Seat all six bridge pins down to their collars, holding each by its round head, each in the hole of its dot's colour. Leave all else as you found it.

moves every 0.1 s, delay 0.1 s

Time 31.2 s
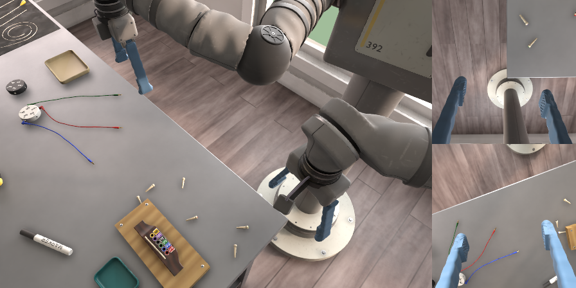C554 R450623392500600500556500417124e522580355 L544644312500600500444500583124e623574284

hold
R499501502505497500500 L504500497
R496502506512491500500 L510500493
R493502509522484500500 L519500487
R489500512532478500500 L528500482
R485496511538475499500 L534500478
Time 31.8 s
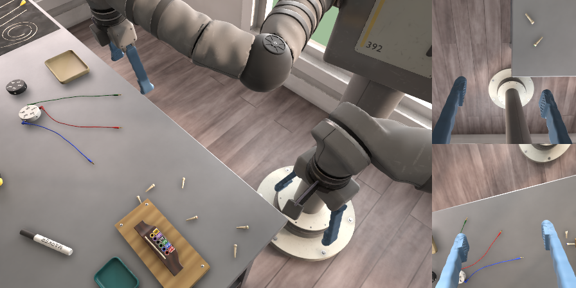C554 R449623394499599517566514426124e523583354 L548644309500600500444500583124e626574282

R481490508541473498500 L536500476
R479484504541473495500 L536500475
R478478501542474493500 L536500475
R478474498542477490500 L537500475
R479471496543478489500 L537500476e540505493
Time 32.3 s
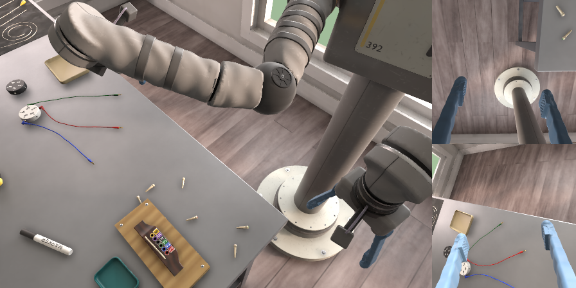C554 R440617397487571569589540476124e528598353 L564644299499600500444500583124e643574277

R481469496543480486500 L537500476
R483467497544483485500 L536500476
R484466498544486483500e501523506 L536500476
R486465499544488482500 L536500476
R488464499545490481500 L537501476
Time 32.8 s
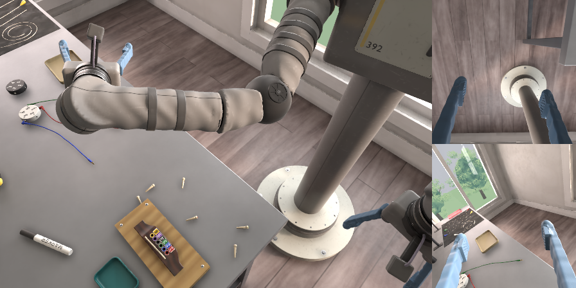C554 R432603395474519595596517523124e528607356 L581644288499600500444500583124e662576274

R490464499545492480500 L536501476
R491465498546495480500 L536500476
R493466496546497481500 L536500476
R495468493546500481500e515538514 L533500478
R496471490546502482500e517538515 L527500482
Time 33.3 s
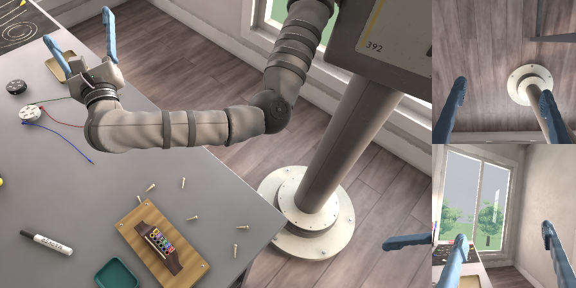C554 R428587394462465586591469527124e531622360 L597645278499600500444500583124e679577276

R498474486547503482500e518539518 L517500488
R499478484547505483500e518541521
R502481481547507485500e518541525 L503500498
R504485477547508486500e517540528
R506489474548510488500e516541532
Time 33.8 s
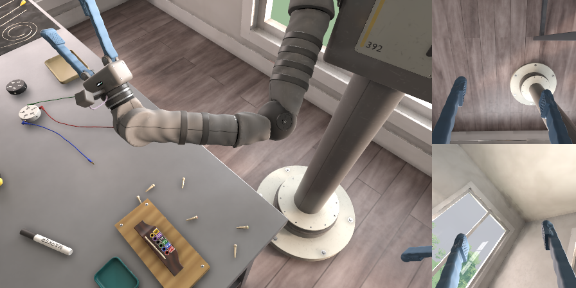C554 R427577386452427549578439487124e539638367 L603645274500600500444500583124e686578277

R508493470548511490500
R511497467548512493500
R513500464548513495500
R516504462548514497500
R517507460547514500500
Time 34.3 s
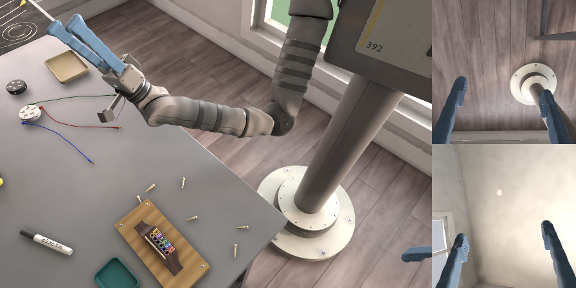C554 R431575372445416499563459434124e545655383 L603645274500600500444500583124e686578277

R519511458547514503500
R521513457547513506500
R521516457546513508500
R521517459544511510500
R521519460542510512500
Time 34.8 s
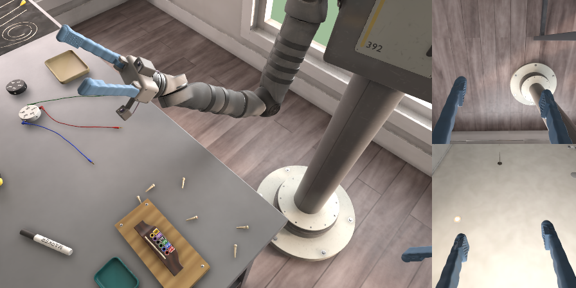C554 R440580353444430455545520413124e541668412 L603644274500600500444500583124e686578277

R521522461542509514500e427471607
R521526461543509516500e422452597
R521531461544508518500e419433583
R521534462545507520500e420418565
R519537466545505521500e426409547
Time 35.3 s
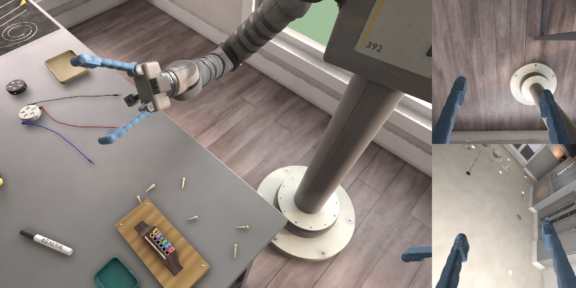C554 R449591336449456426521577440124e512656453 L603645274500600500444500583124e686578277

R516539470545504522500
R514540475544503524500
R512540479544501525500
R511540484544499526500
R510540487543497526500
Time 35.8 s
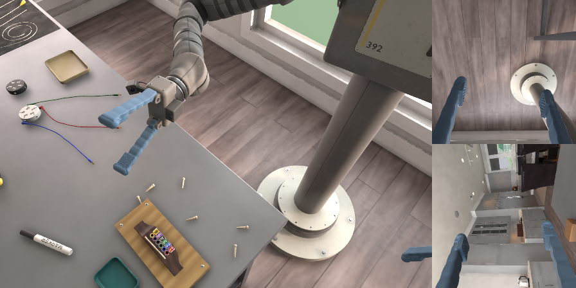C554 R456607323453493412484599501124e486621464 L603645274500600500444500583124e686578277

R509541489542494526500
R508540490542492526500
R507539493541489526500
R507538495541487526500
R507538497540484526500
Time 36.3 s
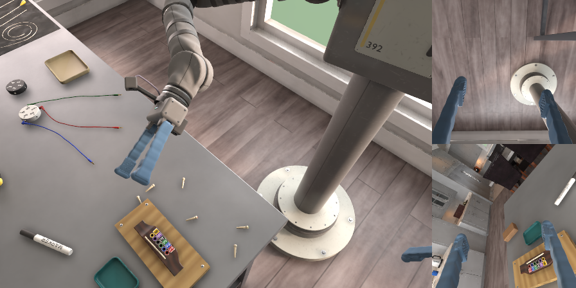C554 R460625319456530415445566552124e478605458 L603644274500600500444500583124e686578277

R506537498539481525500
R506536499536479522500
R505533500532480519500
R505527500524483514500
R503519501517487509500
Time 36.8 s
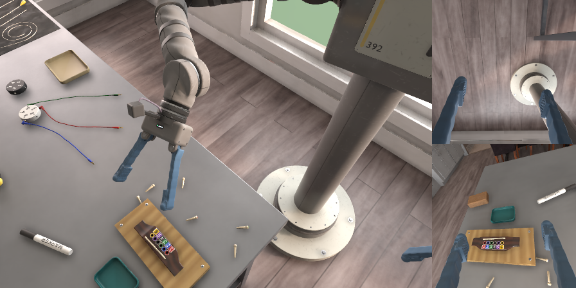C554 R462641318462558428416510553124e475600449 L603645274500600500444500583124e686578277

hold
hold
hold
hold
R498503509501507499460
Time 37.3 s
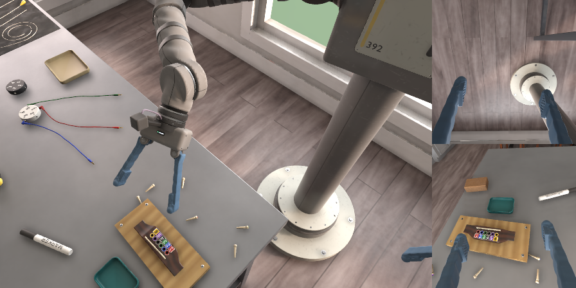C554 R463644318465564432411500546124e475599446 L603644274500600500444500583124e686578277

R495508518502515499460
R492523531502524499460
R490537539501530500500
R490548543500532501500
R490550541500530502460
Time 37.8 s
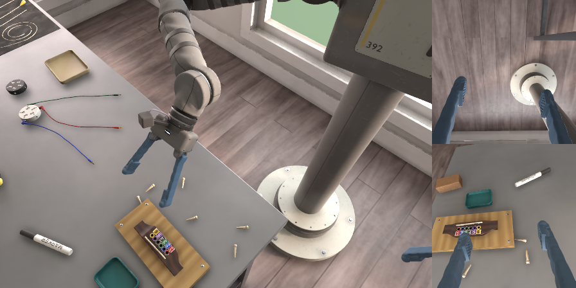C554 R460653330448566446428501569100e475601446 L603645274500600500444500583124e686578277

R493543530500523502460
R495532519500515502460
R498518509500508501470
hold
R500502501
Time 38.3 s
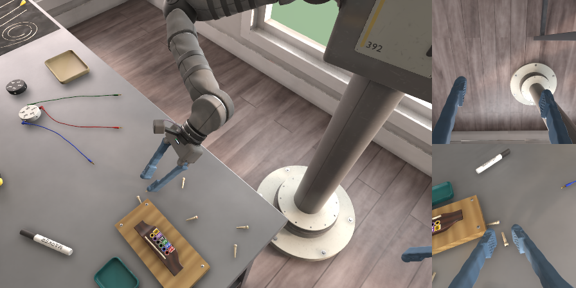C554 R457668340434565461449500586027e478610444 L603645274500600500444500583124e686578277

R500501500500500500500
hold
hold
R499503500500500500481
R499504500
R499504500
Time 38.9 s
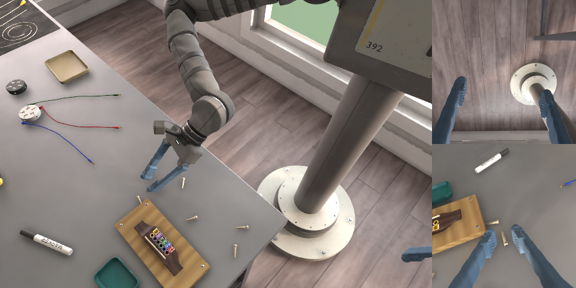C554 R457669340434564461449500586027e478611444 L603644274500600500444500583124e686578277

hold
hold
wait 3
R500502500499499500500
R500503500
R500505500
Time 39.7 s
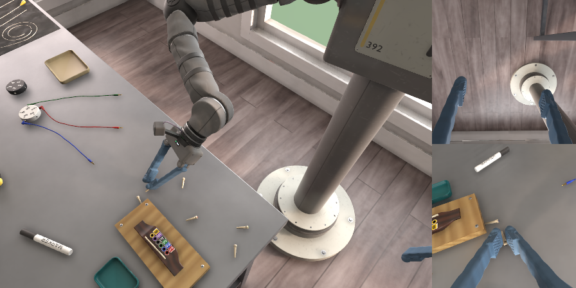C554 R457670340434564461449500586006e478611444 L603645274500600500444500583124e686578277

R500505500
R500507500
R500508500
R500507500
L499500500
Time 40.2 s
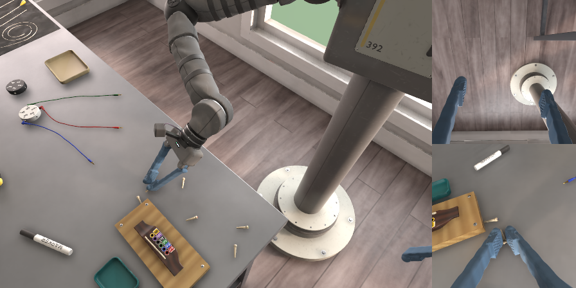C554 R457672340434564460449501586006e478612444 L603644274500600500444500583124e686578277

L499500500
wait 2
R500502500
R501497500
R502491497
R504487495
R503490495
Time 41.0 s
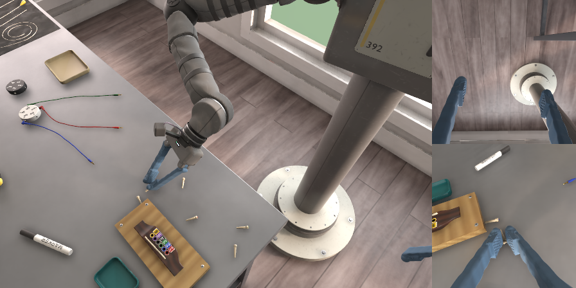C554 R457670339434564460449501586006e478612444 L603644274500600500444500583124e686578277

R501495497
hold
hold
hold
R496491492494499499500
R491483483487498497500
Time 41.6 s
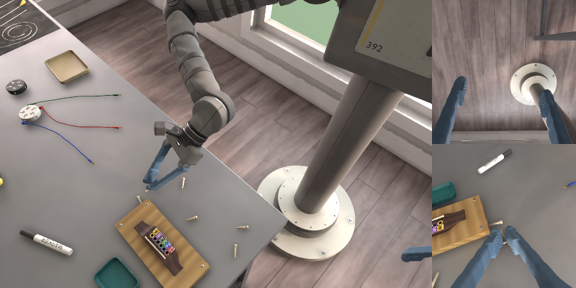C554 R458668338434564460449501586006e478611443 L603644274500600500444500583124e686578277

R481483468476496494500
R475489458469494492500
R478499463472494492500
R486505475481495494500
R494509488490497497500
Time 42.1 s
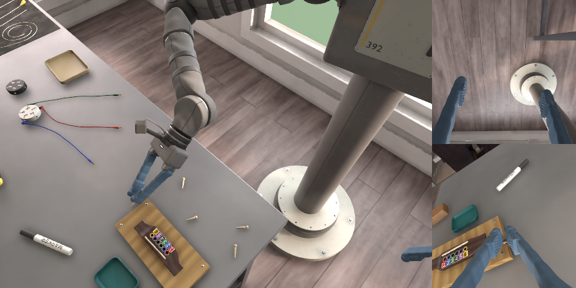C554 R450663325442553438446532578006e478611447 L603644274500600500444500583124e686578277

R498510495495498499500
R500510499
R501508500
R500509500
R500510500e500501497
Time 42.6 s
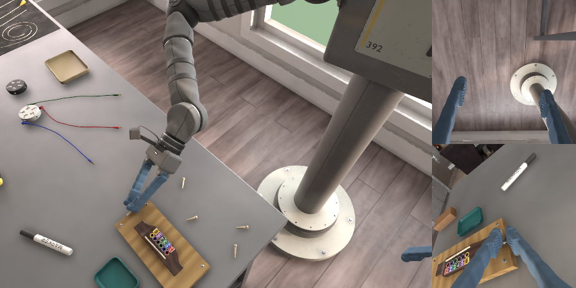C554 R449667322445549432445540573007e479614447 L603644274500600500444500583124e686578277

hold
R500505501
R500500501
R500495501502500500497
R503490500505500499500
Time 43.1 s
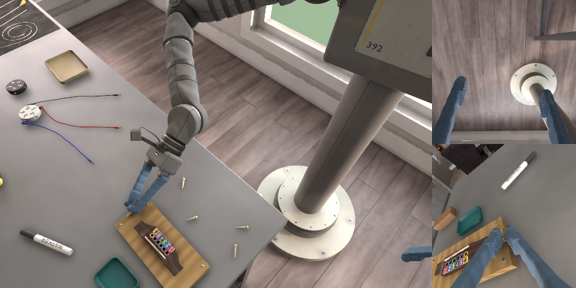C554 R449668322445548431445541573007e479613447 L603644274500600500444500583124e686578277

R507485499509499498500
R515486498517498496500
R522488498524497494500
R528491498529495492500
R532494498532494490500
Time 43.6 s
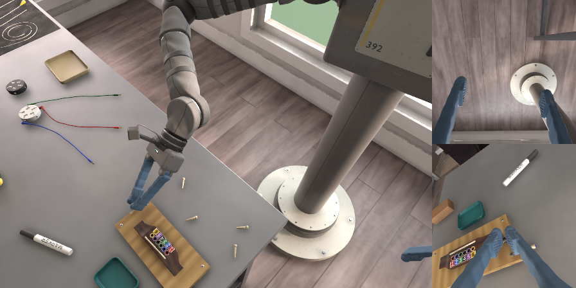C554 R453663322449561440445530578006e477608442 L603644274500600500444500583124e686578277

R535498498534493488500
R536502498535492486500
R536508498534491485500
R533512498531491486500
R525517498522493489500
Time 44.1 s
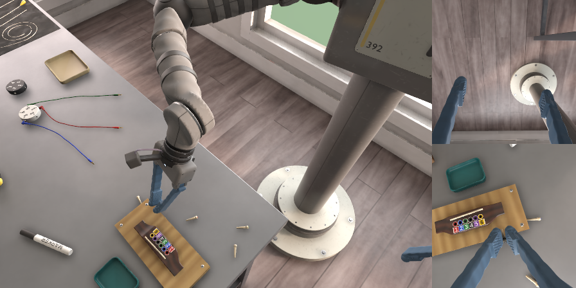C554 R467663321467591473438501579005e476600421 L603644274500600500444500583124e686578277

R515517498513496493500
R503513497506499497500
R496506494
R493499492
R493495494499500501500
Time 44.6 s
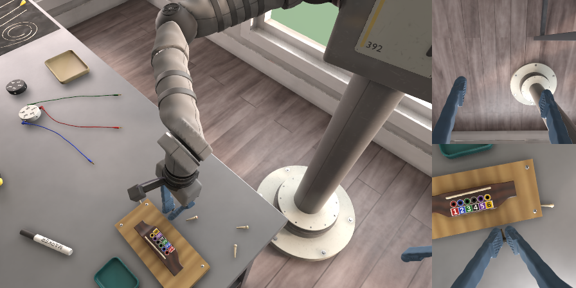C554 R473669320478597492433491574005e479600408 L603644274500600500444500583124e686578277

R494493495498500502500
R495492495498500503500
R495493495497500503500
R496494495497500503500
R499494499
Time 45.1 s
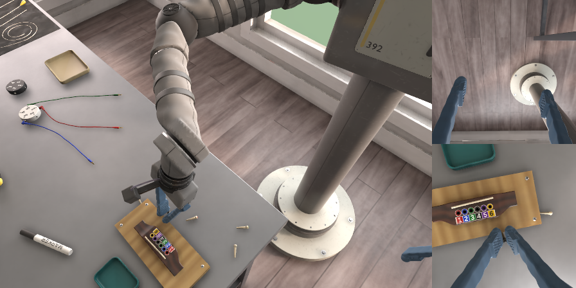C554 R471666317475596490433491574005e479599407 L603644274500600500444500583124e686578277

R502493502
R502494503
hold
hold
hold
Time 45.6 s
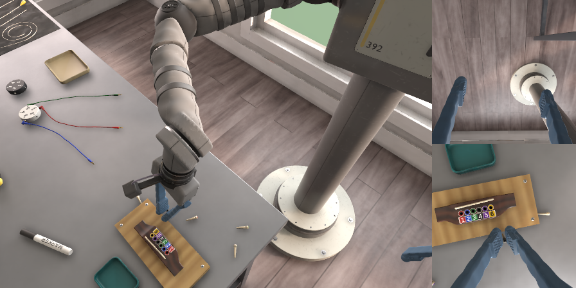C554 R471664317473596488434491574005e479598408 L603644274500600500444500583124e686578277

R499491494501496499500
R497484485502491499500
R493483469504484498500
R490491458505478497500
R490500461504480497500
R493507472502485498500
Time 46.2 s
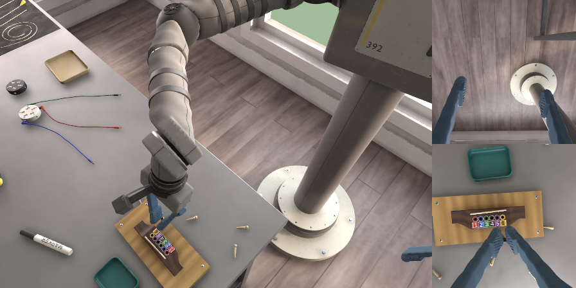C554 R469659308478597488422490562005e481596400 L603644274500600500444500583124e686578277

R496508486
R498507494500497500500
R499506498
R500505499
R500505499
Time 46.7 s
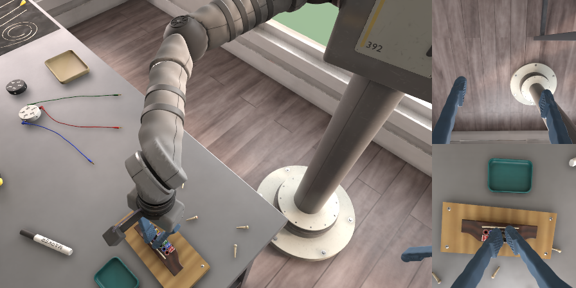C554 R467662301482598488414490551005e485598392 L603644274500600500444500583124e686578277

R500505499499500500500
R500506498497500501500
R499506497496500501500
R499508498497500501500
R499510498
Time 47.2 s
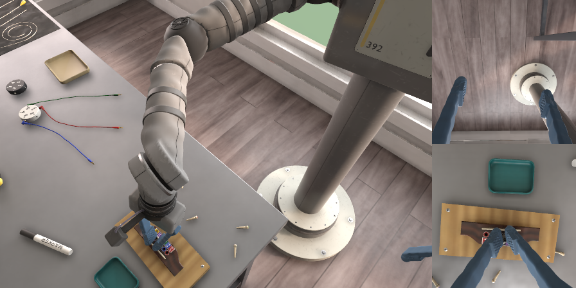C554 R467663301481597485414491551005e485600393 L603644274500600500444500583124e686578277

R500508499
hold
R500504500
hold
hold
R500500500
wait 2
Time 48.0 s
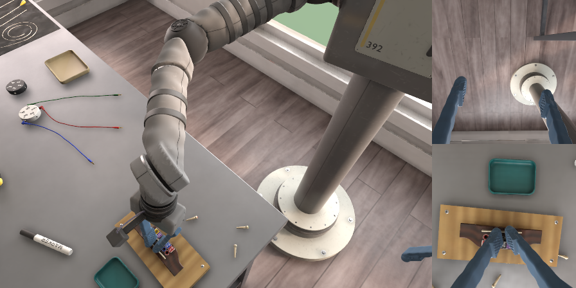C554 R467665300481597484414491551005e485601394 L603644274500600500444500583124e686578277

hold
R500500500500500500507
hold
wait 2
R500498500
R499492500
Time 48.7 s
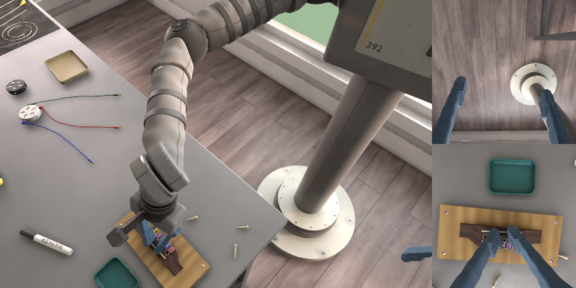C554 R467665300481597484414491551013e485601394 L603644274500600500444500583124e686578277

R497488501
R493488503
R491493505
R492498504
R495502502
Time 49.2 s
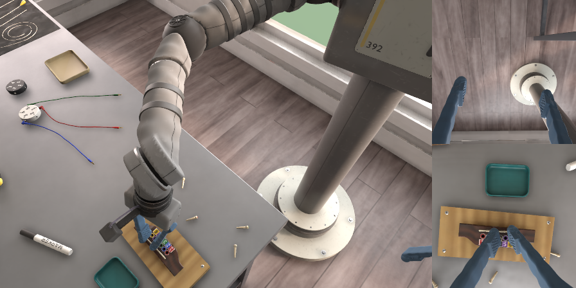C554 R464662301480597484414491551013e484599395 L603644274500600500444500583124e686578277

R498505501
R500507500
R500508500
R500509500
R500511501
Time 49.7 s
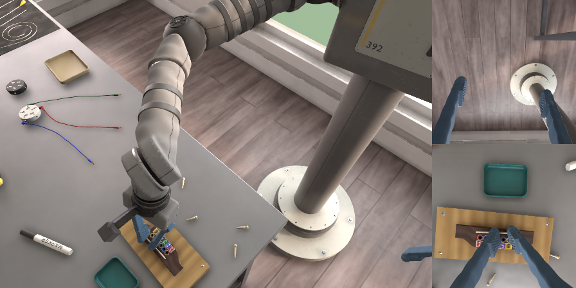C554 R464663301481597484414491551013e484600395 L603644274500600500444500583124e686578277

R500511501
hold
hold
R509502499496496500500
R521497499492492500500
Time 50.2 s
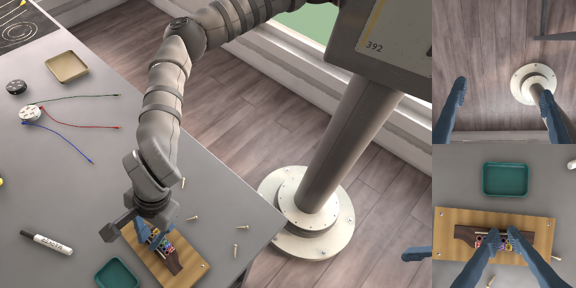C554 R464664301481597483414492551013e484601395 L603644274500600500444500583124e686578277

R539496497485487500500
R550494496481484501514
R559498496478482501500
R562500496477481502500
R562503496477482503500
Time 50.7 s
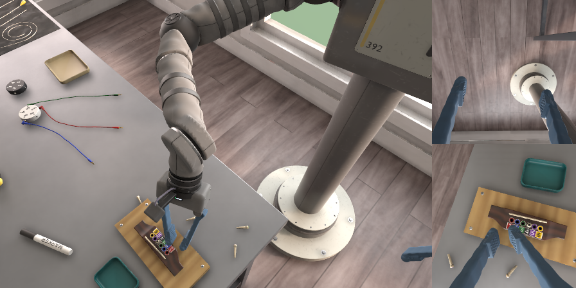C554 R483663300486589457405500532026e480606409 L603644274500600500444500583124e686578277

R561505496477482503500
R557507496478484504500
R551509497480486504500
R539510498485489503500
R526510499490493502500
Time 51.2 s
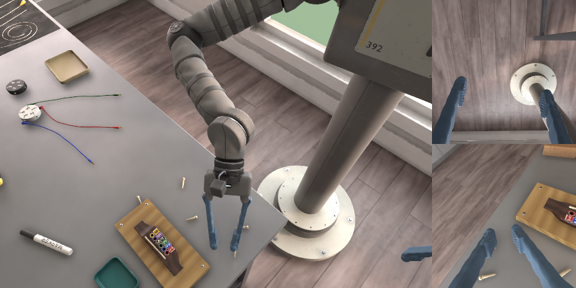C554 R508666299495570428400501508027e481619423 L603644274500600500444500583124e686578277

R513507499
hold
R501501500499499500500
hold
hold
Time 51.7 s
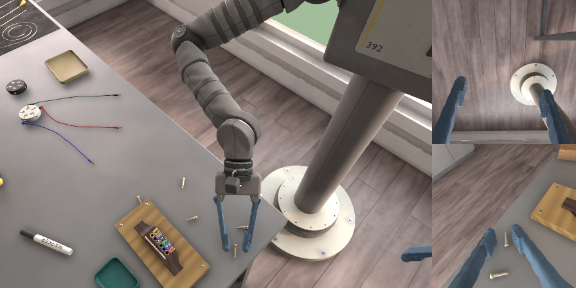C554 R513668298497565424400500503027e483623425 L603644274500600500444500583124e686578277

hold
R500503500500501500481
R500505500
hold
hold
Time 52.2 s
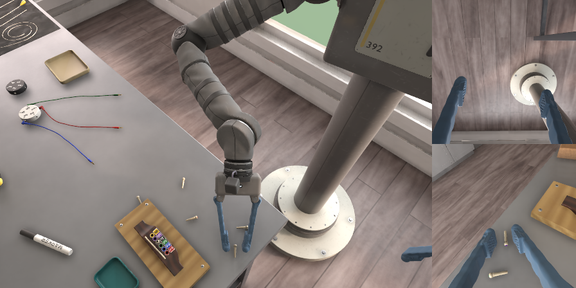C554 R513669298497565424400500504022e483624426 L603644274500600500444500583124e686578277

hold
R500500500
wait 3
R499502500499500499500
R499503500
R499505500
R500505500
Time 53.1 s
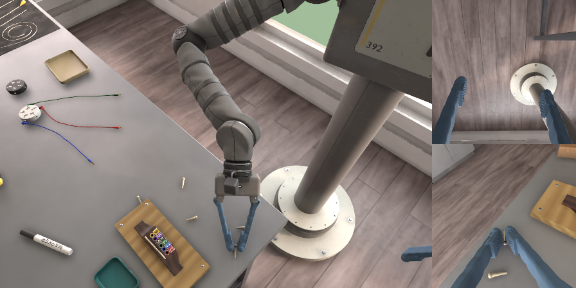C554 R512670298497564423400500504006e483624426 L603644274500600500444500583124e686578277

R501507500
R501509500
hold
R500505500
R500501500
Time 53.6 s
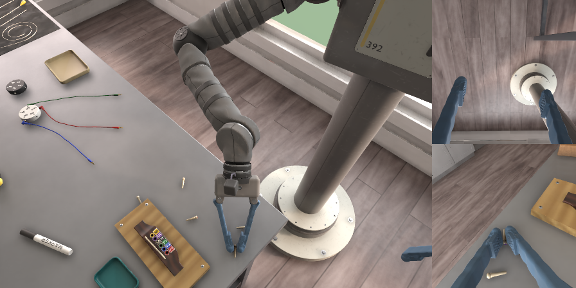C554 R512672298497563423400500504006e484625426 L603644274500600500444500583124e686578277

R500496500
R497491501
R494487500
R494490500
R497495500
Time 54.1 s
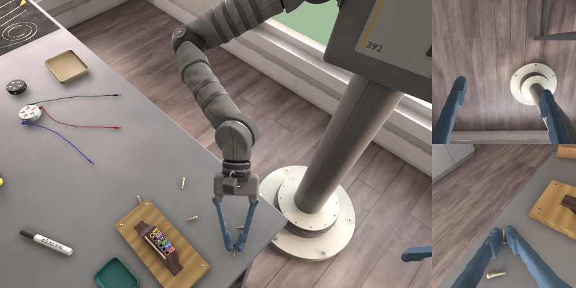C554 R511669299497564423400501504006e483624426 L603644274500600500444500583124e686578277

hold
hold
R495493496501506504500
R489487491501514509500
R481484483501524515500
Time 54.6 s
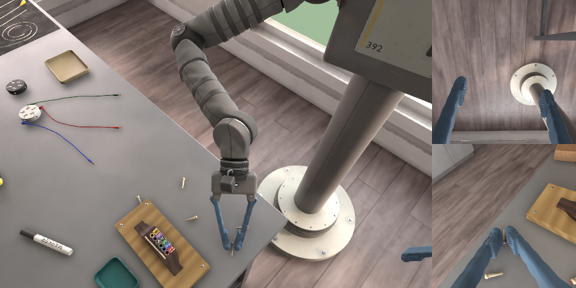C554 R510668298495564423400499505006e483623426 L603644274500600500444500583124e686578277

R473487478501532520500
R469490475501537523500
R469493475500537524500
R473497478499534523500
R477501482499530520500
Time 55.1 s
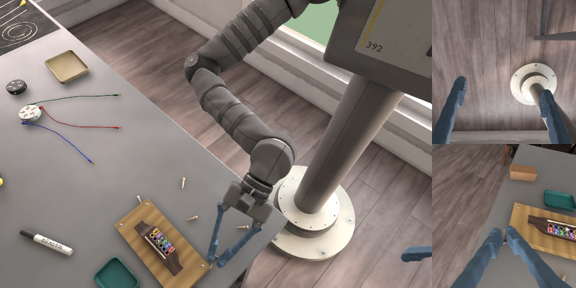C554 R499663289447557437416473547006e495632403 L603644274500600500444500583124e686578277

R483505487499523515500
R489507491499515511500
R494509496
R498509498500503503500
R499509500
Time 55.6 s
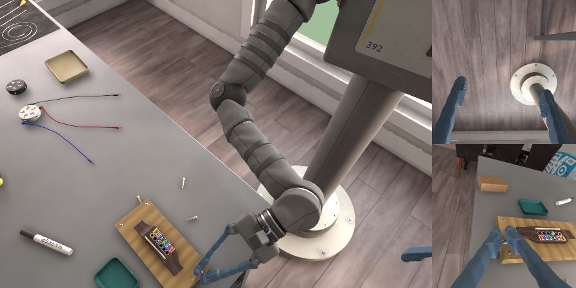C554 R492665283420542458442459570006e510638387 L603644274500600500444500583124e686578277

R500509500
R500509500
R500509500
R501508500
R501504500
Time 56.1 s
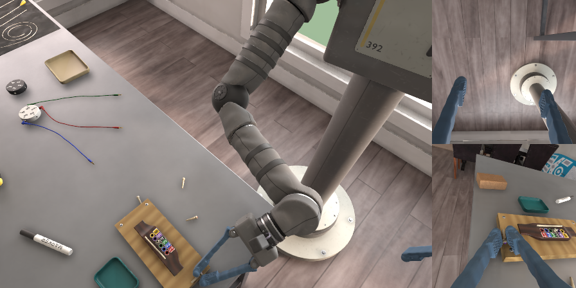C554 R492668283419541459443458571007e511639386 L603644274500600500444500583124e686578277

R501500500
R501495500500500498497
R501489503501501494500
R501485506503502489500
R502486513507503480500
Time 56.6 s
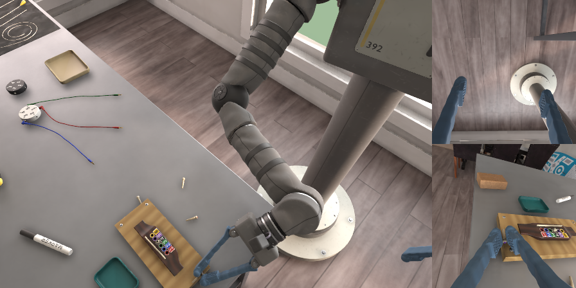C554 R492666283420543459442459571007e511639387 L603644274500600500444500583124e686578277

R504489518510505471500
R505493523513507464500
R506498525515508461500
R506505526516508461500
R506512524516508464500e514495481
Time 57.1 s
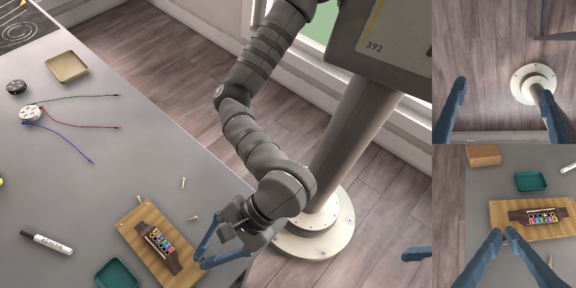C554 R493662291444578474434476571006e513639385 L603644274500600500444500583124e686578277

R506517518512506473500e509495487
R503519511508505483500e505497493
R498514503504503492500
R494507496502501497500
R492499493500500500500
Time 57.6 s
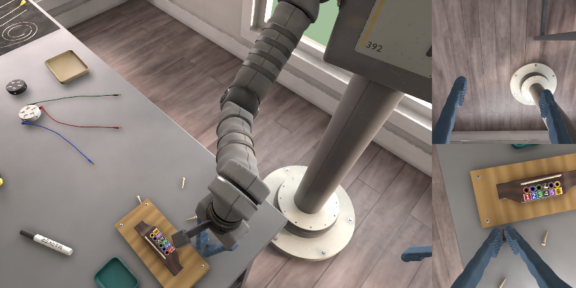C554 R495668299476597492433489574006e517638380 L603644274500600500444500583124e686578277

R493494494498500502500
R494492495495500505500
R495492495493500507500
R495494495493500508500
R496494496493500507500
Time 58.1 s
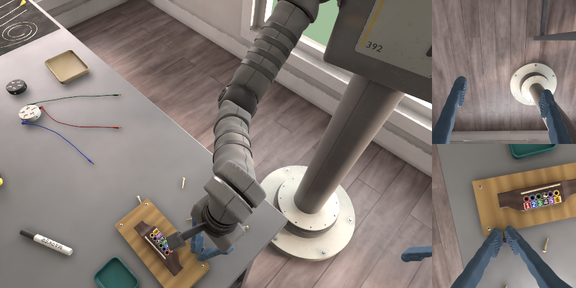C554 R492667296472595489434490574006e515637380 L603644274500600500444500583124e686578277

R499493499495500505500
R502492502497500503500
R503494502
hold
hold
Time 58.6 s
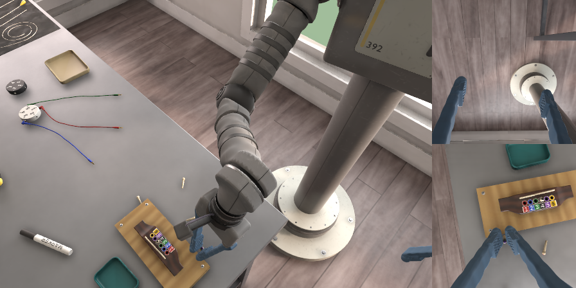C554 R492664295466592482434490575006e514638383 L603644274500600500444500583124e686578277

R500500500
hold
R499499501500501500500
R494493502500507498500
R488486504500515496500
R476483507500527494500
R466485511500536493500
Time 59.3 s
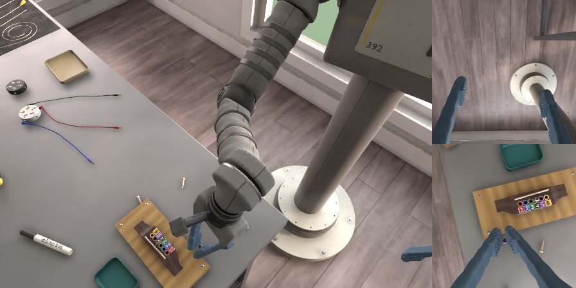C554 R490661296466593485440491580006e515637381 L603644274500600500444500583124e686578277

R459490513501542493500
R457495514501544494500
R459500514502543497500
R462504513502539499500
R471508510502530500500
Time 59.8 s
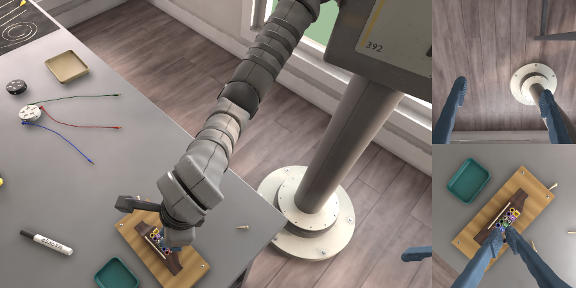C554 R473657301473596505496494600006e515626372 L603644274500600500444500583124e686578277

R480510507501521501500
R489510504500511501500
R495508502
R498506501
R499505500
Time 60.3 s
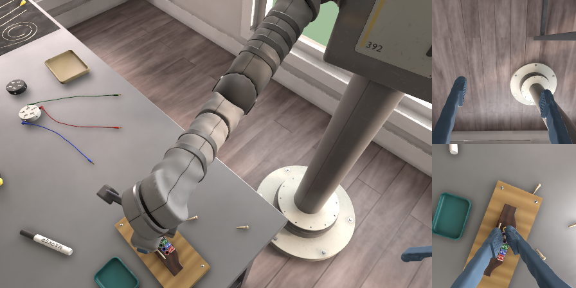C554 R465661304476596514526492596006e512618369 L603644274500600500444500583124e686578277

R498505500
R498505500500500501500
R498506501501500504500
R497505501503500507500
R498506501503500506500
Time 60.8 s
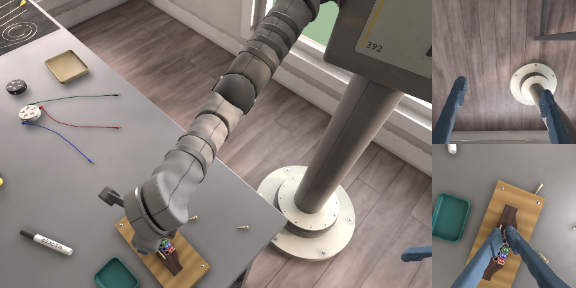C554 R464663304475596514526492596006e512619370 L603644274500600500444500583124e686578277

R498508501
R499508501
R499505501500500501500
hold
hold
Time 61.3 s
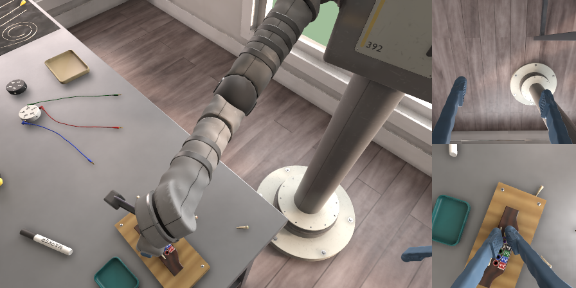C554 R464665305470594517527492596006e513620370 L603644274500600500444500583124e686578277

hold
R500500500
hold
hold
hold
R500500500500500500507
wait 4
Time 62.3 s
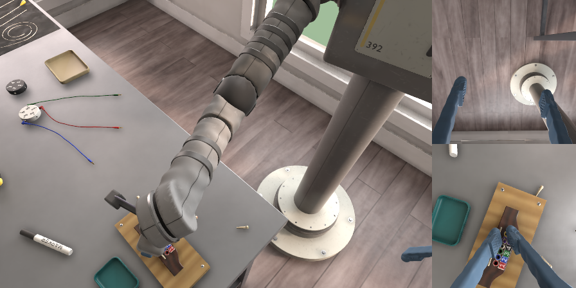C554 R464665305469594517527492596013e513620370 L603644274500600500444500583124e686578277

hold
R500498500
R500492501
R501488504
R502488508
R502493510
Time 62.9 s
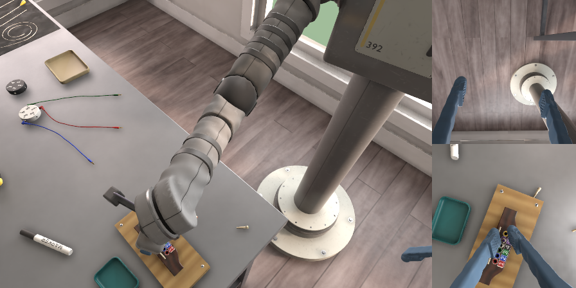C554 R464662305469594516527492596013e513621370 L603644274500600500444500583124e686578277

R501498508
R501502506
R501505503
R500506501
R500508500
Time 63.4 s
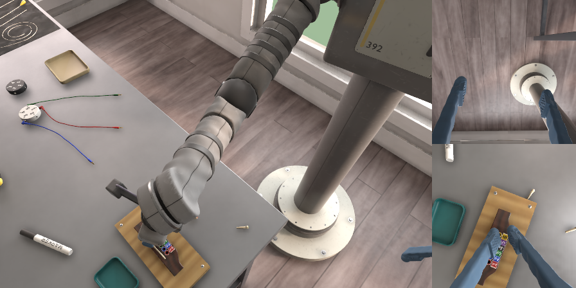C554 R464662308469594516527492596013e514625372 L603644274500600500444500583124e686578277

R500510500
R500511500
R500511501
hold
hold
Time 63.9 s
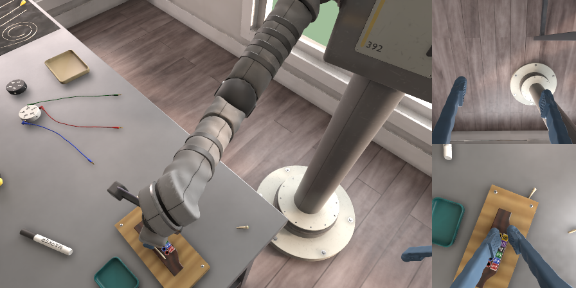C554 R464664308469594516527492596013e513625373 L603644274500600500444500583124e686578277

R509502501501500503500
R519497502501499506500
R534496503502498510500
R543493503501497513514
R551497504502497515500e559541498
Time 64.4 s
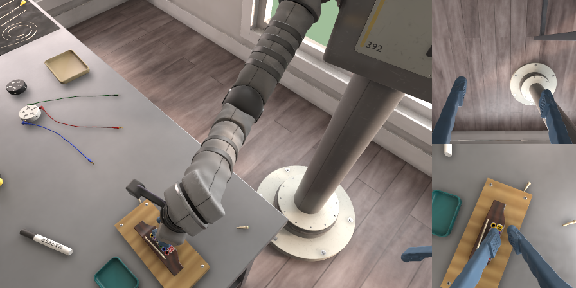C554 R472663309461591516526494596013e518631373 L603644274500600500444500583124e686578277

R553499505502497515500e565539499
R555502505502497515500e564534502
R554503505502497515500e556529507
R555504505502497515500
R545504504502498513500
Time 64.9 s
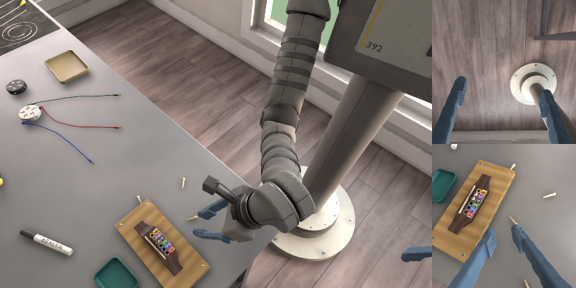C554 R495663311441580514521498598027e543648375 L603644274500600500444500583124e686578277

R527503502
hold
hold
R501500500
hold
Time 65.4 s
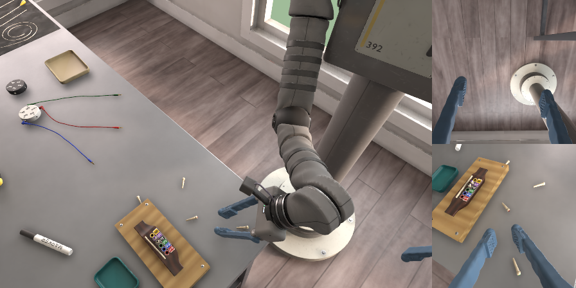C554 R504664312434574515520499598027e553653377 L603644274500600500444500583124e686578277

R501500500
R504501500500497502500
R509501500500493504500
R517502501500489506500e502514518
R523504501500486507500e504517522
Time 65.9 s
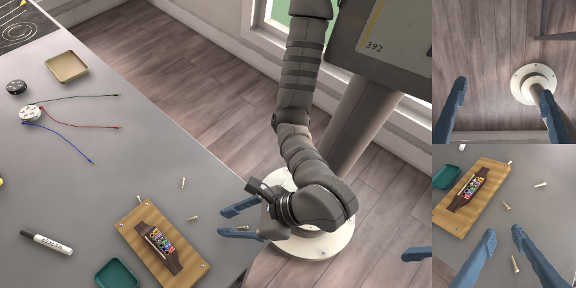C554 R506664312431572511515499599027e553654379 L603644274500600500444500583124e686578277

R526506501500485509500e503518525
R525507500500485509500e500517525
R520509500500489507500e500513520
R513508500500493505500e500508514
R506506500500496502500
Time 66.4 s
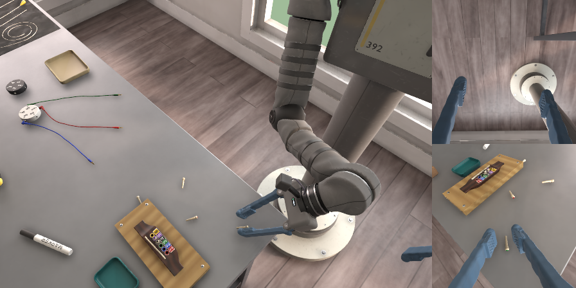C554 R517667312422563496495500600027e553661389 L603644274500600500444500583124e686578277

R503503500
hold
hold
hold
R500502500500500500481
R500504500
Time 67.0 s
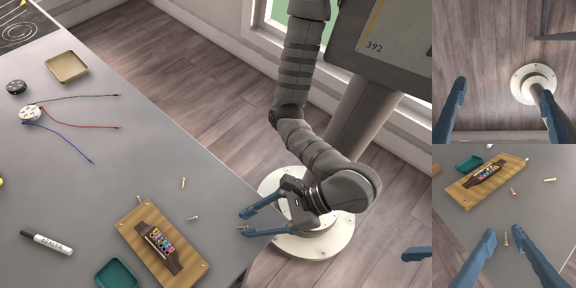C554 R518668312422562494492500600027e553662391 L603644274500600500444500583124e686578277

hold
hold
R500501500
hold
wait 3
R499501500500501501500
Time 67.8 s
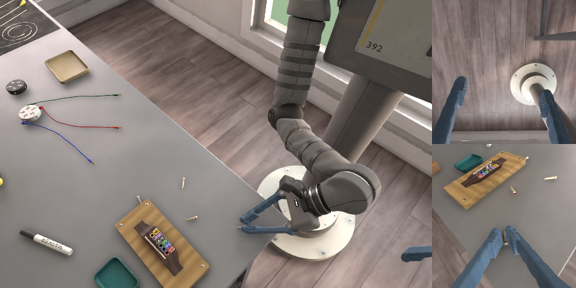C554 R518670312422562494492500600006e553662391 L603644274500600500444500583124e686578277

R499503500
R500504500
R500505500
R500507500
R500509500
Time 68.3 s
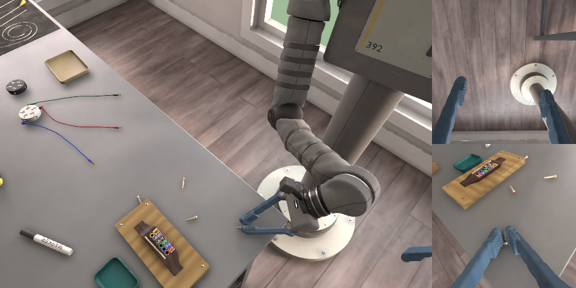C554 R518671312421561495493500600006e553662391 L603644274500600500444500583124e686578277

hold
R500505500
R500501500
R500496500
R500491497
R501487494
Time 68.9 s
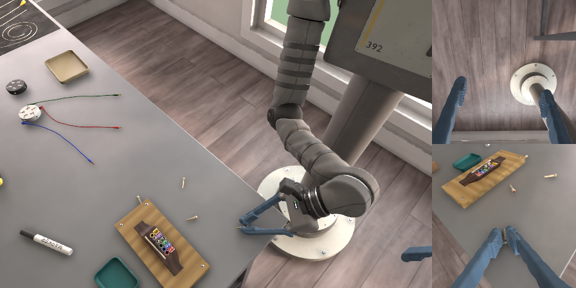C554 R518671312421561495493500600006e552662392 L603644274500600500444500583124e686578277

R501490494
hold
hold
hold
R494493494503494502500
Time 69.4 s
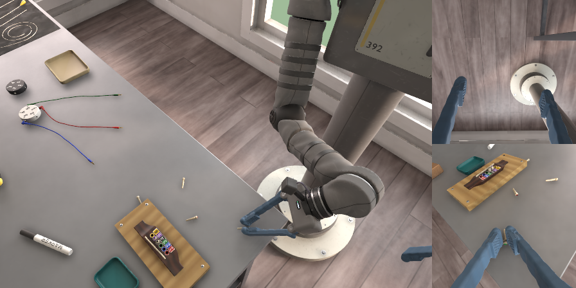C554 R518668310421561495493500600006e554661389 L603644274500600500444500583124e686578277

R487486487505488504500
R475484475509480507500
R467486465512474510500
R460491459514471512500
R458495457514471514500
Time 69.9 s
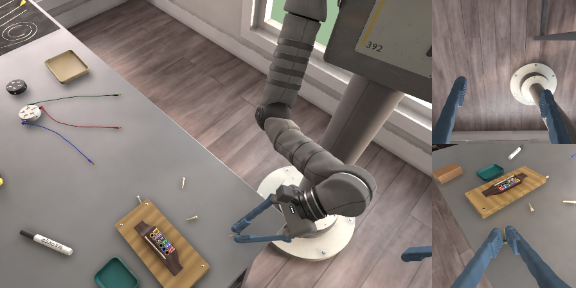C554 R511663303419556484473489596006e539657388 L603644274500600500444500583124e686578277

R459499459514472514500e428452498
R463503462513475514500e441453498
R471507472510481511500
R480509481507487508500
R490510490503492504500
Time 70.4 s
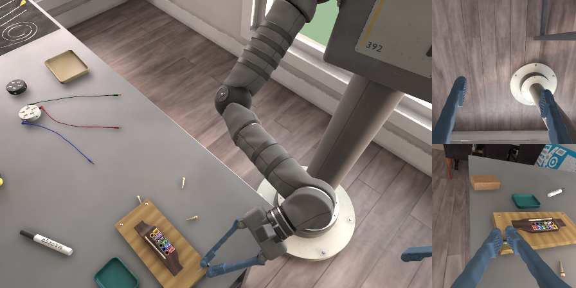C554 R494663286418543462446462575006e512638385 L603644274500600500444500583124e686578277

R496509496
R500509499
R500509500
R500510500
R500509500
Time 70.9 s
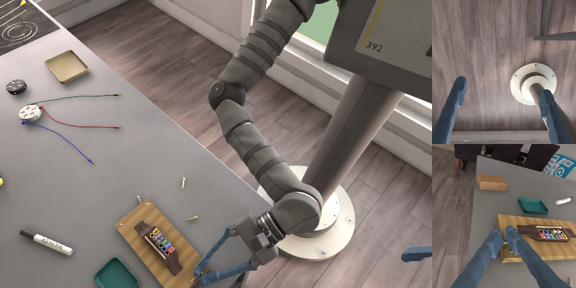C554 R492667283419541458442458570006e509636386 L603644274500600500444500583124e686578277

hold
R501504500
R501499500
R501494500501500498497
R501488502502500494500
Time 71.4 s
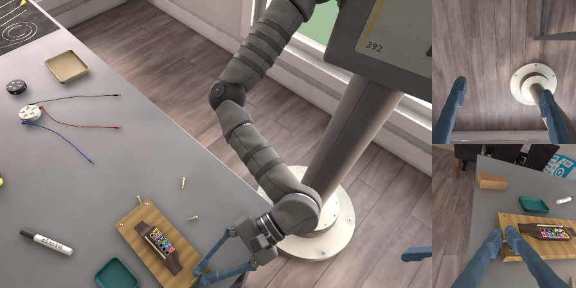C554 R492668283419541458442458570007e509636386 L603644274500600500444500583124e686578277

R501484506503502489500
R502486513506503480500
R504490518509505472500
R505494523512507465500e501498497
R506499525514508462500
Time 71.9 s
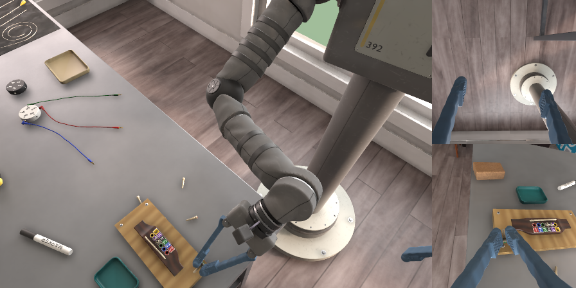C554 R492662288432565466435469569006e508636387 L603644274500600500444500583124e686578277

R506505525515508462500
R506511524515508464500
R506516518512506473500
R503518511508504483500
R499514503504502492500
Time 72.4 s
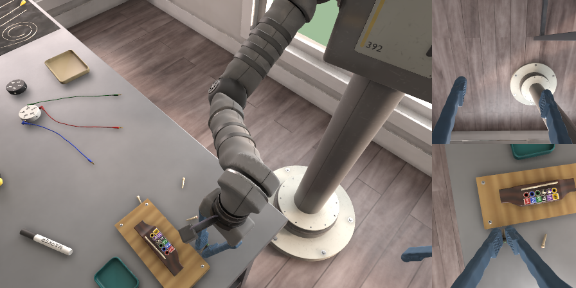C554 R495666298471595488432489572006e509634384 L603644274500600500444500583124e686578277

R494507496
R492498493500501500500
R493494493498501502500
R494493495496500504500
R494492495494500506500
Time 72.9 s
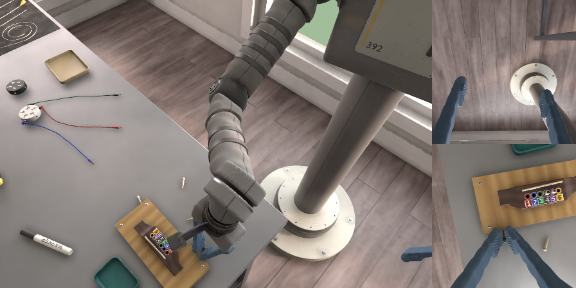C554 R493668296474596489433490573006e510633382 L603644274500600500444500583124e686578277

R495493495493500506500
R496494496494500506500
R499494499496500505500
R502493502
R503494503
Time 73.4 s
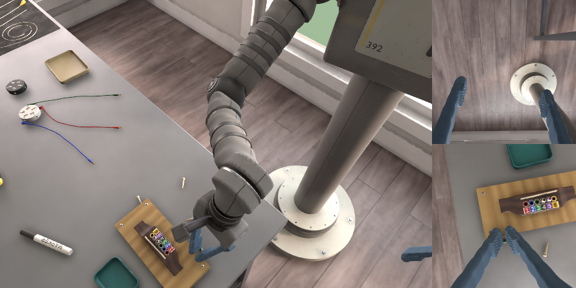C554 R491664295466592482434490574006e508634385 L603644274500600500444500583124e686578277

hold
hold
hold
R494492501500505498500
R486485502500512497500
R472483504500522496500
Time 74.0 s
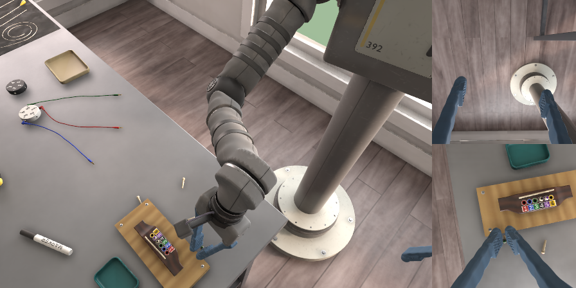C554 R491663296466592482435491575006e508634385 L603644274500600500444500583124e686578277

R461488507501529495500
R453495508501534495500
R453500509501535496500
R463505507501528498500
R475508505501519499500
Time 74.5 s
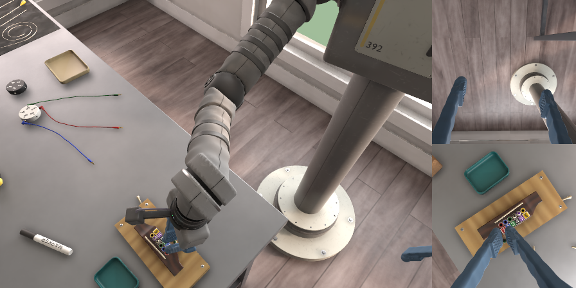C554 R475658298469595497471493595006e507624378 L603644274500600500444500583124e686578277

R488508502
R495507501
R498506500
R499505500
R499505500
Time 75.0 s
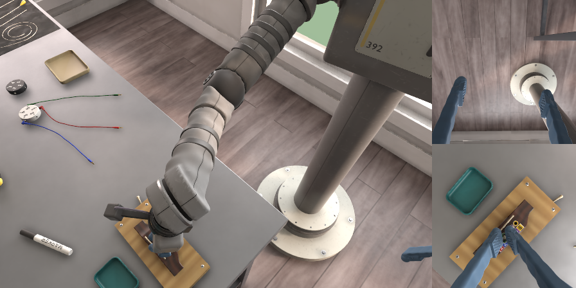C554 R468661300470595503487492599006e507621376 L603644274500600500444500583124e686578277

R499505500500500501500
R498506501500500503500
R497506500500500505500
R497506501
R498507501
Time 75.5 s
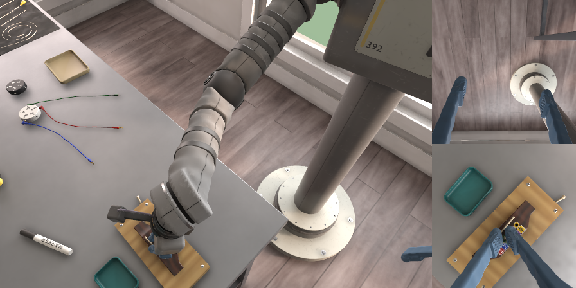C554 R468664300467594503487492599006e507622377 L603644274500600500444500583124e686578277

hold
hold
hold
hold
R499501501501500500507
hold
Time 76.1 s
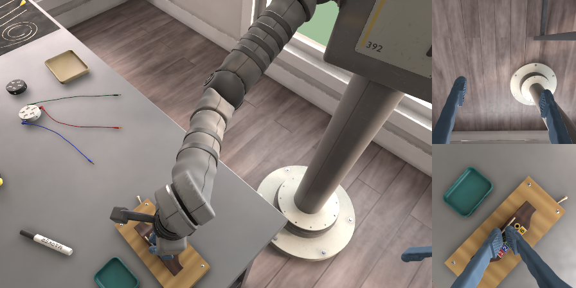C554 R468665300465594503488492599006e507623377 L603644274500600500444500583124e686578277

hold
hold
hold
hold
R500496500
R500490500501501500500
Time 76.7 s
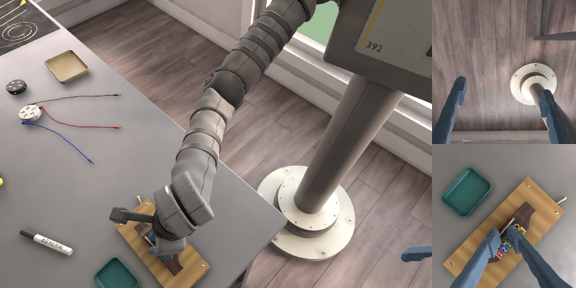C554 R467665300465594504488491599013e507623377 L603644274500600500444500583124e686578277

R499487503
R498488508
R498494510500500501500
R498499508
R499503504
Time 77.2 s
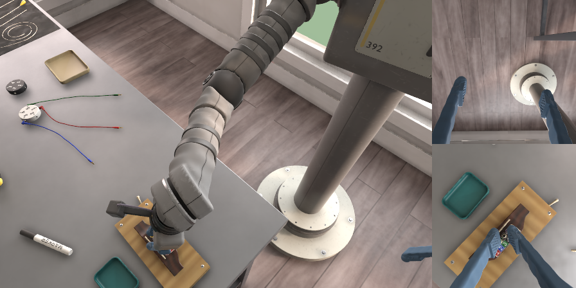C554 R467661302465594505488491599013e506623378 L603644274500600500444500583124e686578277

R500506502
R500507501
R500509500
R500510500
R500511501
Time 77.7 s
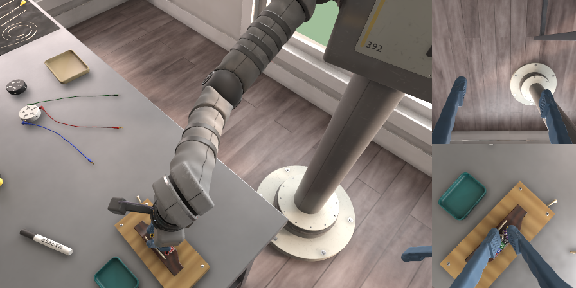C554 R466663303464593504488491599013e506624379 L603644274500600500444500583124e686578277

R500510501
hold
hold
hold
R497502506499507498500
R494497513496514496500
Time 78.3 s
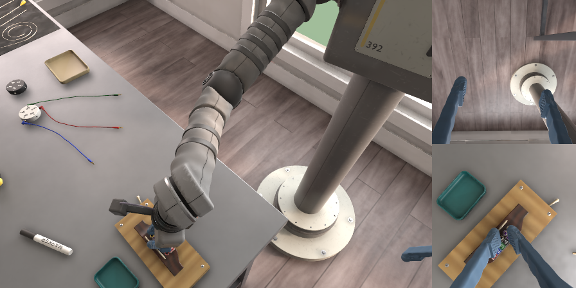C554 R466664303465593504488491599013e506625379 L603644274500600500444500583124e686578277

R487495524493525494500
R483493531491532492514
R480497537491538491500
R478501540492540491500e493509516
R477505541493540491500e488506520
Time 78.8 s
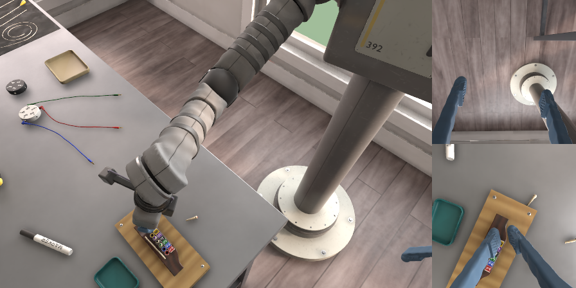C554 R461662313476597505525501597018e503627384 L603644274500600500444500583124e686578277

R478509540495540491500e479498528
R479512538496539491500e471490535
R481515535497536492500e472489534
R486516526498527494500e482494525
R491516517499517496500
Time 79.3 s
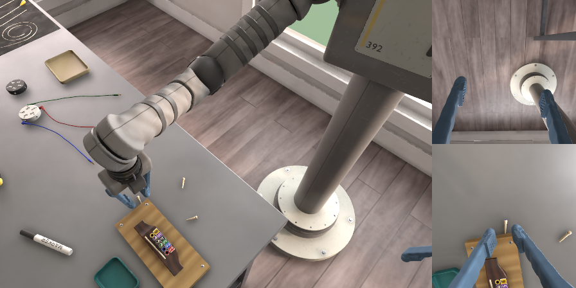C554 R451666330492600506576502565027e494626397 L603644274500600500444500583124e686578277

R496511508500508498500
hold
R500501501500501500500
R500500500
hold
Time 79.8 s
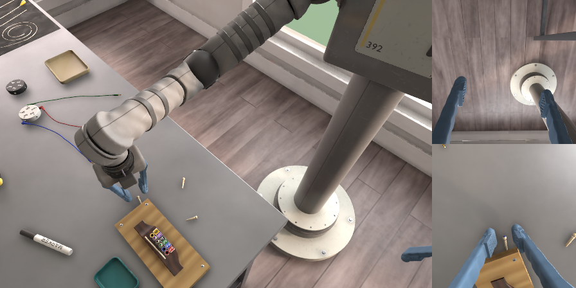C554 R449671335497600506585499553027e492626400 L603644274500600500444500583124e686578277

R500500500500500500481
R500502499
R500504499499501501500
R500504499
hold
R500500500500500500500
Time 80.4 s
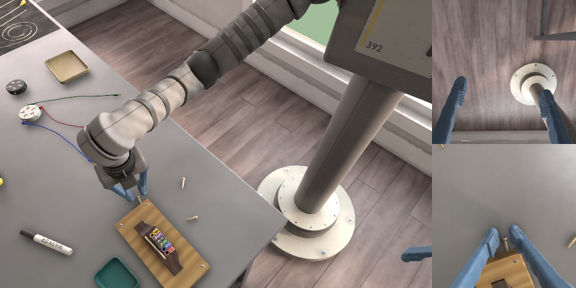C554 R449672335496600506586500552008e492627401 L603644274500600500444500583124e686578277

hold
R500500500
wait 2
R500502500
R500503500
R500505500
R500505500
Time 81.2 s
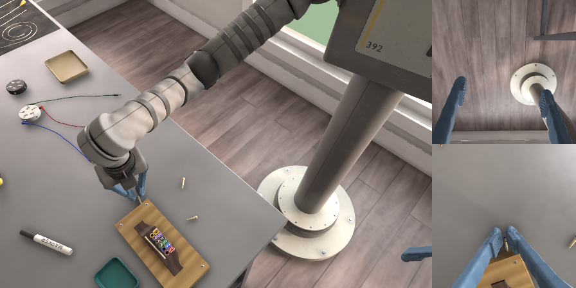C554 R449673335496600506586500552006e492627401 L603644274500600500444500583124e686578277

R500507500
R500509500
hold
R500505500
R500500500
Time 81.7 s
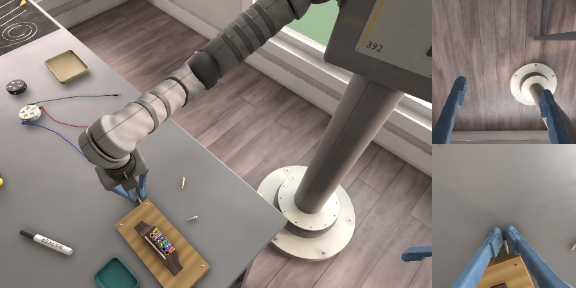C554 R449674335496600505585500552006e493628401 L603644274500600500444500583124e686578277

R499494501
R494486504
R489481507
R490485507
hold
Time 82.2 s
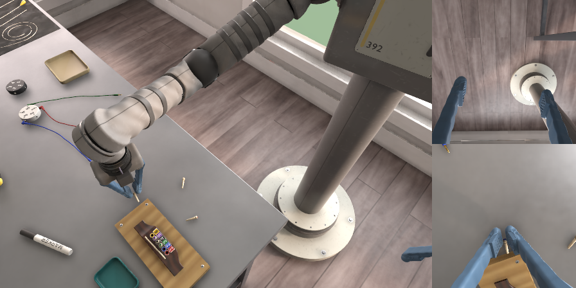C554 R447669336496600506586500552006e491626401 L603644274500600500444500583124e686578277

hold
hold
hold
R504493496498499502500
R510486492496499506500e497503510
R520485485493498510500e497507517
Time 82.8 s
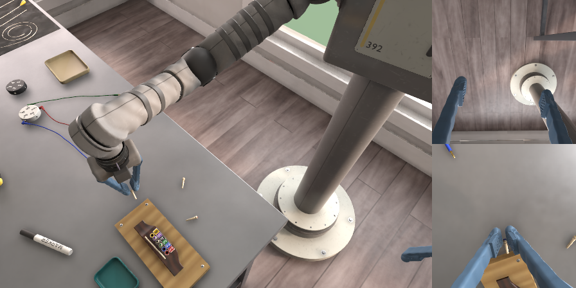C554 R447667336495600504585502552006e491625402 L603644274500600500444500583124e686578277

R529490480491497513500
R534497476490497515500
R535504476489497515500
R527508481491497512500
R517511488494498508500
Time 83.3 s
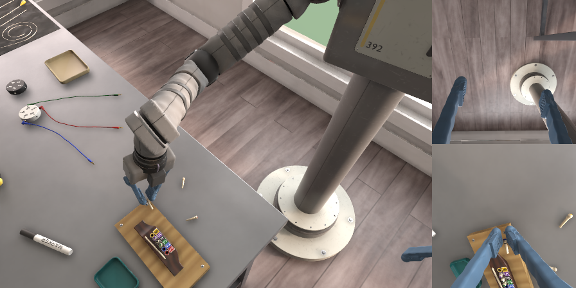C554 R459665327474596490580527553006e492632409 L603644274500600500444500583124e686578277

R508511494
R503510497
R501509499
R500508500
R500508500
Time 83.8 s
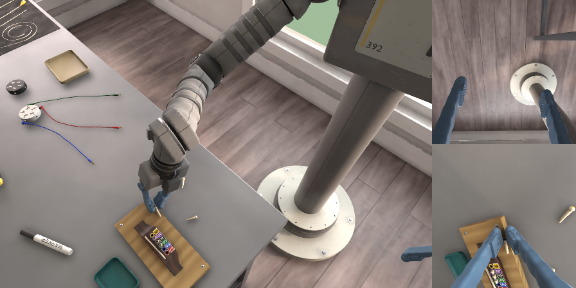C554 R463669325469594486578533553006e495637411 L603644274500600500444500583124e686578277

R500508500
hold
R500505501
R500500501
R501495500501499500497
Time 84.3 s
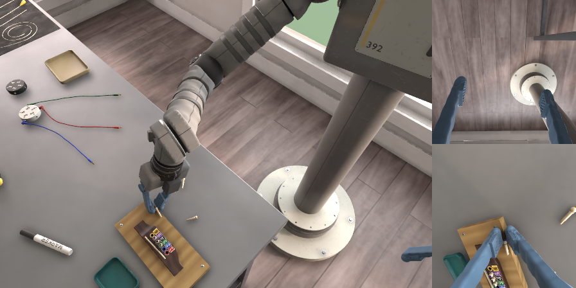C554 R462670325469594485578534553007e495637412 L603644274500600500444500583124e686578277

R501490497504496505500
R502486491507492512500
R504486484511487520500
R505486479515484525500
R505487475519484528500
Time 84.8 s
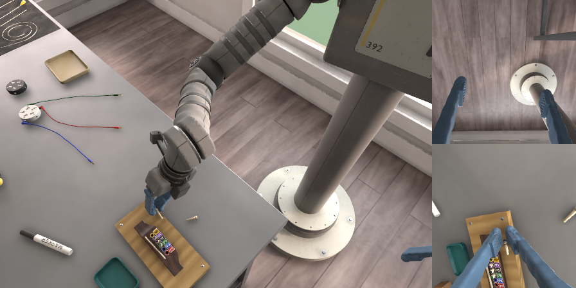C554 R463666321456589490565539565006e495636407 L603644274500600500444500583124e686578277

R505487474521485530500
R506488474523486530500
R506488474524488529500
R506489474526489528500
R507490473527491528500
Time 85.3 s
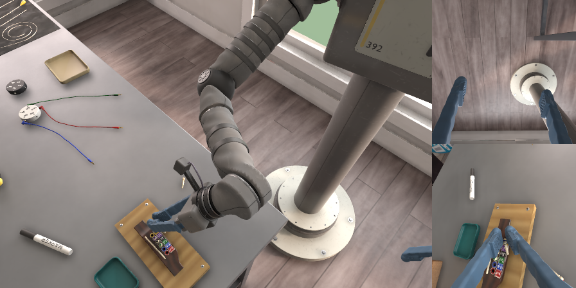C554 R466661310422563503531534589006e502632391 L603644274500600500444500583124e686578277

R507492474527492526500
R507493476526494523500
R504496481521496517500
R503500487515498511500
R502501493508499506500
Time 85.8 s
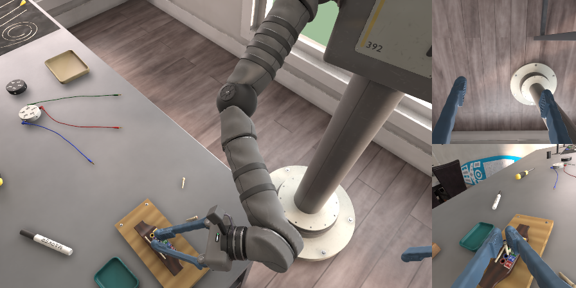C554 R468658299405529513515505599006e514627373 L603644274500600500444500583124e686578277

R501501497
hold
hold
hold
R499502500500499501500
R498504500500499502500
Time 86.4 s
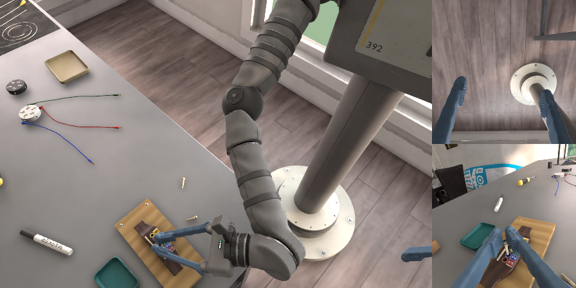C554 R469658298404525514514501599006e518626370 L603644274500600500444500583124e686578277

R497505501
R497504501
R498503500
R498503500
R500503500
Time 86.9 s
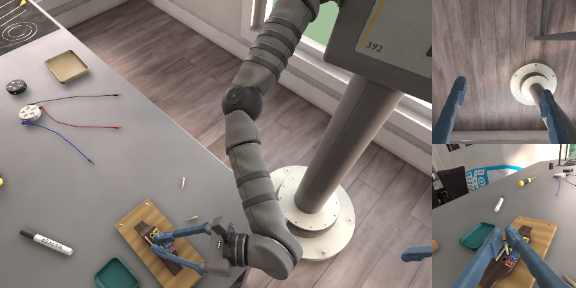C554 R468660298403523513514501599006e518627370 L603644274500600500444500583124e686578277

R501502500
R503503500500500498500
R504503500499500495500
R505504500499500491500
R504505500500500489500
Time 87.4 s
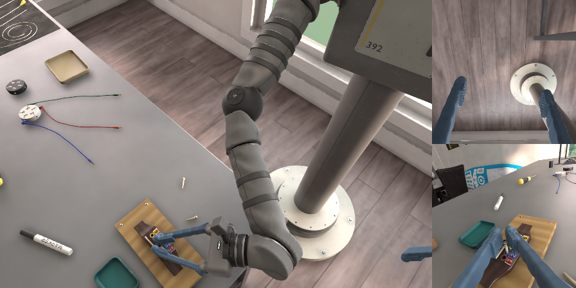C554 R468661298404525513514501599006e518627371 L603644274500600500444500583124e686578277

R503508500500500491500
R502509500
R501508500
hold
hold
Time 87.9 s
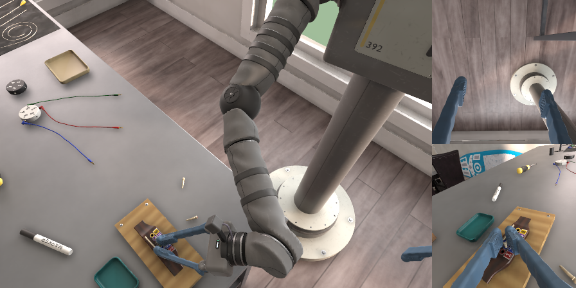C554 R469663298407534513514501599006e516627371 L603644274500600500444500583124e686578277

hold
R500500500500500500500
hold
hold
hold
R500500500500500500507
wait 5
R500498500
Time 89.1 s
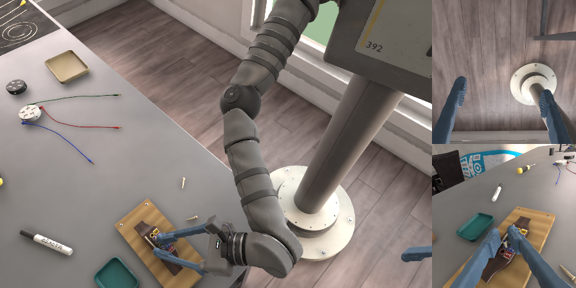C554 R469663298407534513514501599013e516627371 L603644274500600500444500583124e686578277

R500493499500500499500
R500490497
R500490492
R500493490
R500498491
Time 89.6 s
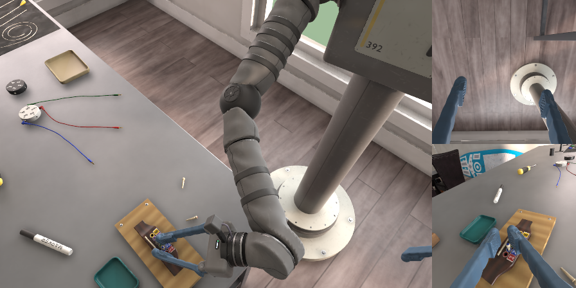C554 R469660297407535513514500599013e516625371 L603644274500600500444500583124e686578277

R500502495
R499505498
R500506499
R500508500
R500511500
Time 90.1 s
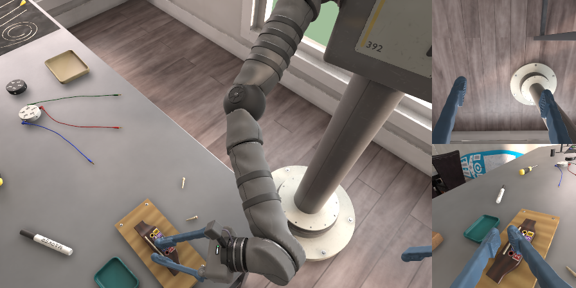C554 R469660295407534513514500599013e518624368 L603644274500600500444500583124e686578277

R500513500
R499513500
hold
hold
hold
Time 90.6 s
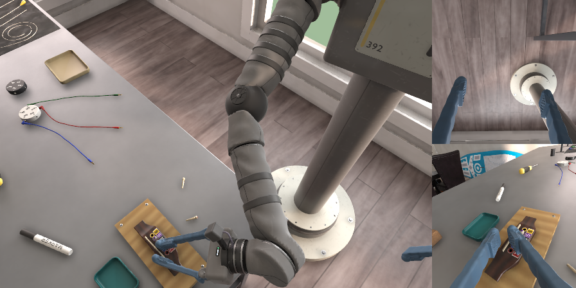C554 R469662295407534513514500599013e519624368 L603644274500600500444500583124e686578277

R503502505500497496500
R507499510500493493500
R515498520501488489500
R520497528501485487514e461519551
R524501534501482485500e461518557
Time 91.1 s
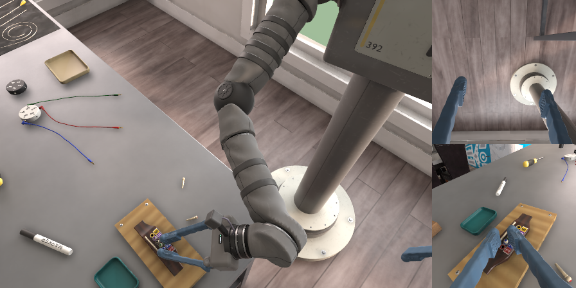C554 R473662299410543504504498600013e513627375 L603644274500600500444500583124e686578277

R526505537501480485500e463513558
R526510537501480485500
R525513535501481486500
R520515527501485489500
R514515519501490493500
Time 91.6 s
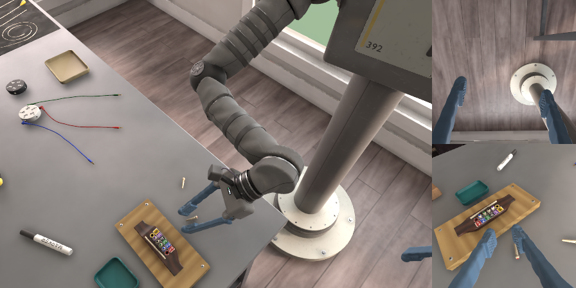C554 R483665314423561479474500597027e496632400 L603644274500600500444500583124e686578277

R508511510501495496500
R503506505501498498500
hold
hold
hold
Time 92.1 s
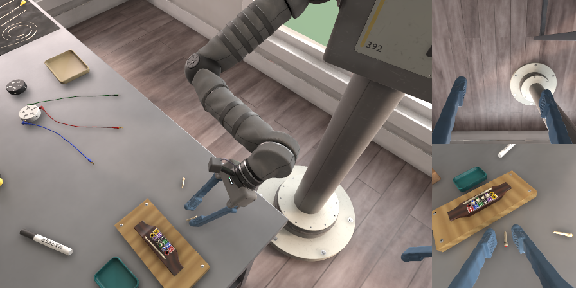C554 R486668318428565475467500595027e493632407 L603644274500600500444500583124e686578277

R500502500500500500481
R500504500500501501500
R500504500
hold
R500501500
hold
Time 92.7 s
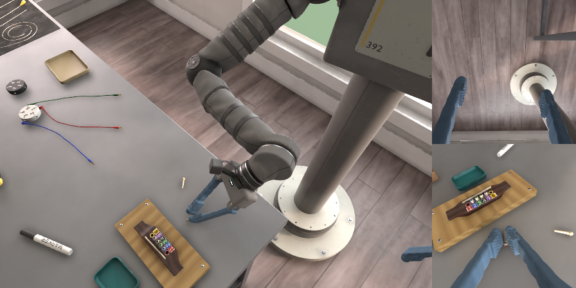C554 R486670318427564476468500595006e493633407 L603644274500600500444500583124e686578277

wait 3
R500501500
R500503500
R500504500
R500505500
R500507500
R500509500
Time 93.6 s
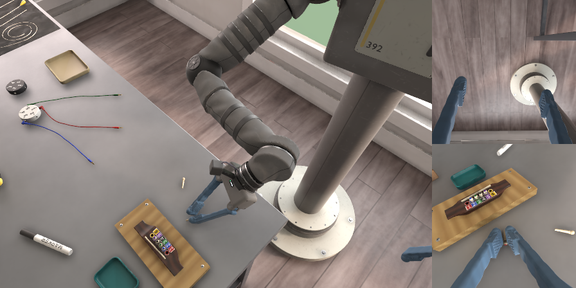C554 R486671318427564476468500595006e494633407 L603644274500600500444500583124e686578277

hold
R500505500501500499500
R500501500
R500496500
R501491497
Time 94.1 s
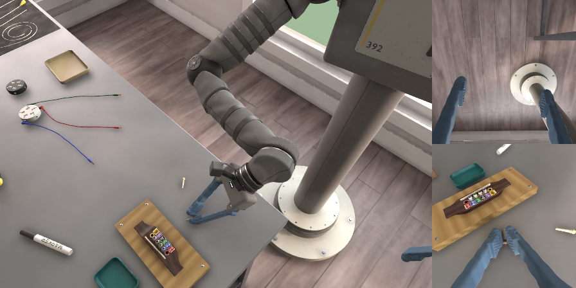C554 R486672318427564476468500595006e494633407 L603644274500600500444500583124e686578277

R502487494
R502490494
hold
hold
hold
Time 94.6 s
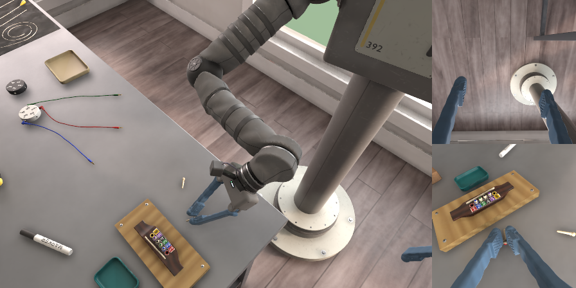C554 R487668316428565476468499595006e494633405 L603644274500600500444500583124e686578277

R502492490502495504500
R503485478505490508500
R506482459509483514500
R508485445512479518500
R510492435514477522500
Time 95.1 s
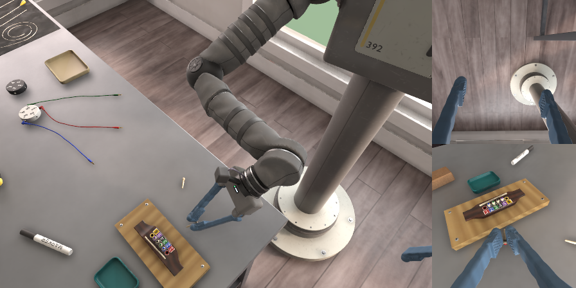C554 R488664309425560472459492591006e495630400 L603644274500600500444500583124e686578277

R511498434514477523500
R509504447512482519500
R506507464508487513500
R503509482
R501510493
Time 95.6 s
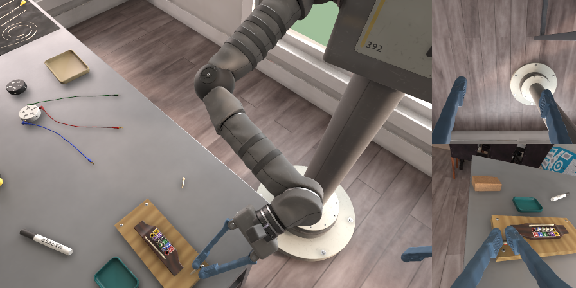C554 R492664285419543460443460572006e501621382 L603644274500600500444500583124e686578277

R500510499
R500509500500499500500e500499499
R500509500
R500509500
hold
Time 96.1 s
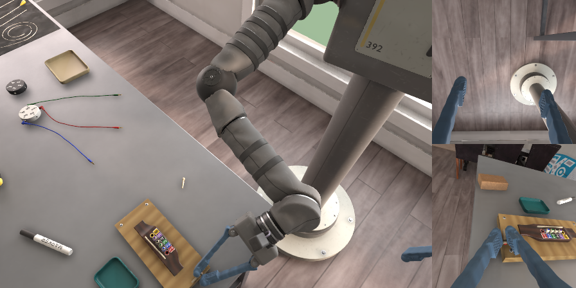C554 R492667283420541457442458570007e502621380 L603644274500600500444500583124e686578277

R501504500
R501499500
R501494500501500498497
R501489502501501495500
R501486505503502491500
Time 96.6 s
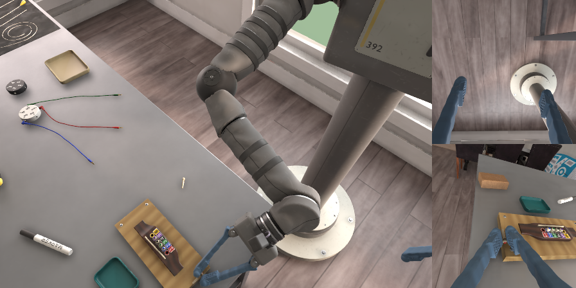C554 R492667283420542457441458569007e502621381 L603644274500600500444500583124e686578277

R501488510505503484500
R502489514508504478500
R503492517510505473500
R504495519511505470500
R505500520512506468500
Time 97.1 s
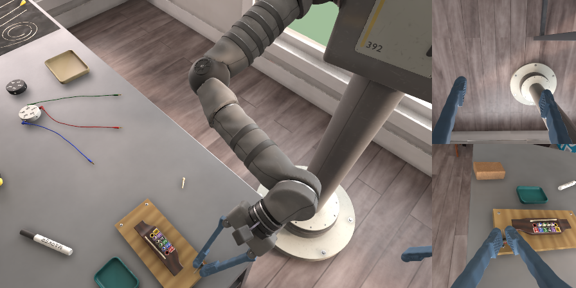C554 R492662288432564466435468569006e497617384 L603644274500600500444500583124e686578277

R505503521514507467500
R506508520514508468500
R505511519513507471500
R504516515510506478500
R502517509506504486500
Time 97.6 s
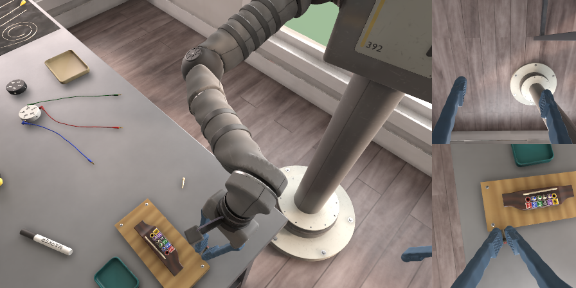C554 R495664296468594487431487572006e494612385 L603644274500600500444500583124e686578277

R498513501
R494506496
R492499493499500501500
R493494493498500503500
R495492494495500505500
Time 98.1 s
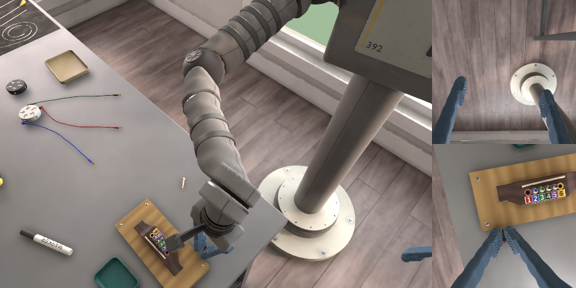C554 R493669297479597493433491573006e495613384 L603644274500600500444500583124e686578277

R495491495493500507500
R495493495491500509500
R495494496492500509500
R499493499494500506500
R502492502
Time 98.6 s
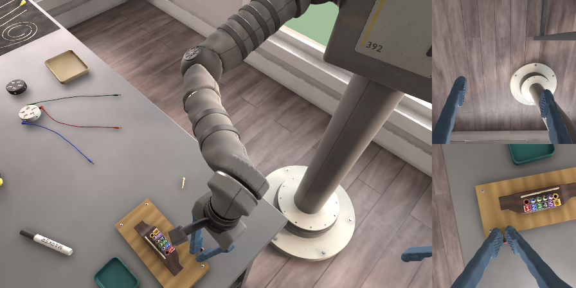C554 R491665295469594483434491574006e493613387 L603644274500600500444500583124e686578277

R503494503
hold
hold
hold
R495492500501505499500
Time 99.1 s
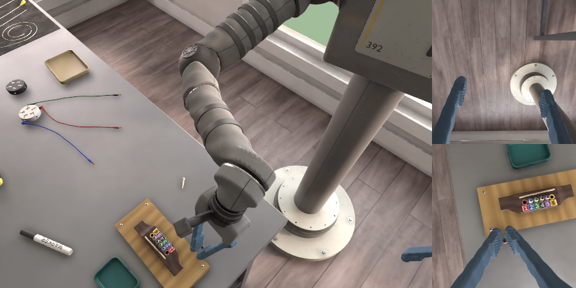C554 R492663296467592481434492574006e492613389 L603644274500600500444500583124e686578277

R488486500501512497500
R476483500502521495500
R467488501503529493500
R461494500503534493500
R461501500503535494500
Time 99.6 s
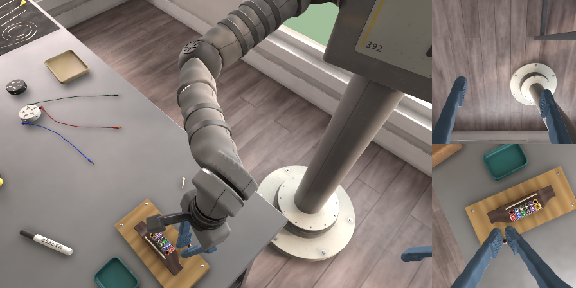C554 R483658296469595492456493589006e493608384 L603644274500600500444500583124e686578277

R469506500503528497500
R479508501502518499500
R489508501501509500500
R495506500
R498505500
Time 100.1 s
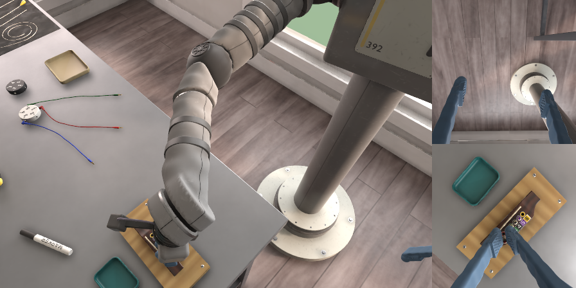C554 R472661296474596505487491599006e499603376 L603644274500600500444500583124e686578277

R500505499
R499505500
R499506500500500501500
R498506500499500505500
R497506499499500509500
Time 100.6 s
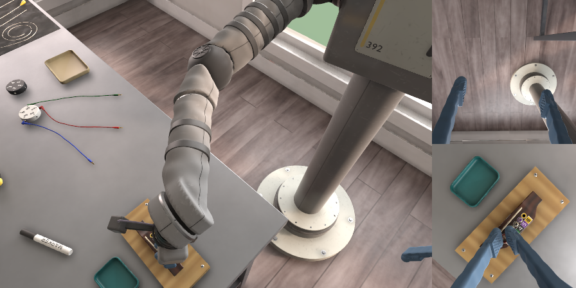C554 R472663296473596505487491599006e499604375 L603644274500600500444500583124e686578277

R497506500499500508500
R498507500
hold
hold
hold
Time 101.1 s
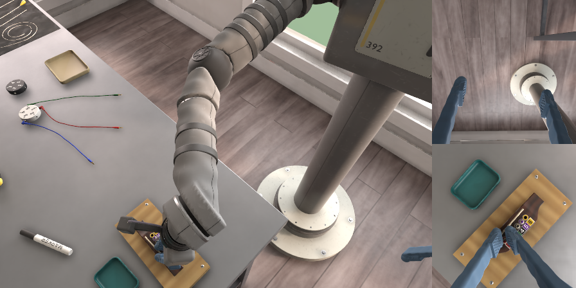C554 R471665296465594504488491599006e499606376 L603644274500600500444500583124e686578277

R499501500500500500507
hold
hold
hold
hold
hold
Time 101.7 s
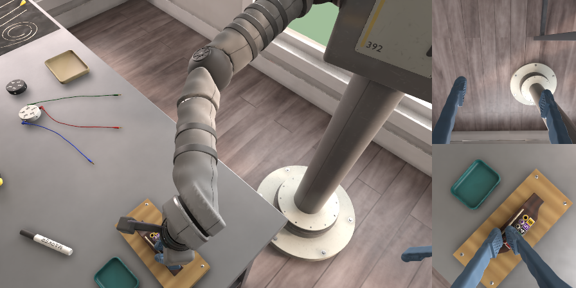C554 R471665296465594504488491599013e499606376 L603644274500600500444500583124e686578277

R500500500
R500494501
R500488502
R499487506
R498491510
R497497510
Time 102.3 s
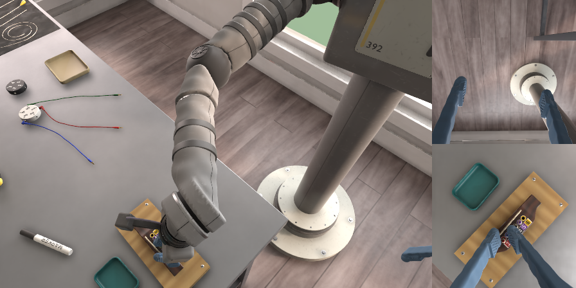C554 R471662296465594504488492599013e498605377 L603644274500600500444500583124e686578277

R499501506
R500504503
R500506501
R500508500
R500510500
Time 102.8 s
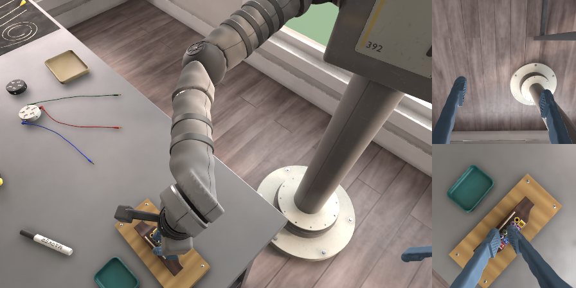C554 R470662299465594504488492599013e496606380 L603644274500600500444500583124e686578277

R500511500501500500500
R500511500
R500508500
hold
hold
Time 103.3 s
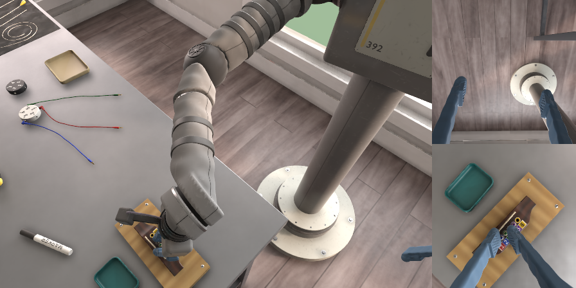C554 R470664299465594504488491599012e496607380 L603644274500600500444500583124e686578277

R501503506499495500500
R503499513498488499500
R505497523496480499500
R505495531494475499514
R506497536492472500500
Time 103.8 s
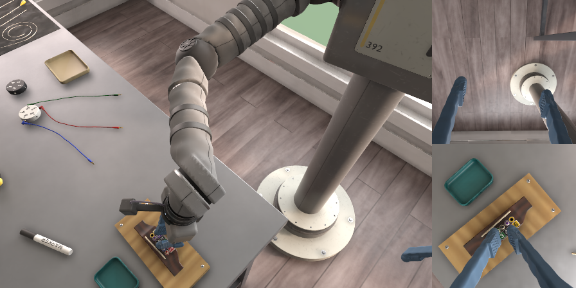C554 R471663304466594495472495596013e491609388 L603644274500600500444500583124e686578277

R507499538492471501500
R508501538492472502500
R508501538492472503500
R508503538491472504500
R508504538491472505500
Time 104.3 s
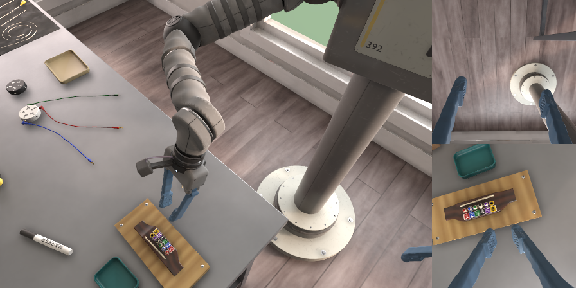C554 R474663321470590469435504576027e480614419 L603644274500600500444500583124e686578277

R508505539491473506500
R507506538490474508500
R507507536490475509500
R507509533491477509500
R505509525493482507500
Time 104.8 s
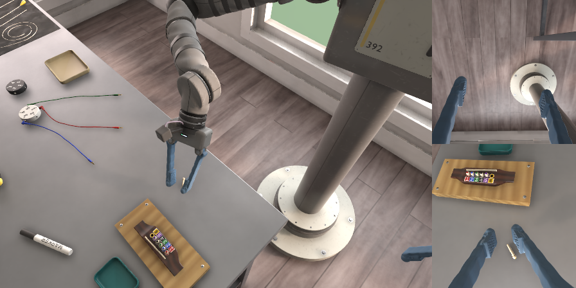C554 R477666337477581446410503543027e479612452 L603644274500600500444500583124e686578277

R504510518495488505500
hold
R501504504499497501500
hold
hold
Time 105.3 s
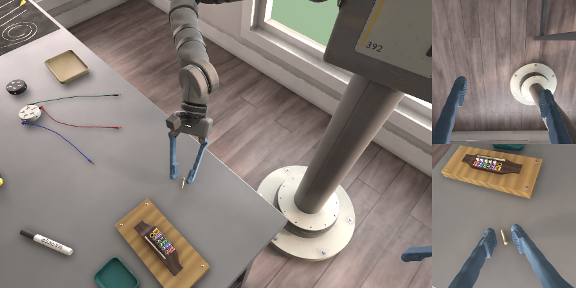C554 R479669343480576439404499530027e481607465 L603644274500600500444500583124e686578277

R500500500
R500500500500500500481
R500502499
R500504499500499499500
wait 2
R499500500
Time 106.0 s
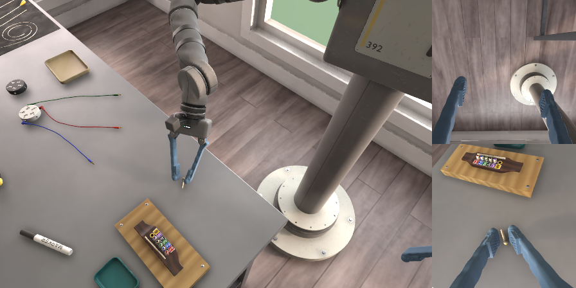C554 R479670343482577438404500529006e481607465 L603644274500600500444500583124e686578277

hold
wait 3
R500502500
R500504500
R501505500
R500505500
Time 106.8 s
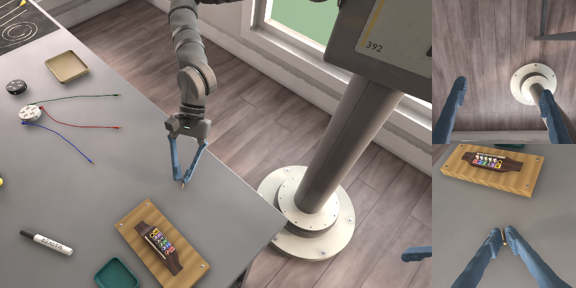C554 R478671343482577438404500529006e481607465 L603644274500600500444500583124e686578277

R500507500
R500509500
hold
R501505500
R501501500
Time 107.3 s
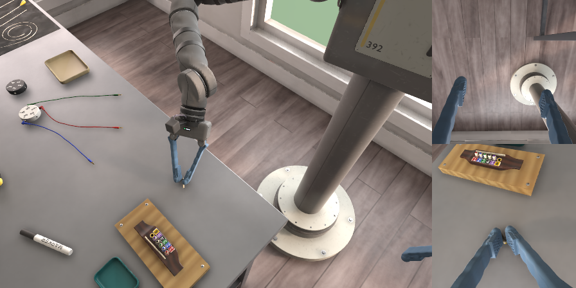C554 R478672343482576438404500529006e481608465 L603644274500600500444500583124e686578277

R501496500
R504491499
R506488498
R505490498
R503495499
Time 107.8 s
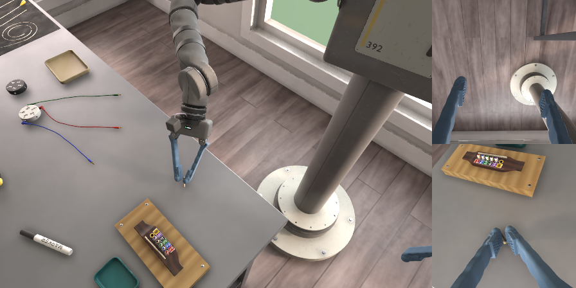C554 R479670343482577438404500529006e481607465 L603644274500600500444500583124e686578277

hold
hold
hold
R491492495498505497500
R481485488496512494500
R464483477493520489500
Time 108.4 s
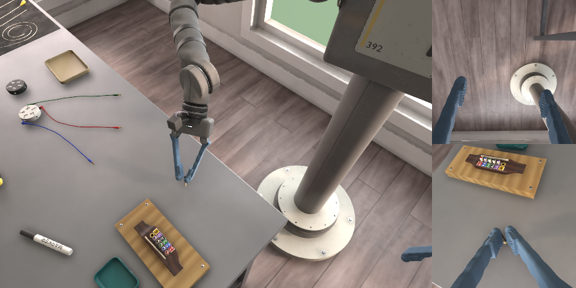C554 R480668342482576438405501530006e481607465 L603644274500600500444500583124e686578277

R452486469491526485500
R443493464489530482500
R443499464489530482500
R454505471491525486500
R469509481493517491500
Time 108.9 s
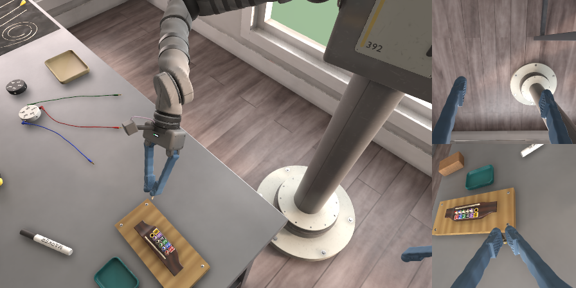C554 R459663329475573437425527561006e480612454 L603644274500600500444500583124e686578277

R484510490496509496500
R494510496498504499500
R498509499
R500509500
R500509501
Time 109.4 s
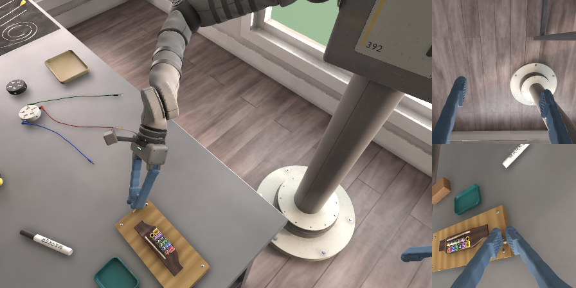C554 R451667324471572437438537569006e480617448 L603644274500600500444500583124e686578277

R500510501
R500508501
R499505501
R499500501
R500495501502500500497
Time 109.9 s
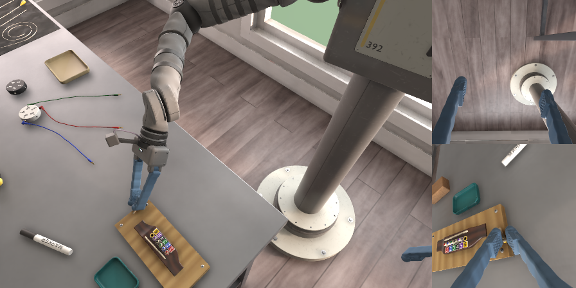C554 R452669324471571436438537569007e481618448 L603644274500600500444500583124e686578277

R502490502506500500500
R506486503513500500500
R511486506524500499500
R515489508533500498500
R518492511540500496500
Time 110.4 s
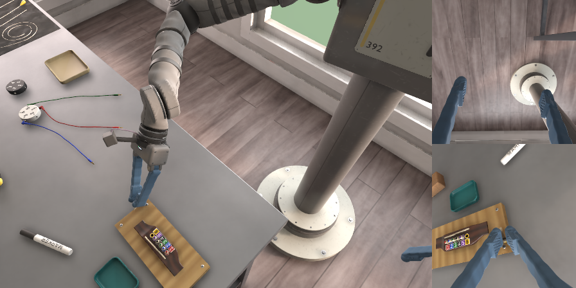C554 R453665325471580447438527574006e479615443 L603644274500600500444500583124e686578277

R520496512544499495500
R520500512544499494500
R519505511540498494500
R514509509530499495500
R508512506520499497500
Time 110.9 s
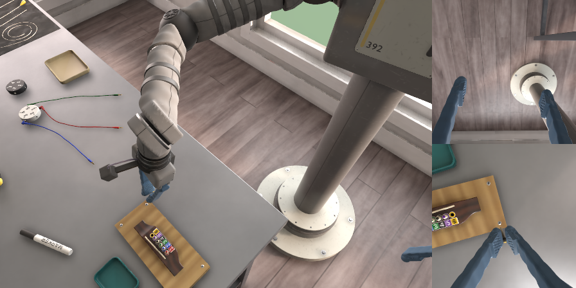C554 R461665330478598502438485577005e479607412 L603644274500600500444500583124e686578277

R500510500
R495506495
R493500493499500502500
R494496493495500505500
R495494494490500510500
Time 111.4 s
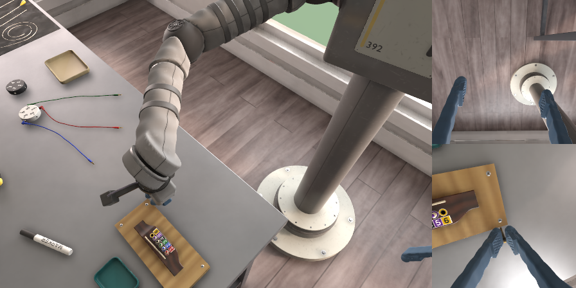C554 R462668330481596518437473573005e483606401 L603644274500600500444500583124e686578277

R494494494486500515500
R494495494484500517500
R496495496484500516500
R499493499489500511500
R503493503
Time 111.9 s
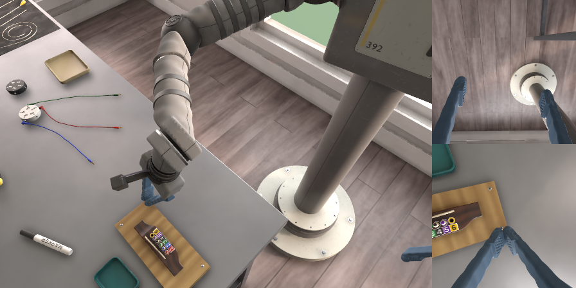C554 R459665327461592500442476578000e480608411 L603644274500600500444500583124e686578277

R503494502
hold
R500499501500500500500
hold
hold
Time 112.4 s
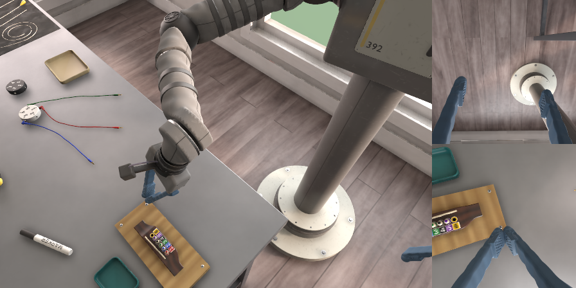C554 R460663328457590495443477579000e479608414 L603644274500600500444500583124e686578277

hold
hold
R500500500500500500540
R500500500500500500540
R500500500500500500540
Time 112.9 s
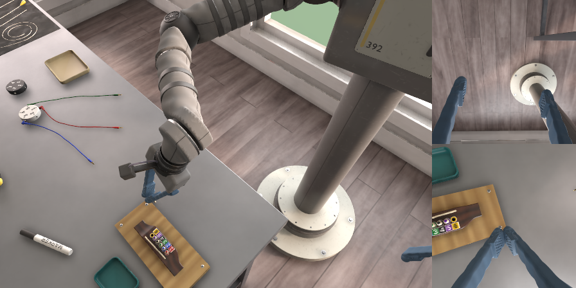C554 R460663328457590495443477579000e479608414 L603644274500600500444500583124e686578277

R500500500500500500540
R500500500500500500522
hold
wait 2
R500496501497507498476
R499492502494516495500
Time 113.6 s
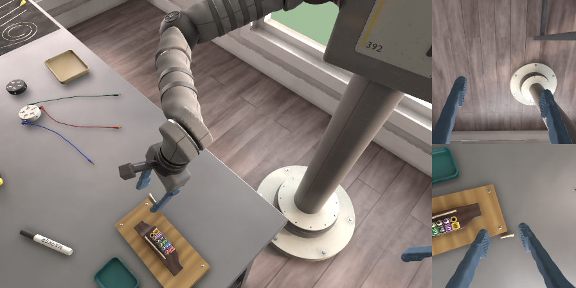C554 R460663328457590495443477579051e479608414 L603644274500600500444500583124e686578277

R497492505491527492500
R496495506489535489500
R497499507488540488500
R497502508489542488500
R496504508490543488500
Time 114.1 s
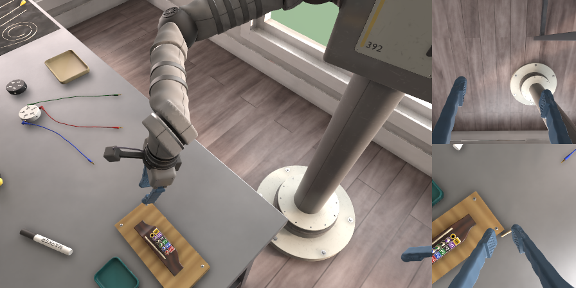C554 R459661330467594498478494597027e478605415 L603644274500600500444500583124e686578277

R496507508492544489500
R496509508494544489500
R496511508495544490500
R496513508496542491500
R497514507498539492500
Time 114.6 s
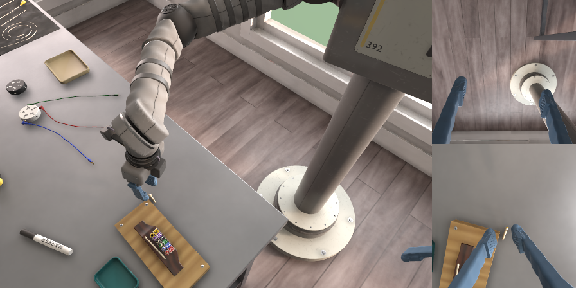C554 R458664334485599503543504590027e478604415 L603644274500600500444500583124e686578277

R498515505499530494500
R499514503500520496500
R499510502500510498500
hold
R500502500
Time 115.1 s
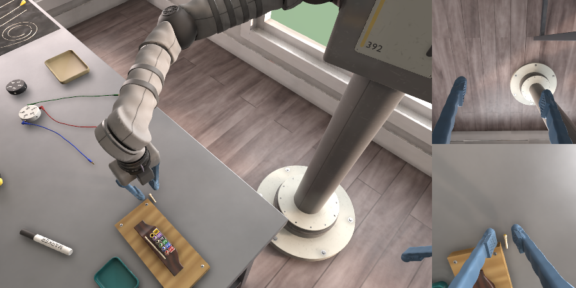C554 R456670336495600506577500564027e478604414 L603644274500600500444500583124e686578277

hold
hold
R500502500500500500481
R501504500
R501504500
hold
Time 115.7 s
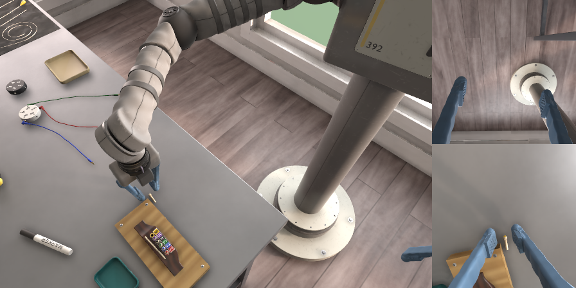C554 R457671336495600506577500563027e478605414 L603644274500600500444500583124e686578277

R500501500
hold
hold
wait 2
R499501500499501499500
R499503500
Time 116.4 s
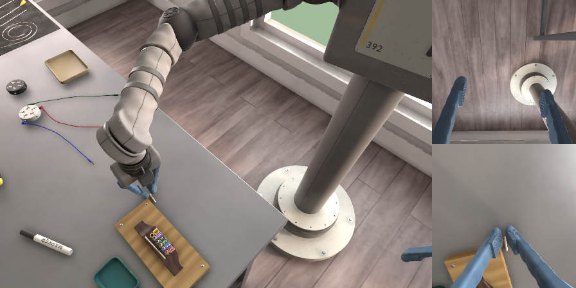C554 R457672336495600506577500563006e479605414 L603644274500600500444500583124e686578277

R500504500
R500505500
R500507500
R500509500
hold
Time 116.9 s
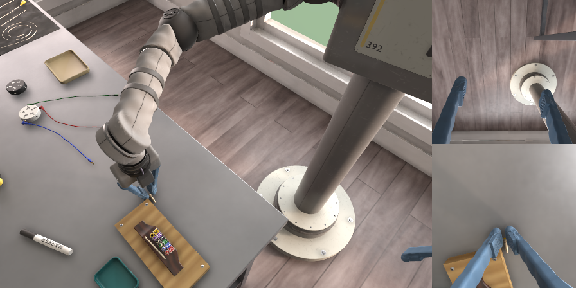C554 R456674336496600505578500563006e479606414 L603644274500600500444500583124e686578277

R501505501
R501500501
R500493502
R499486508
R497481513
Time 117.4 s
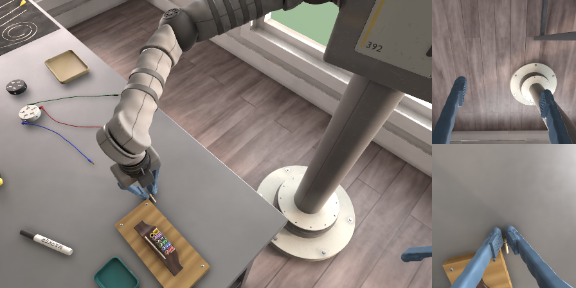C554 R457674336496600505578500563006e479606414 L603644274500600500444500583124e686578277

R497486512
hold
R500498502
hold
hold
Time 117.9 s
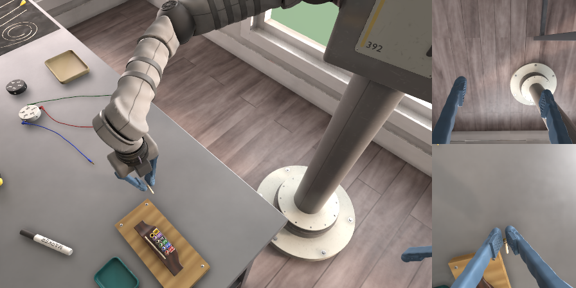C554 R456668340496600505578500563006e477604418 L603644274500600500444500583124e686578277

hold
R501493496499501502500
R504487491497501505500
R508485482493502510500
R512489474490503514500
R514496468488504516500
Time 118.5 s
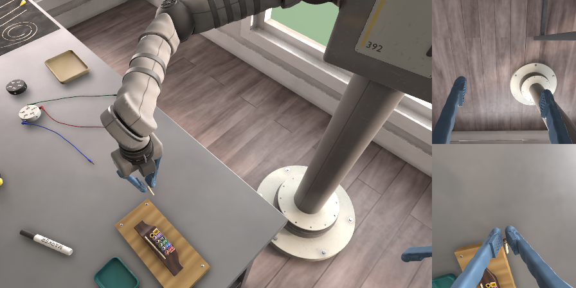C554 R457664336488599500579509561006e477603418 L603644274500600500444500583124e686578277

R515503468488504516500
R512508476490502512500
R507510485493501508500
R503510493
R501511497
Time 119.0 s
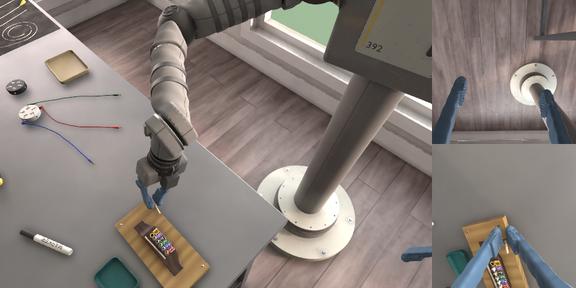C554 R462666325470594486577533555006e478606417 L603644274500600500444500583124e686578277

R500509499
R500508500
R500508500
R500508500
hold
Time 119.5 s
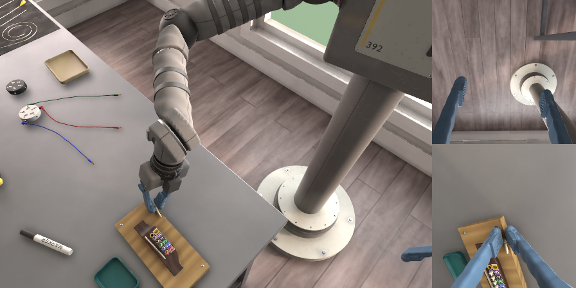C554 R462670325469594486577534554006e478608417 L603644274500600500444500583124e686578277

hold
R501499501
R501494501501500501497
R500490498504497505500
R499487494508494511500
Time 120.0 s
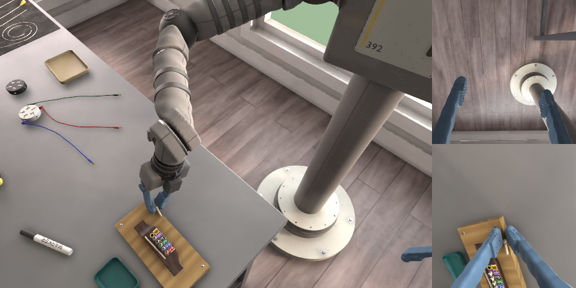C554 R463669325468594486576534555007e479608417 L603644274500600500444500583124e686578277

R499487489513490518500
R498486485518488524500
R499487483521487527500
R499487482523488528500
R498487482525490528500
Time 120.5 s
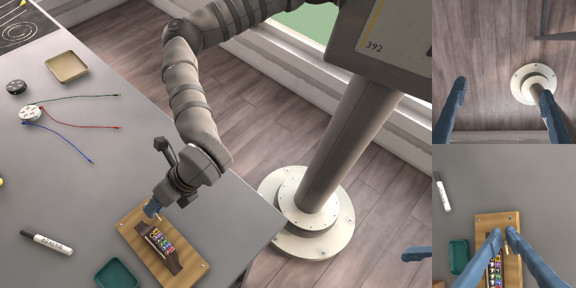C554 R462664319442582499554539574006e482606404 L603644274500600500444500583124e686578277

R498488482527491527500
R498488481528493527500
R499490482529494525500
R500492482529495523500
R500494484527496520500
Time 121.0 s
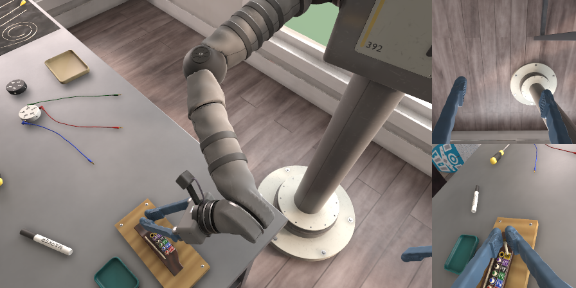C554 R461659311415549518532520593006e496607380 L603644274500600500444500583124e686578277

R500497487521498515500
R500500492515499510500
R500501496508499505500
hold
hold
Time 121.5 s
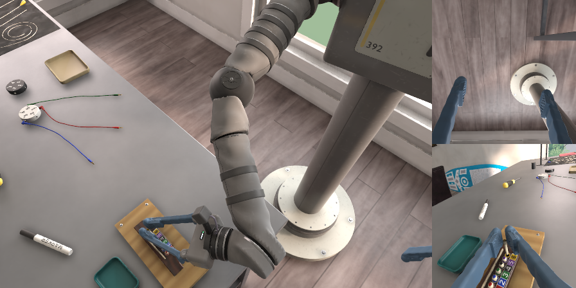C554 R461658307407526526527501596005e511612368 L603644274500600500444500583124e686578277

R500501500500500500500
R500501500
hold
hold
R499502500
R498504500500500501500
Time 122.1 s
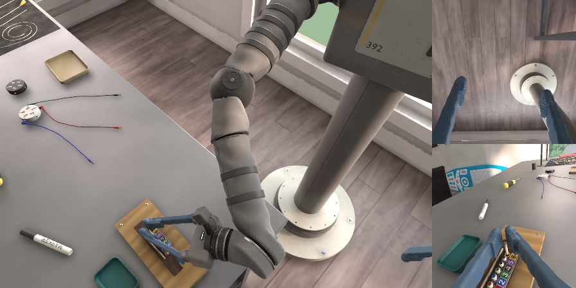C554 R461658307407526526527501596005e511612367 L603644274500600500444500583124e686578277

R497505500
R498505500
R498504500
hold
R500502500
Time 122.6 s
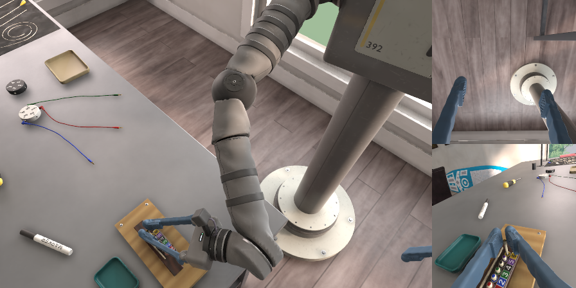C554 R460660307407525526527501596005e512613367 L603644274500600500444500583124e686578277

R501503500
R502503500500500498500
R503503499499500496500
R504503499499500493500
R505504499498500492500
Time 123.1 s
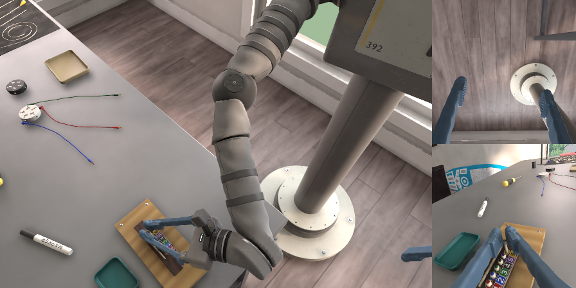C554 R461661307407527526527500596006e512613367 L603644274500600500444500583124e686578277

R503507499
R502509500
R502508500
hold
R501502500500500499500
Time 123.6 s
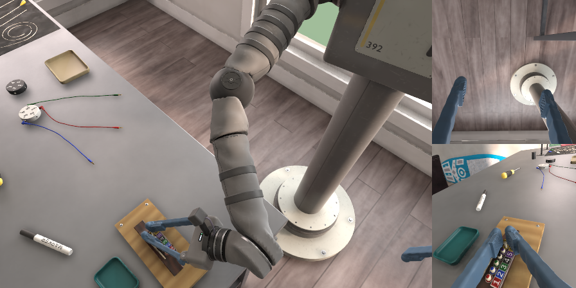C554 R462663307409533525527500596006e511612368 L603644274500600500444500583124e686578277

hold
hold
R500500500500500500500
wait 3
R500500500500500500507
hold
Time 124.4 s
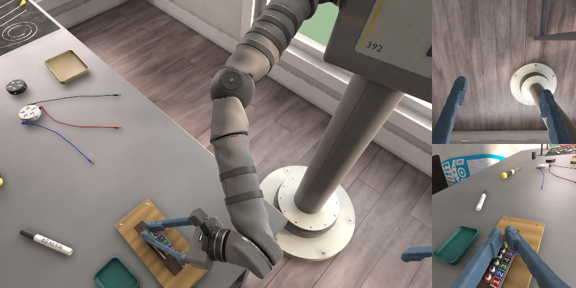C554 R462663307409534525527500596005e511612368 L603644274500600500444500583124e686578277

hold
hold
hold
R500496499500500499500
R500491499
R499489495
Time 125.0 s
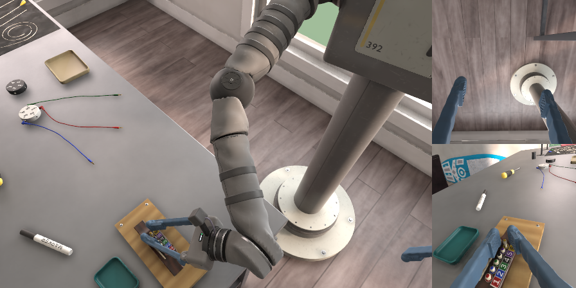C554 R462663306409534525527500596013e511612368 L603644274500600500444500583124e686578277

R498491491
R499495490
R499500493
R499503497
R499505499
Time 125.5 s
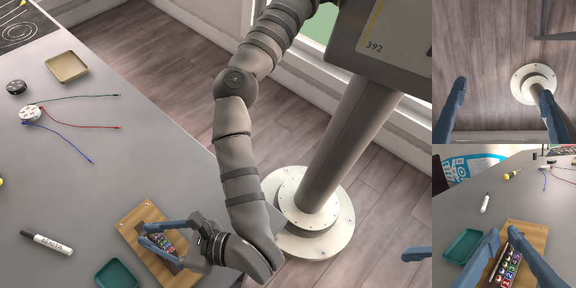C554 R461660303410534526527500596013e513610366 L603644274500600500444500583124e686578277

R500507499
R500509500
R500511500
R500513500
R500513500
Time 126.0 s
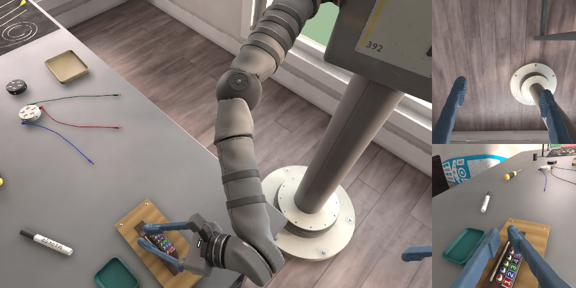C554 R461660303409533526527500596014e514611365 L603644274500600500444500583124e686578277

hold
hold
hold
R501495502
R503483505
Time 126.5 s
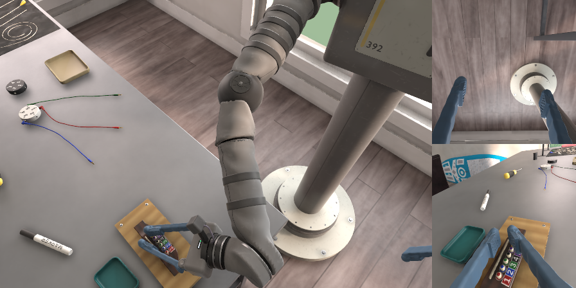C554 R461662303409533526527499596013e515612364 L603644274500600500444500583124e686578277

R507466510
R510455513499500500540e472479515
R508459512500500500540e477472510
R506469509500500500540e485471504
R503483505501501500540e494481500
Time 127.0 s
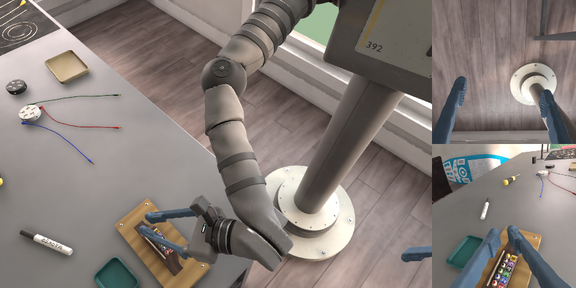C554 R464649307409535524526500597013e505605370 L603644274500600500444500583124e686578277

R501493502501501500540e499490498
R500498500500501500540
R500500500500500501540
R500500500500500500540
R500500500500500500540
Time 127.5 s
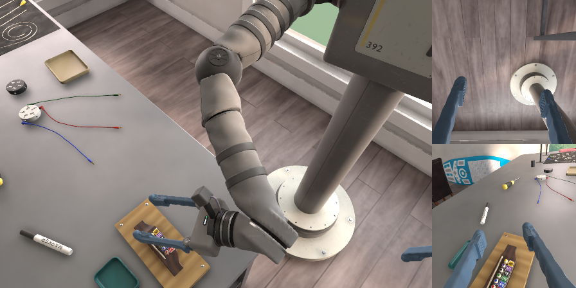C554 R465645308409534525526500596077e503600370 L603644274500600500444500583124e686578277

R500500500500500500529
hold
hold
hold
hold
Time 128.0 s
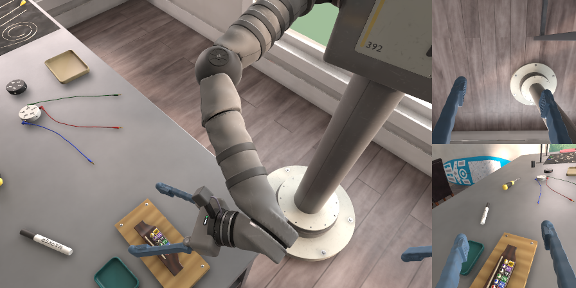C554 R465645308409534525526500596124e503600370 L603644274500600500444500583124e686578277

hold
hold
hold
hold
hold
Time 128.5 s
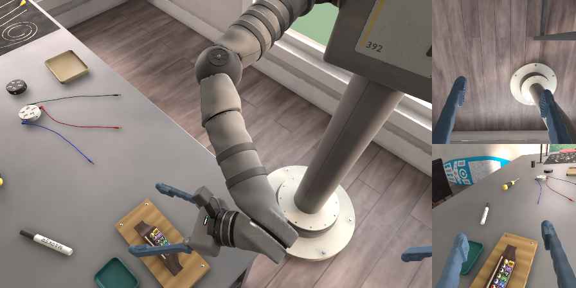C554 R465645308409534525526500596124e503600370 L603644274500600500444500583124e686578277

done
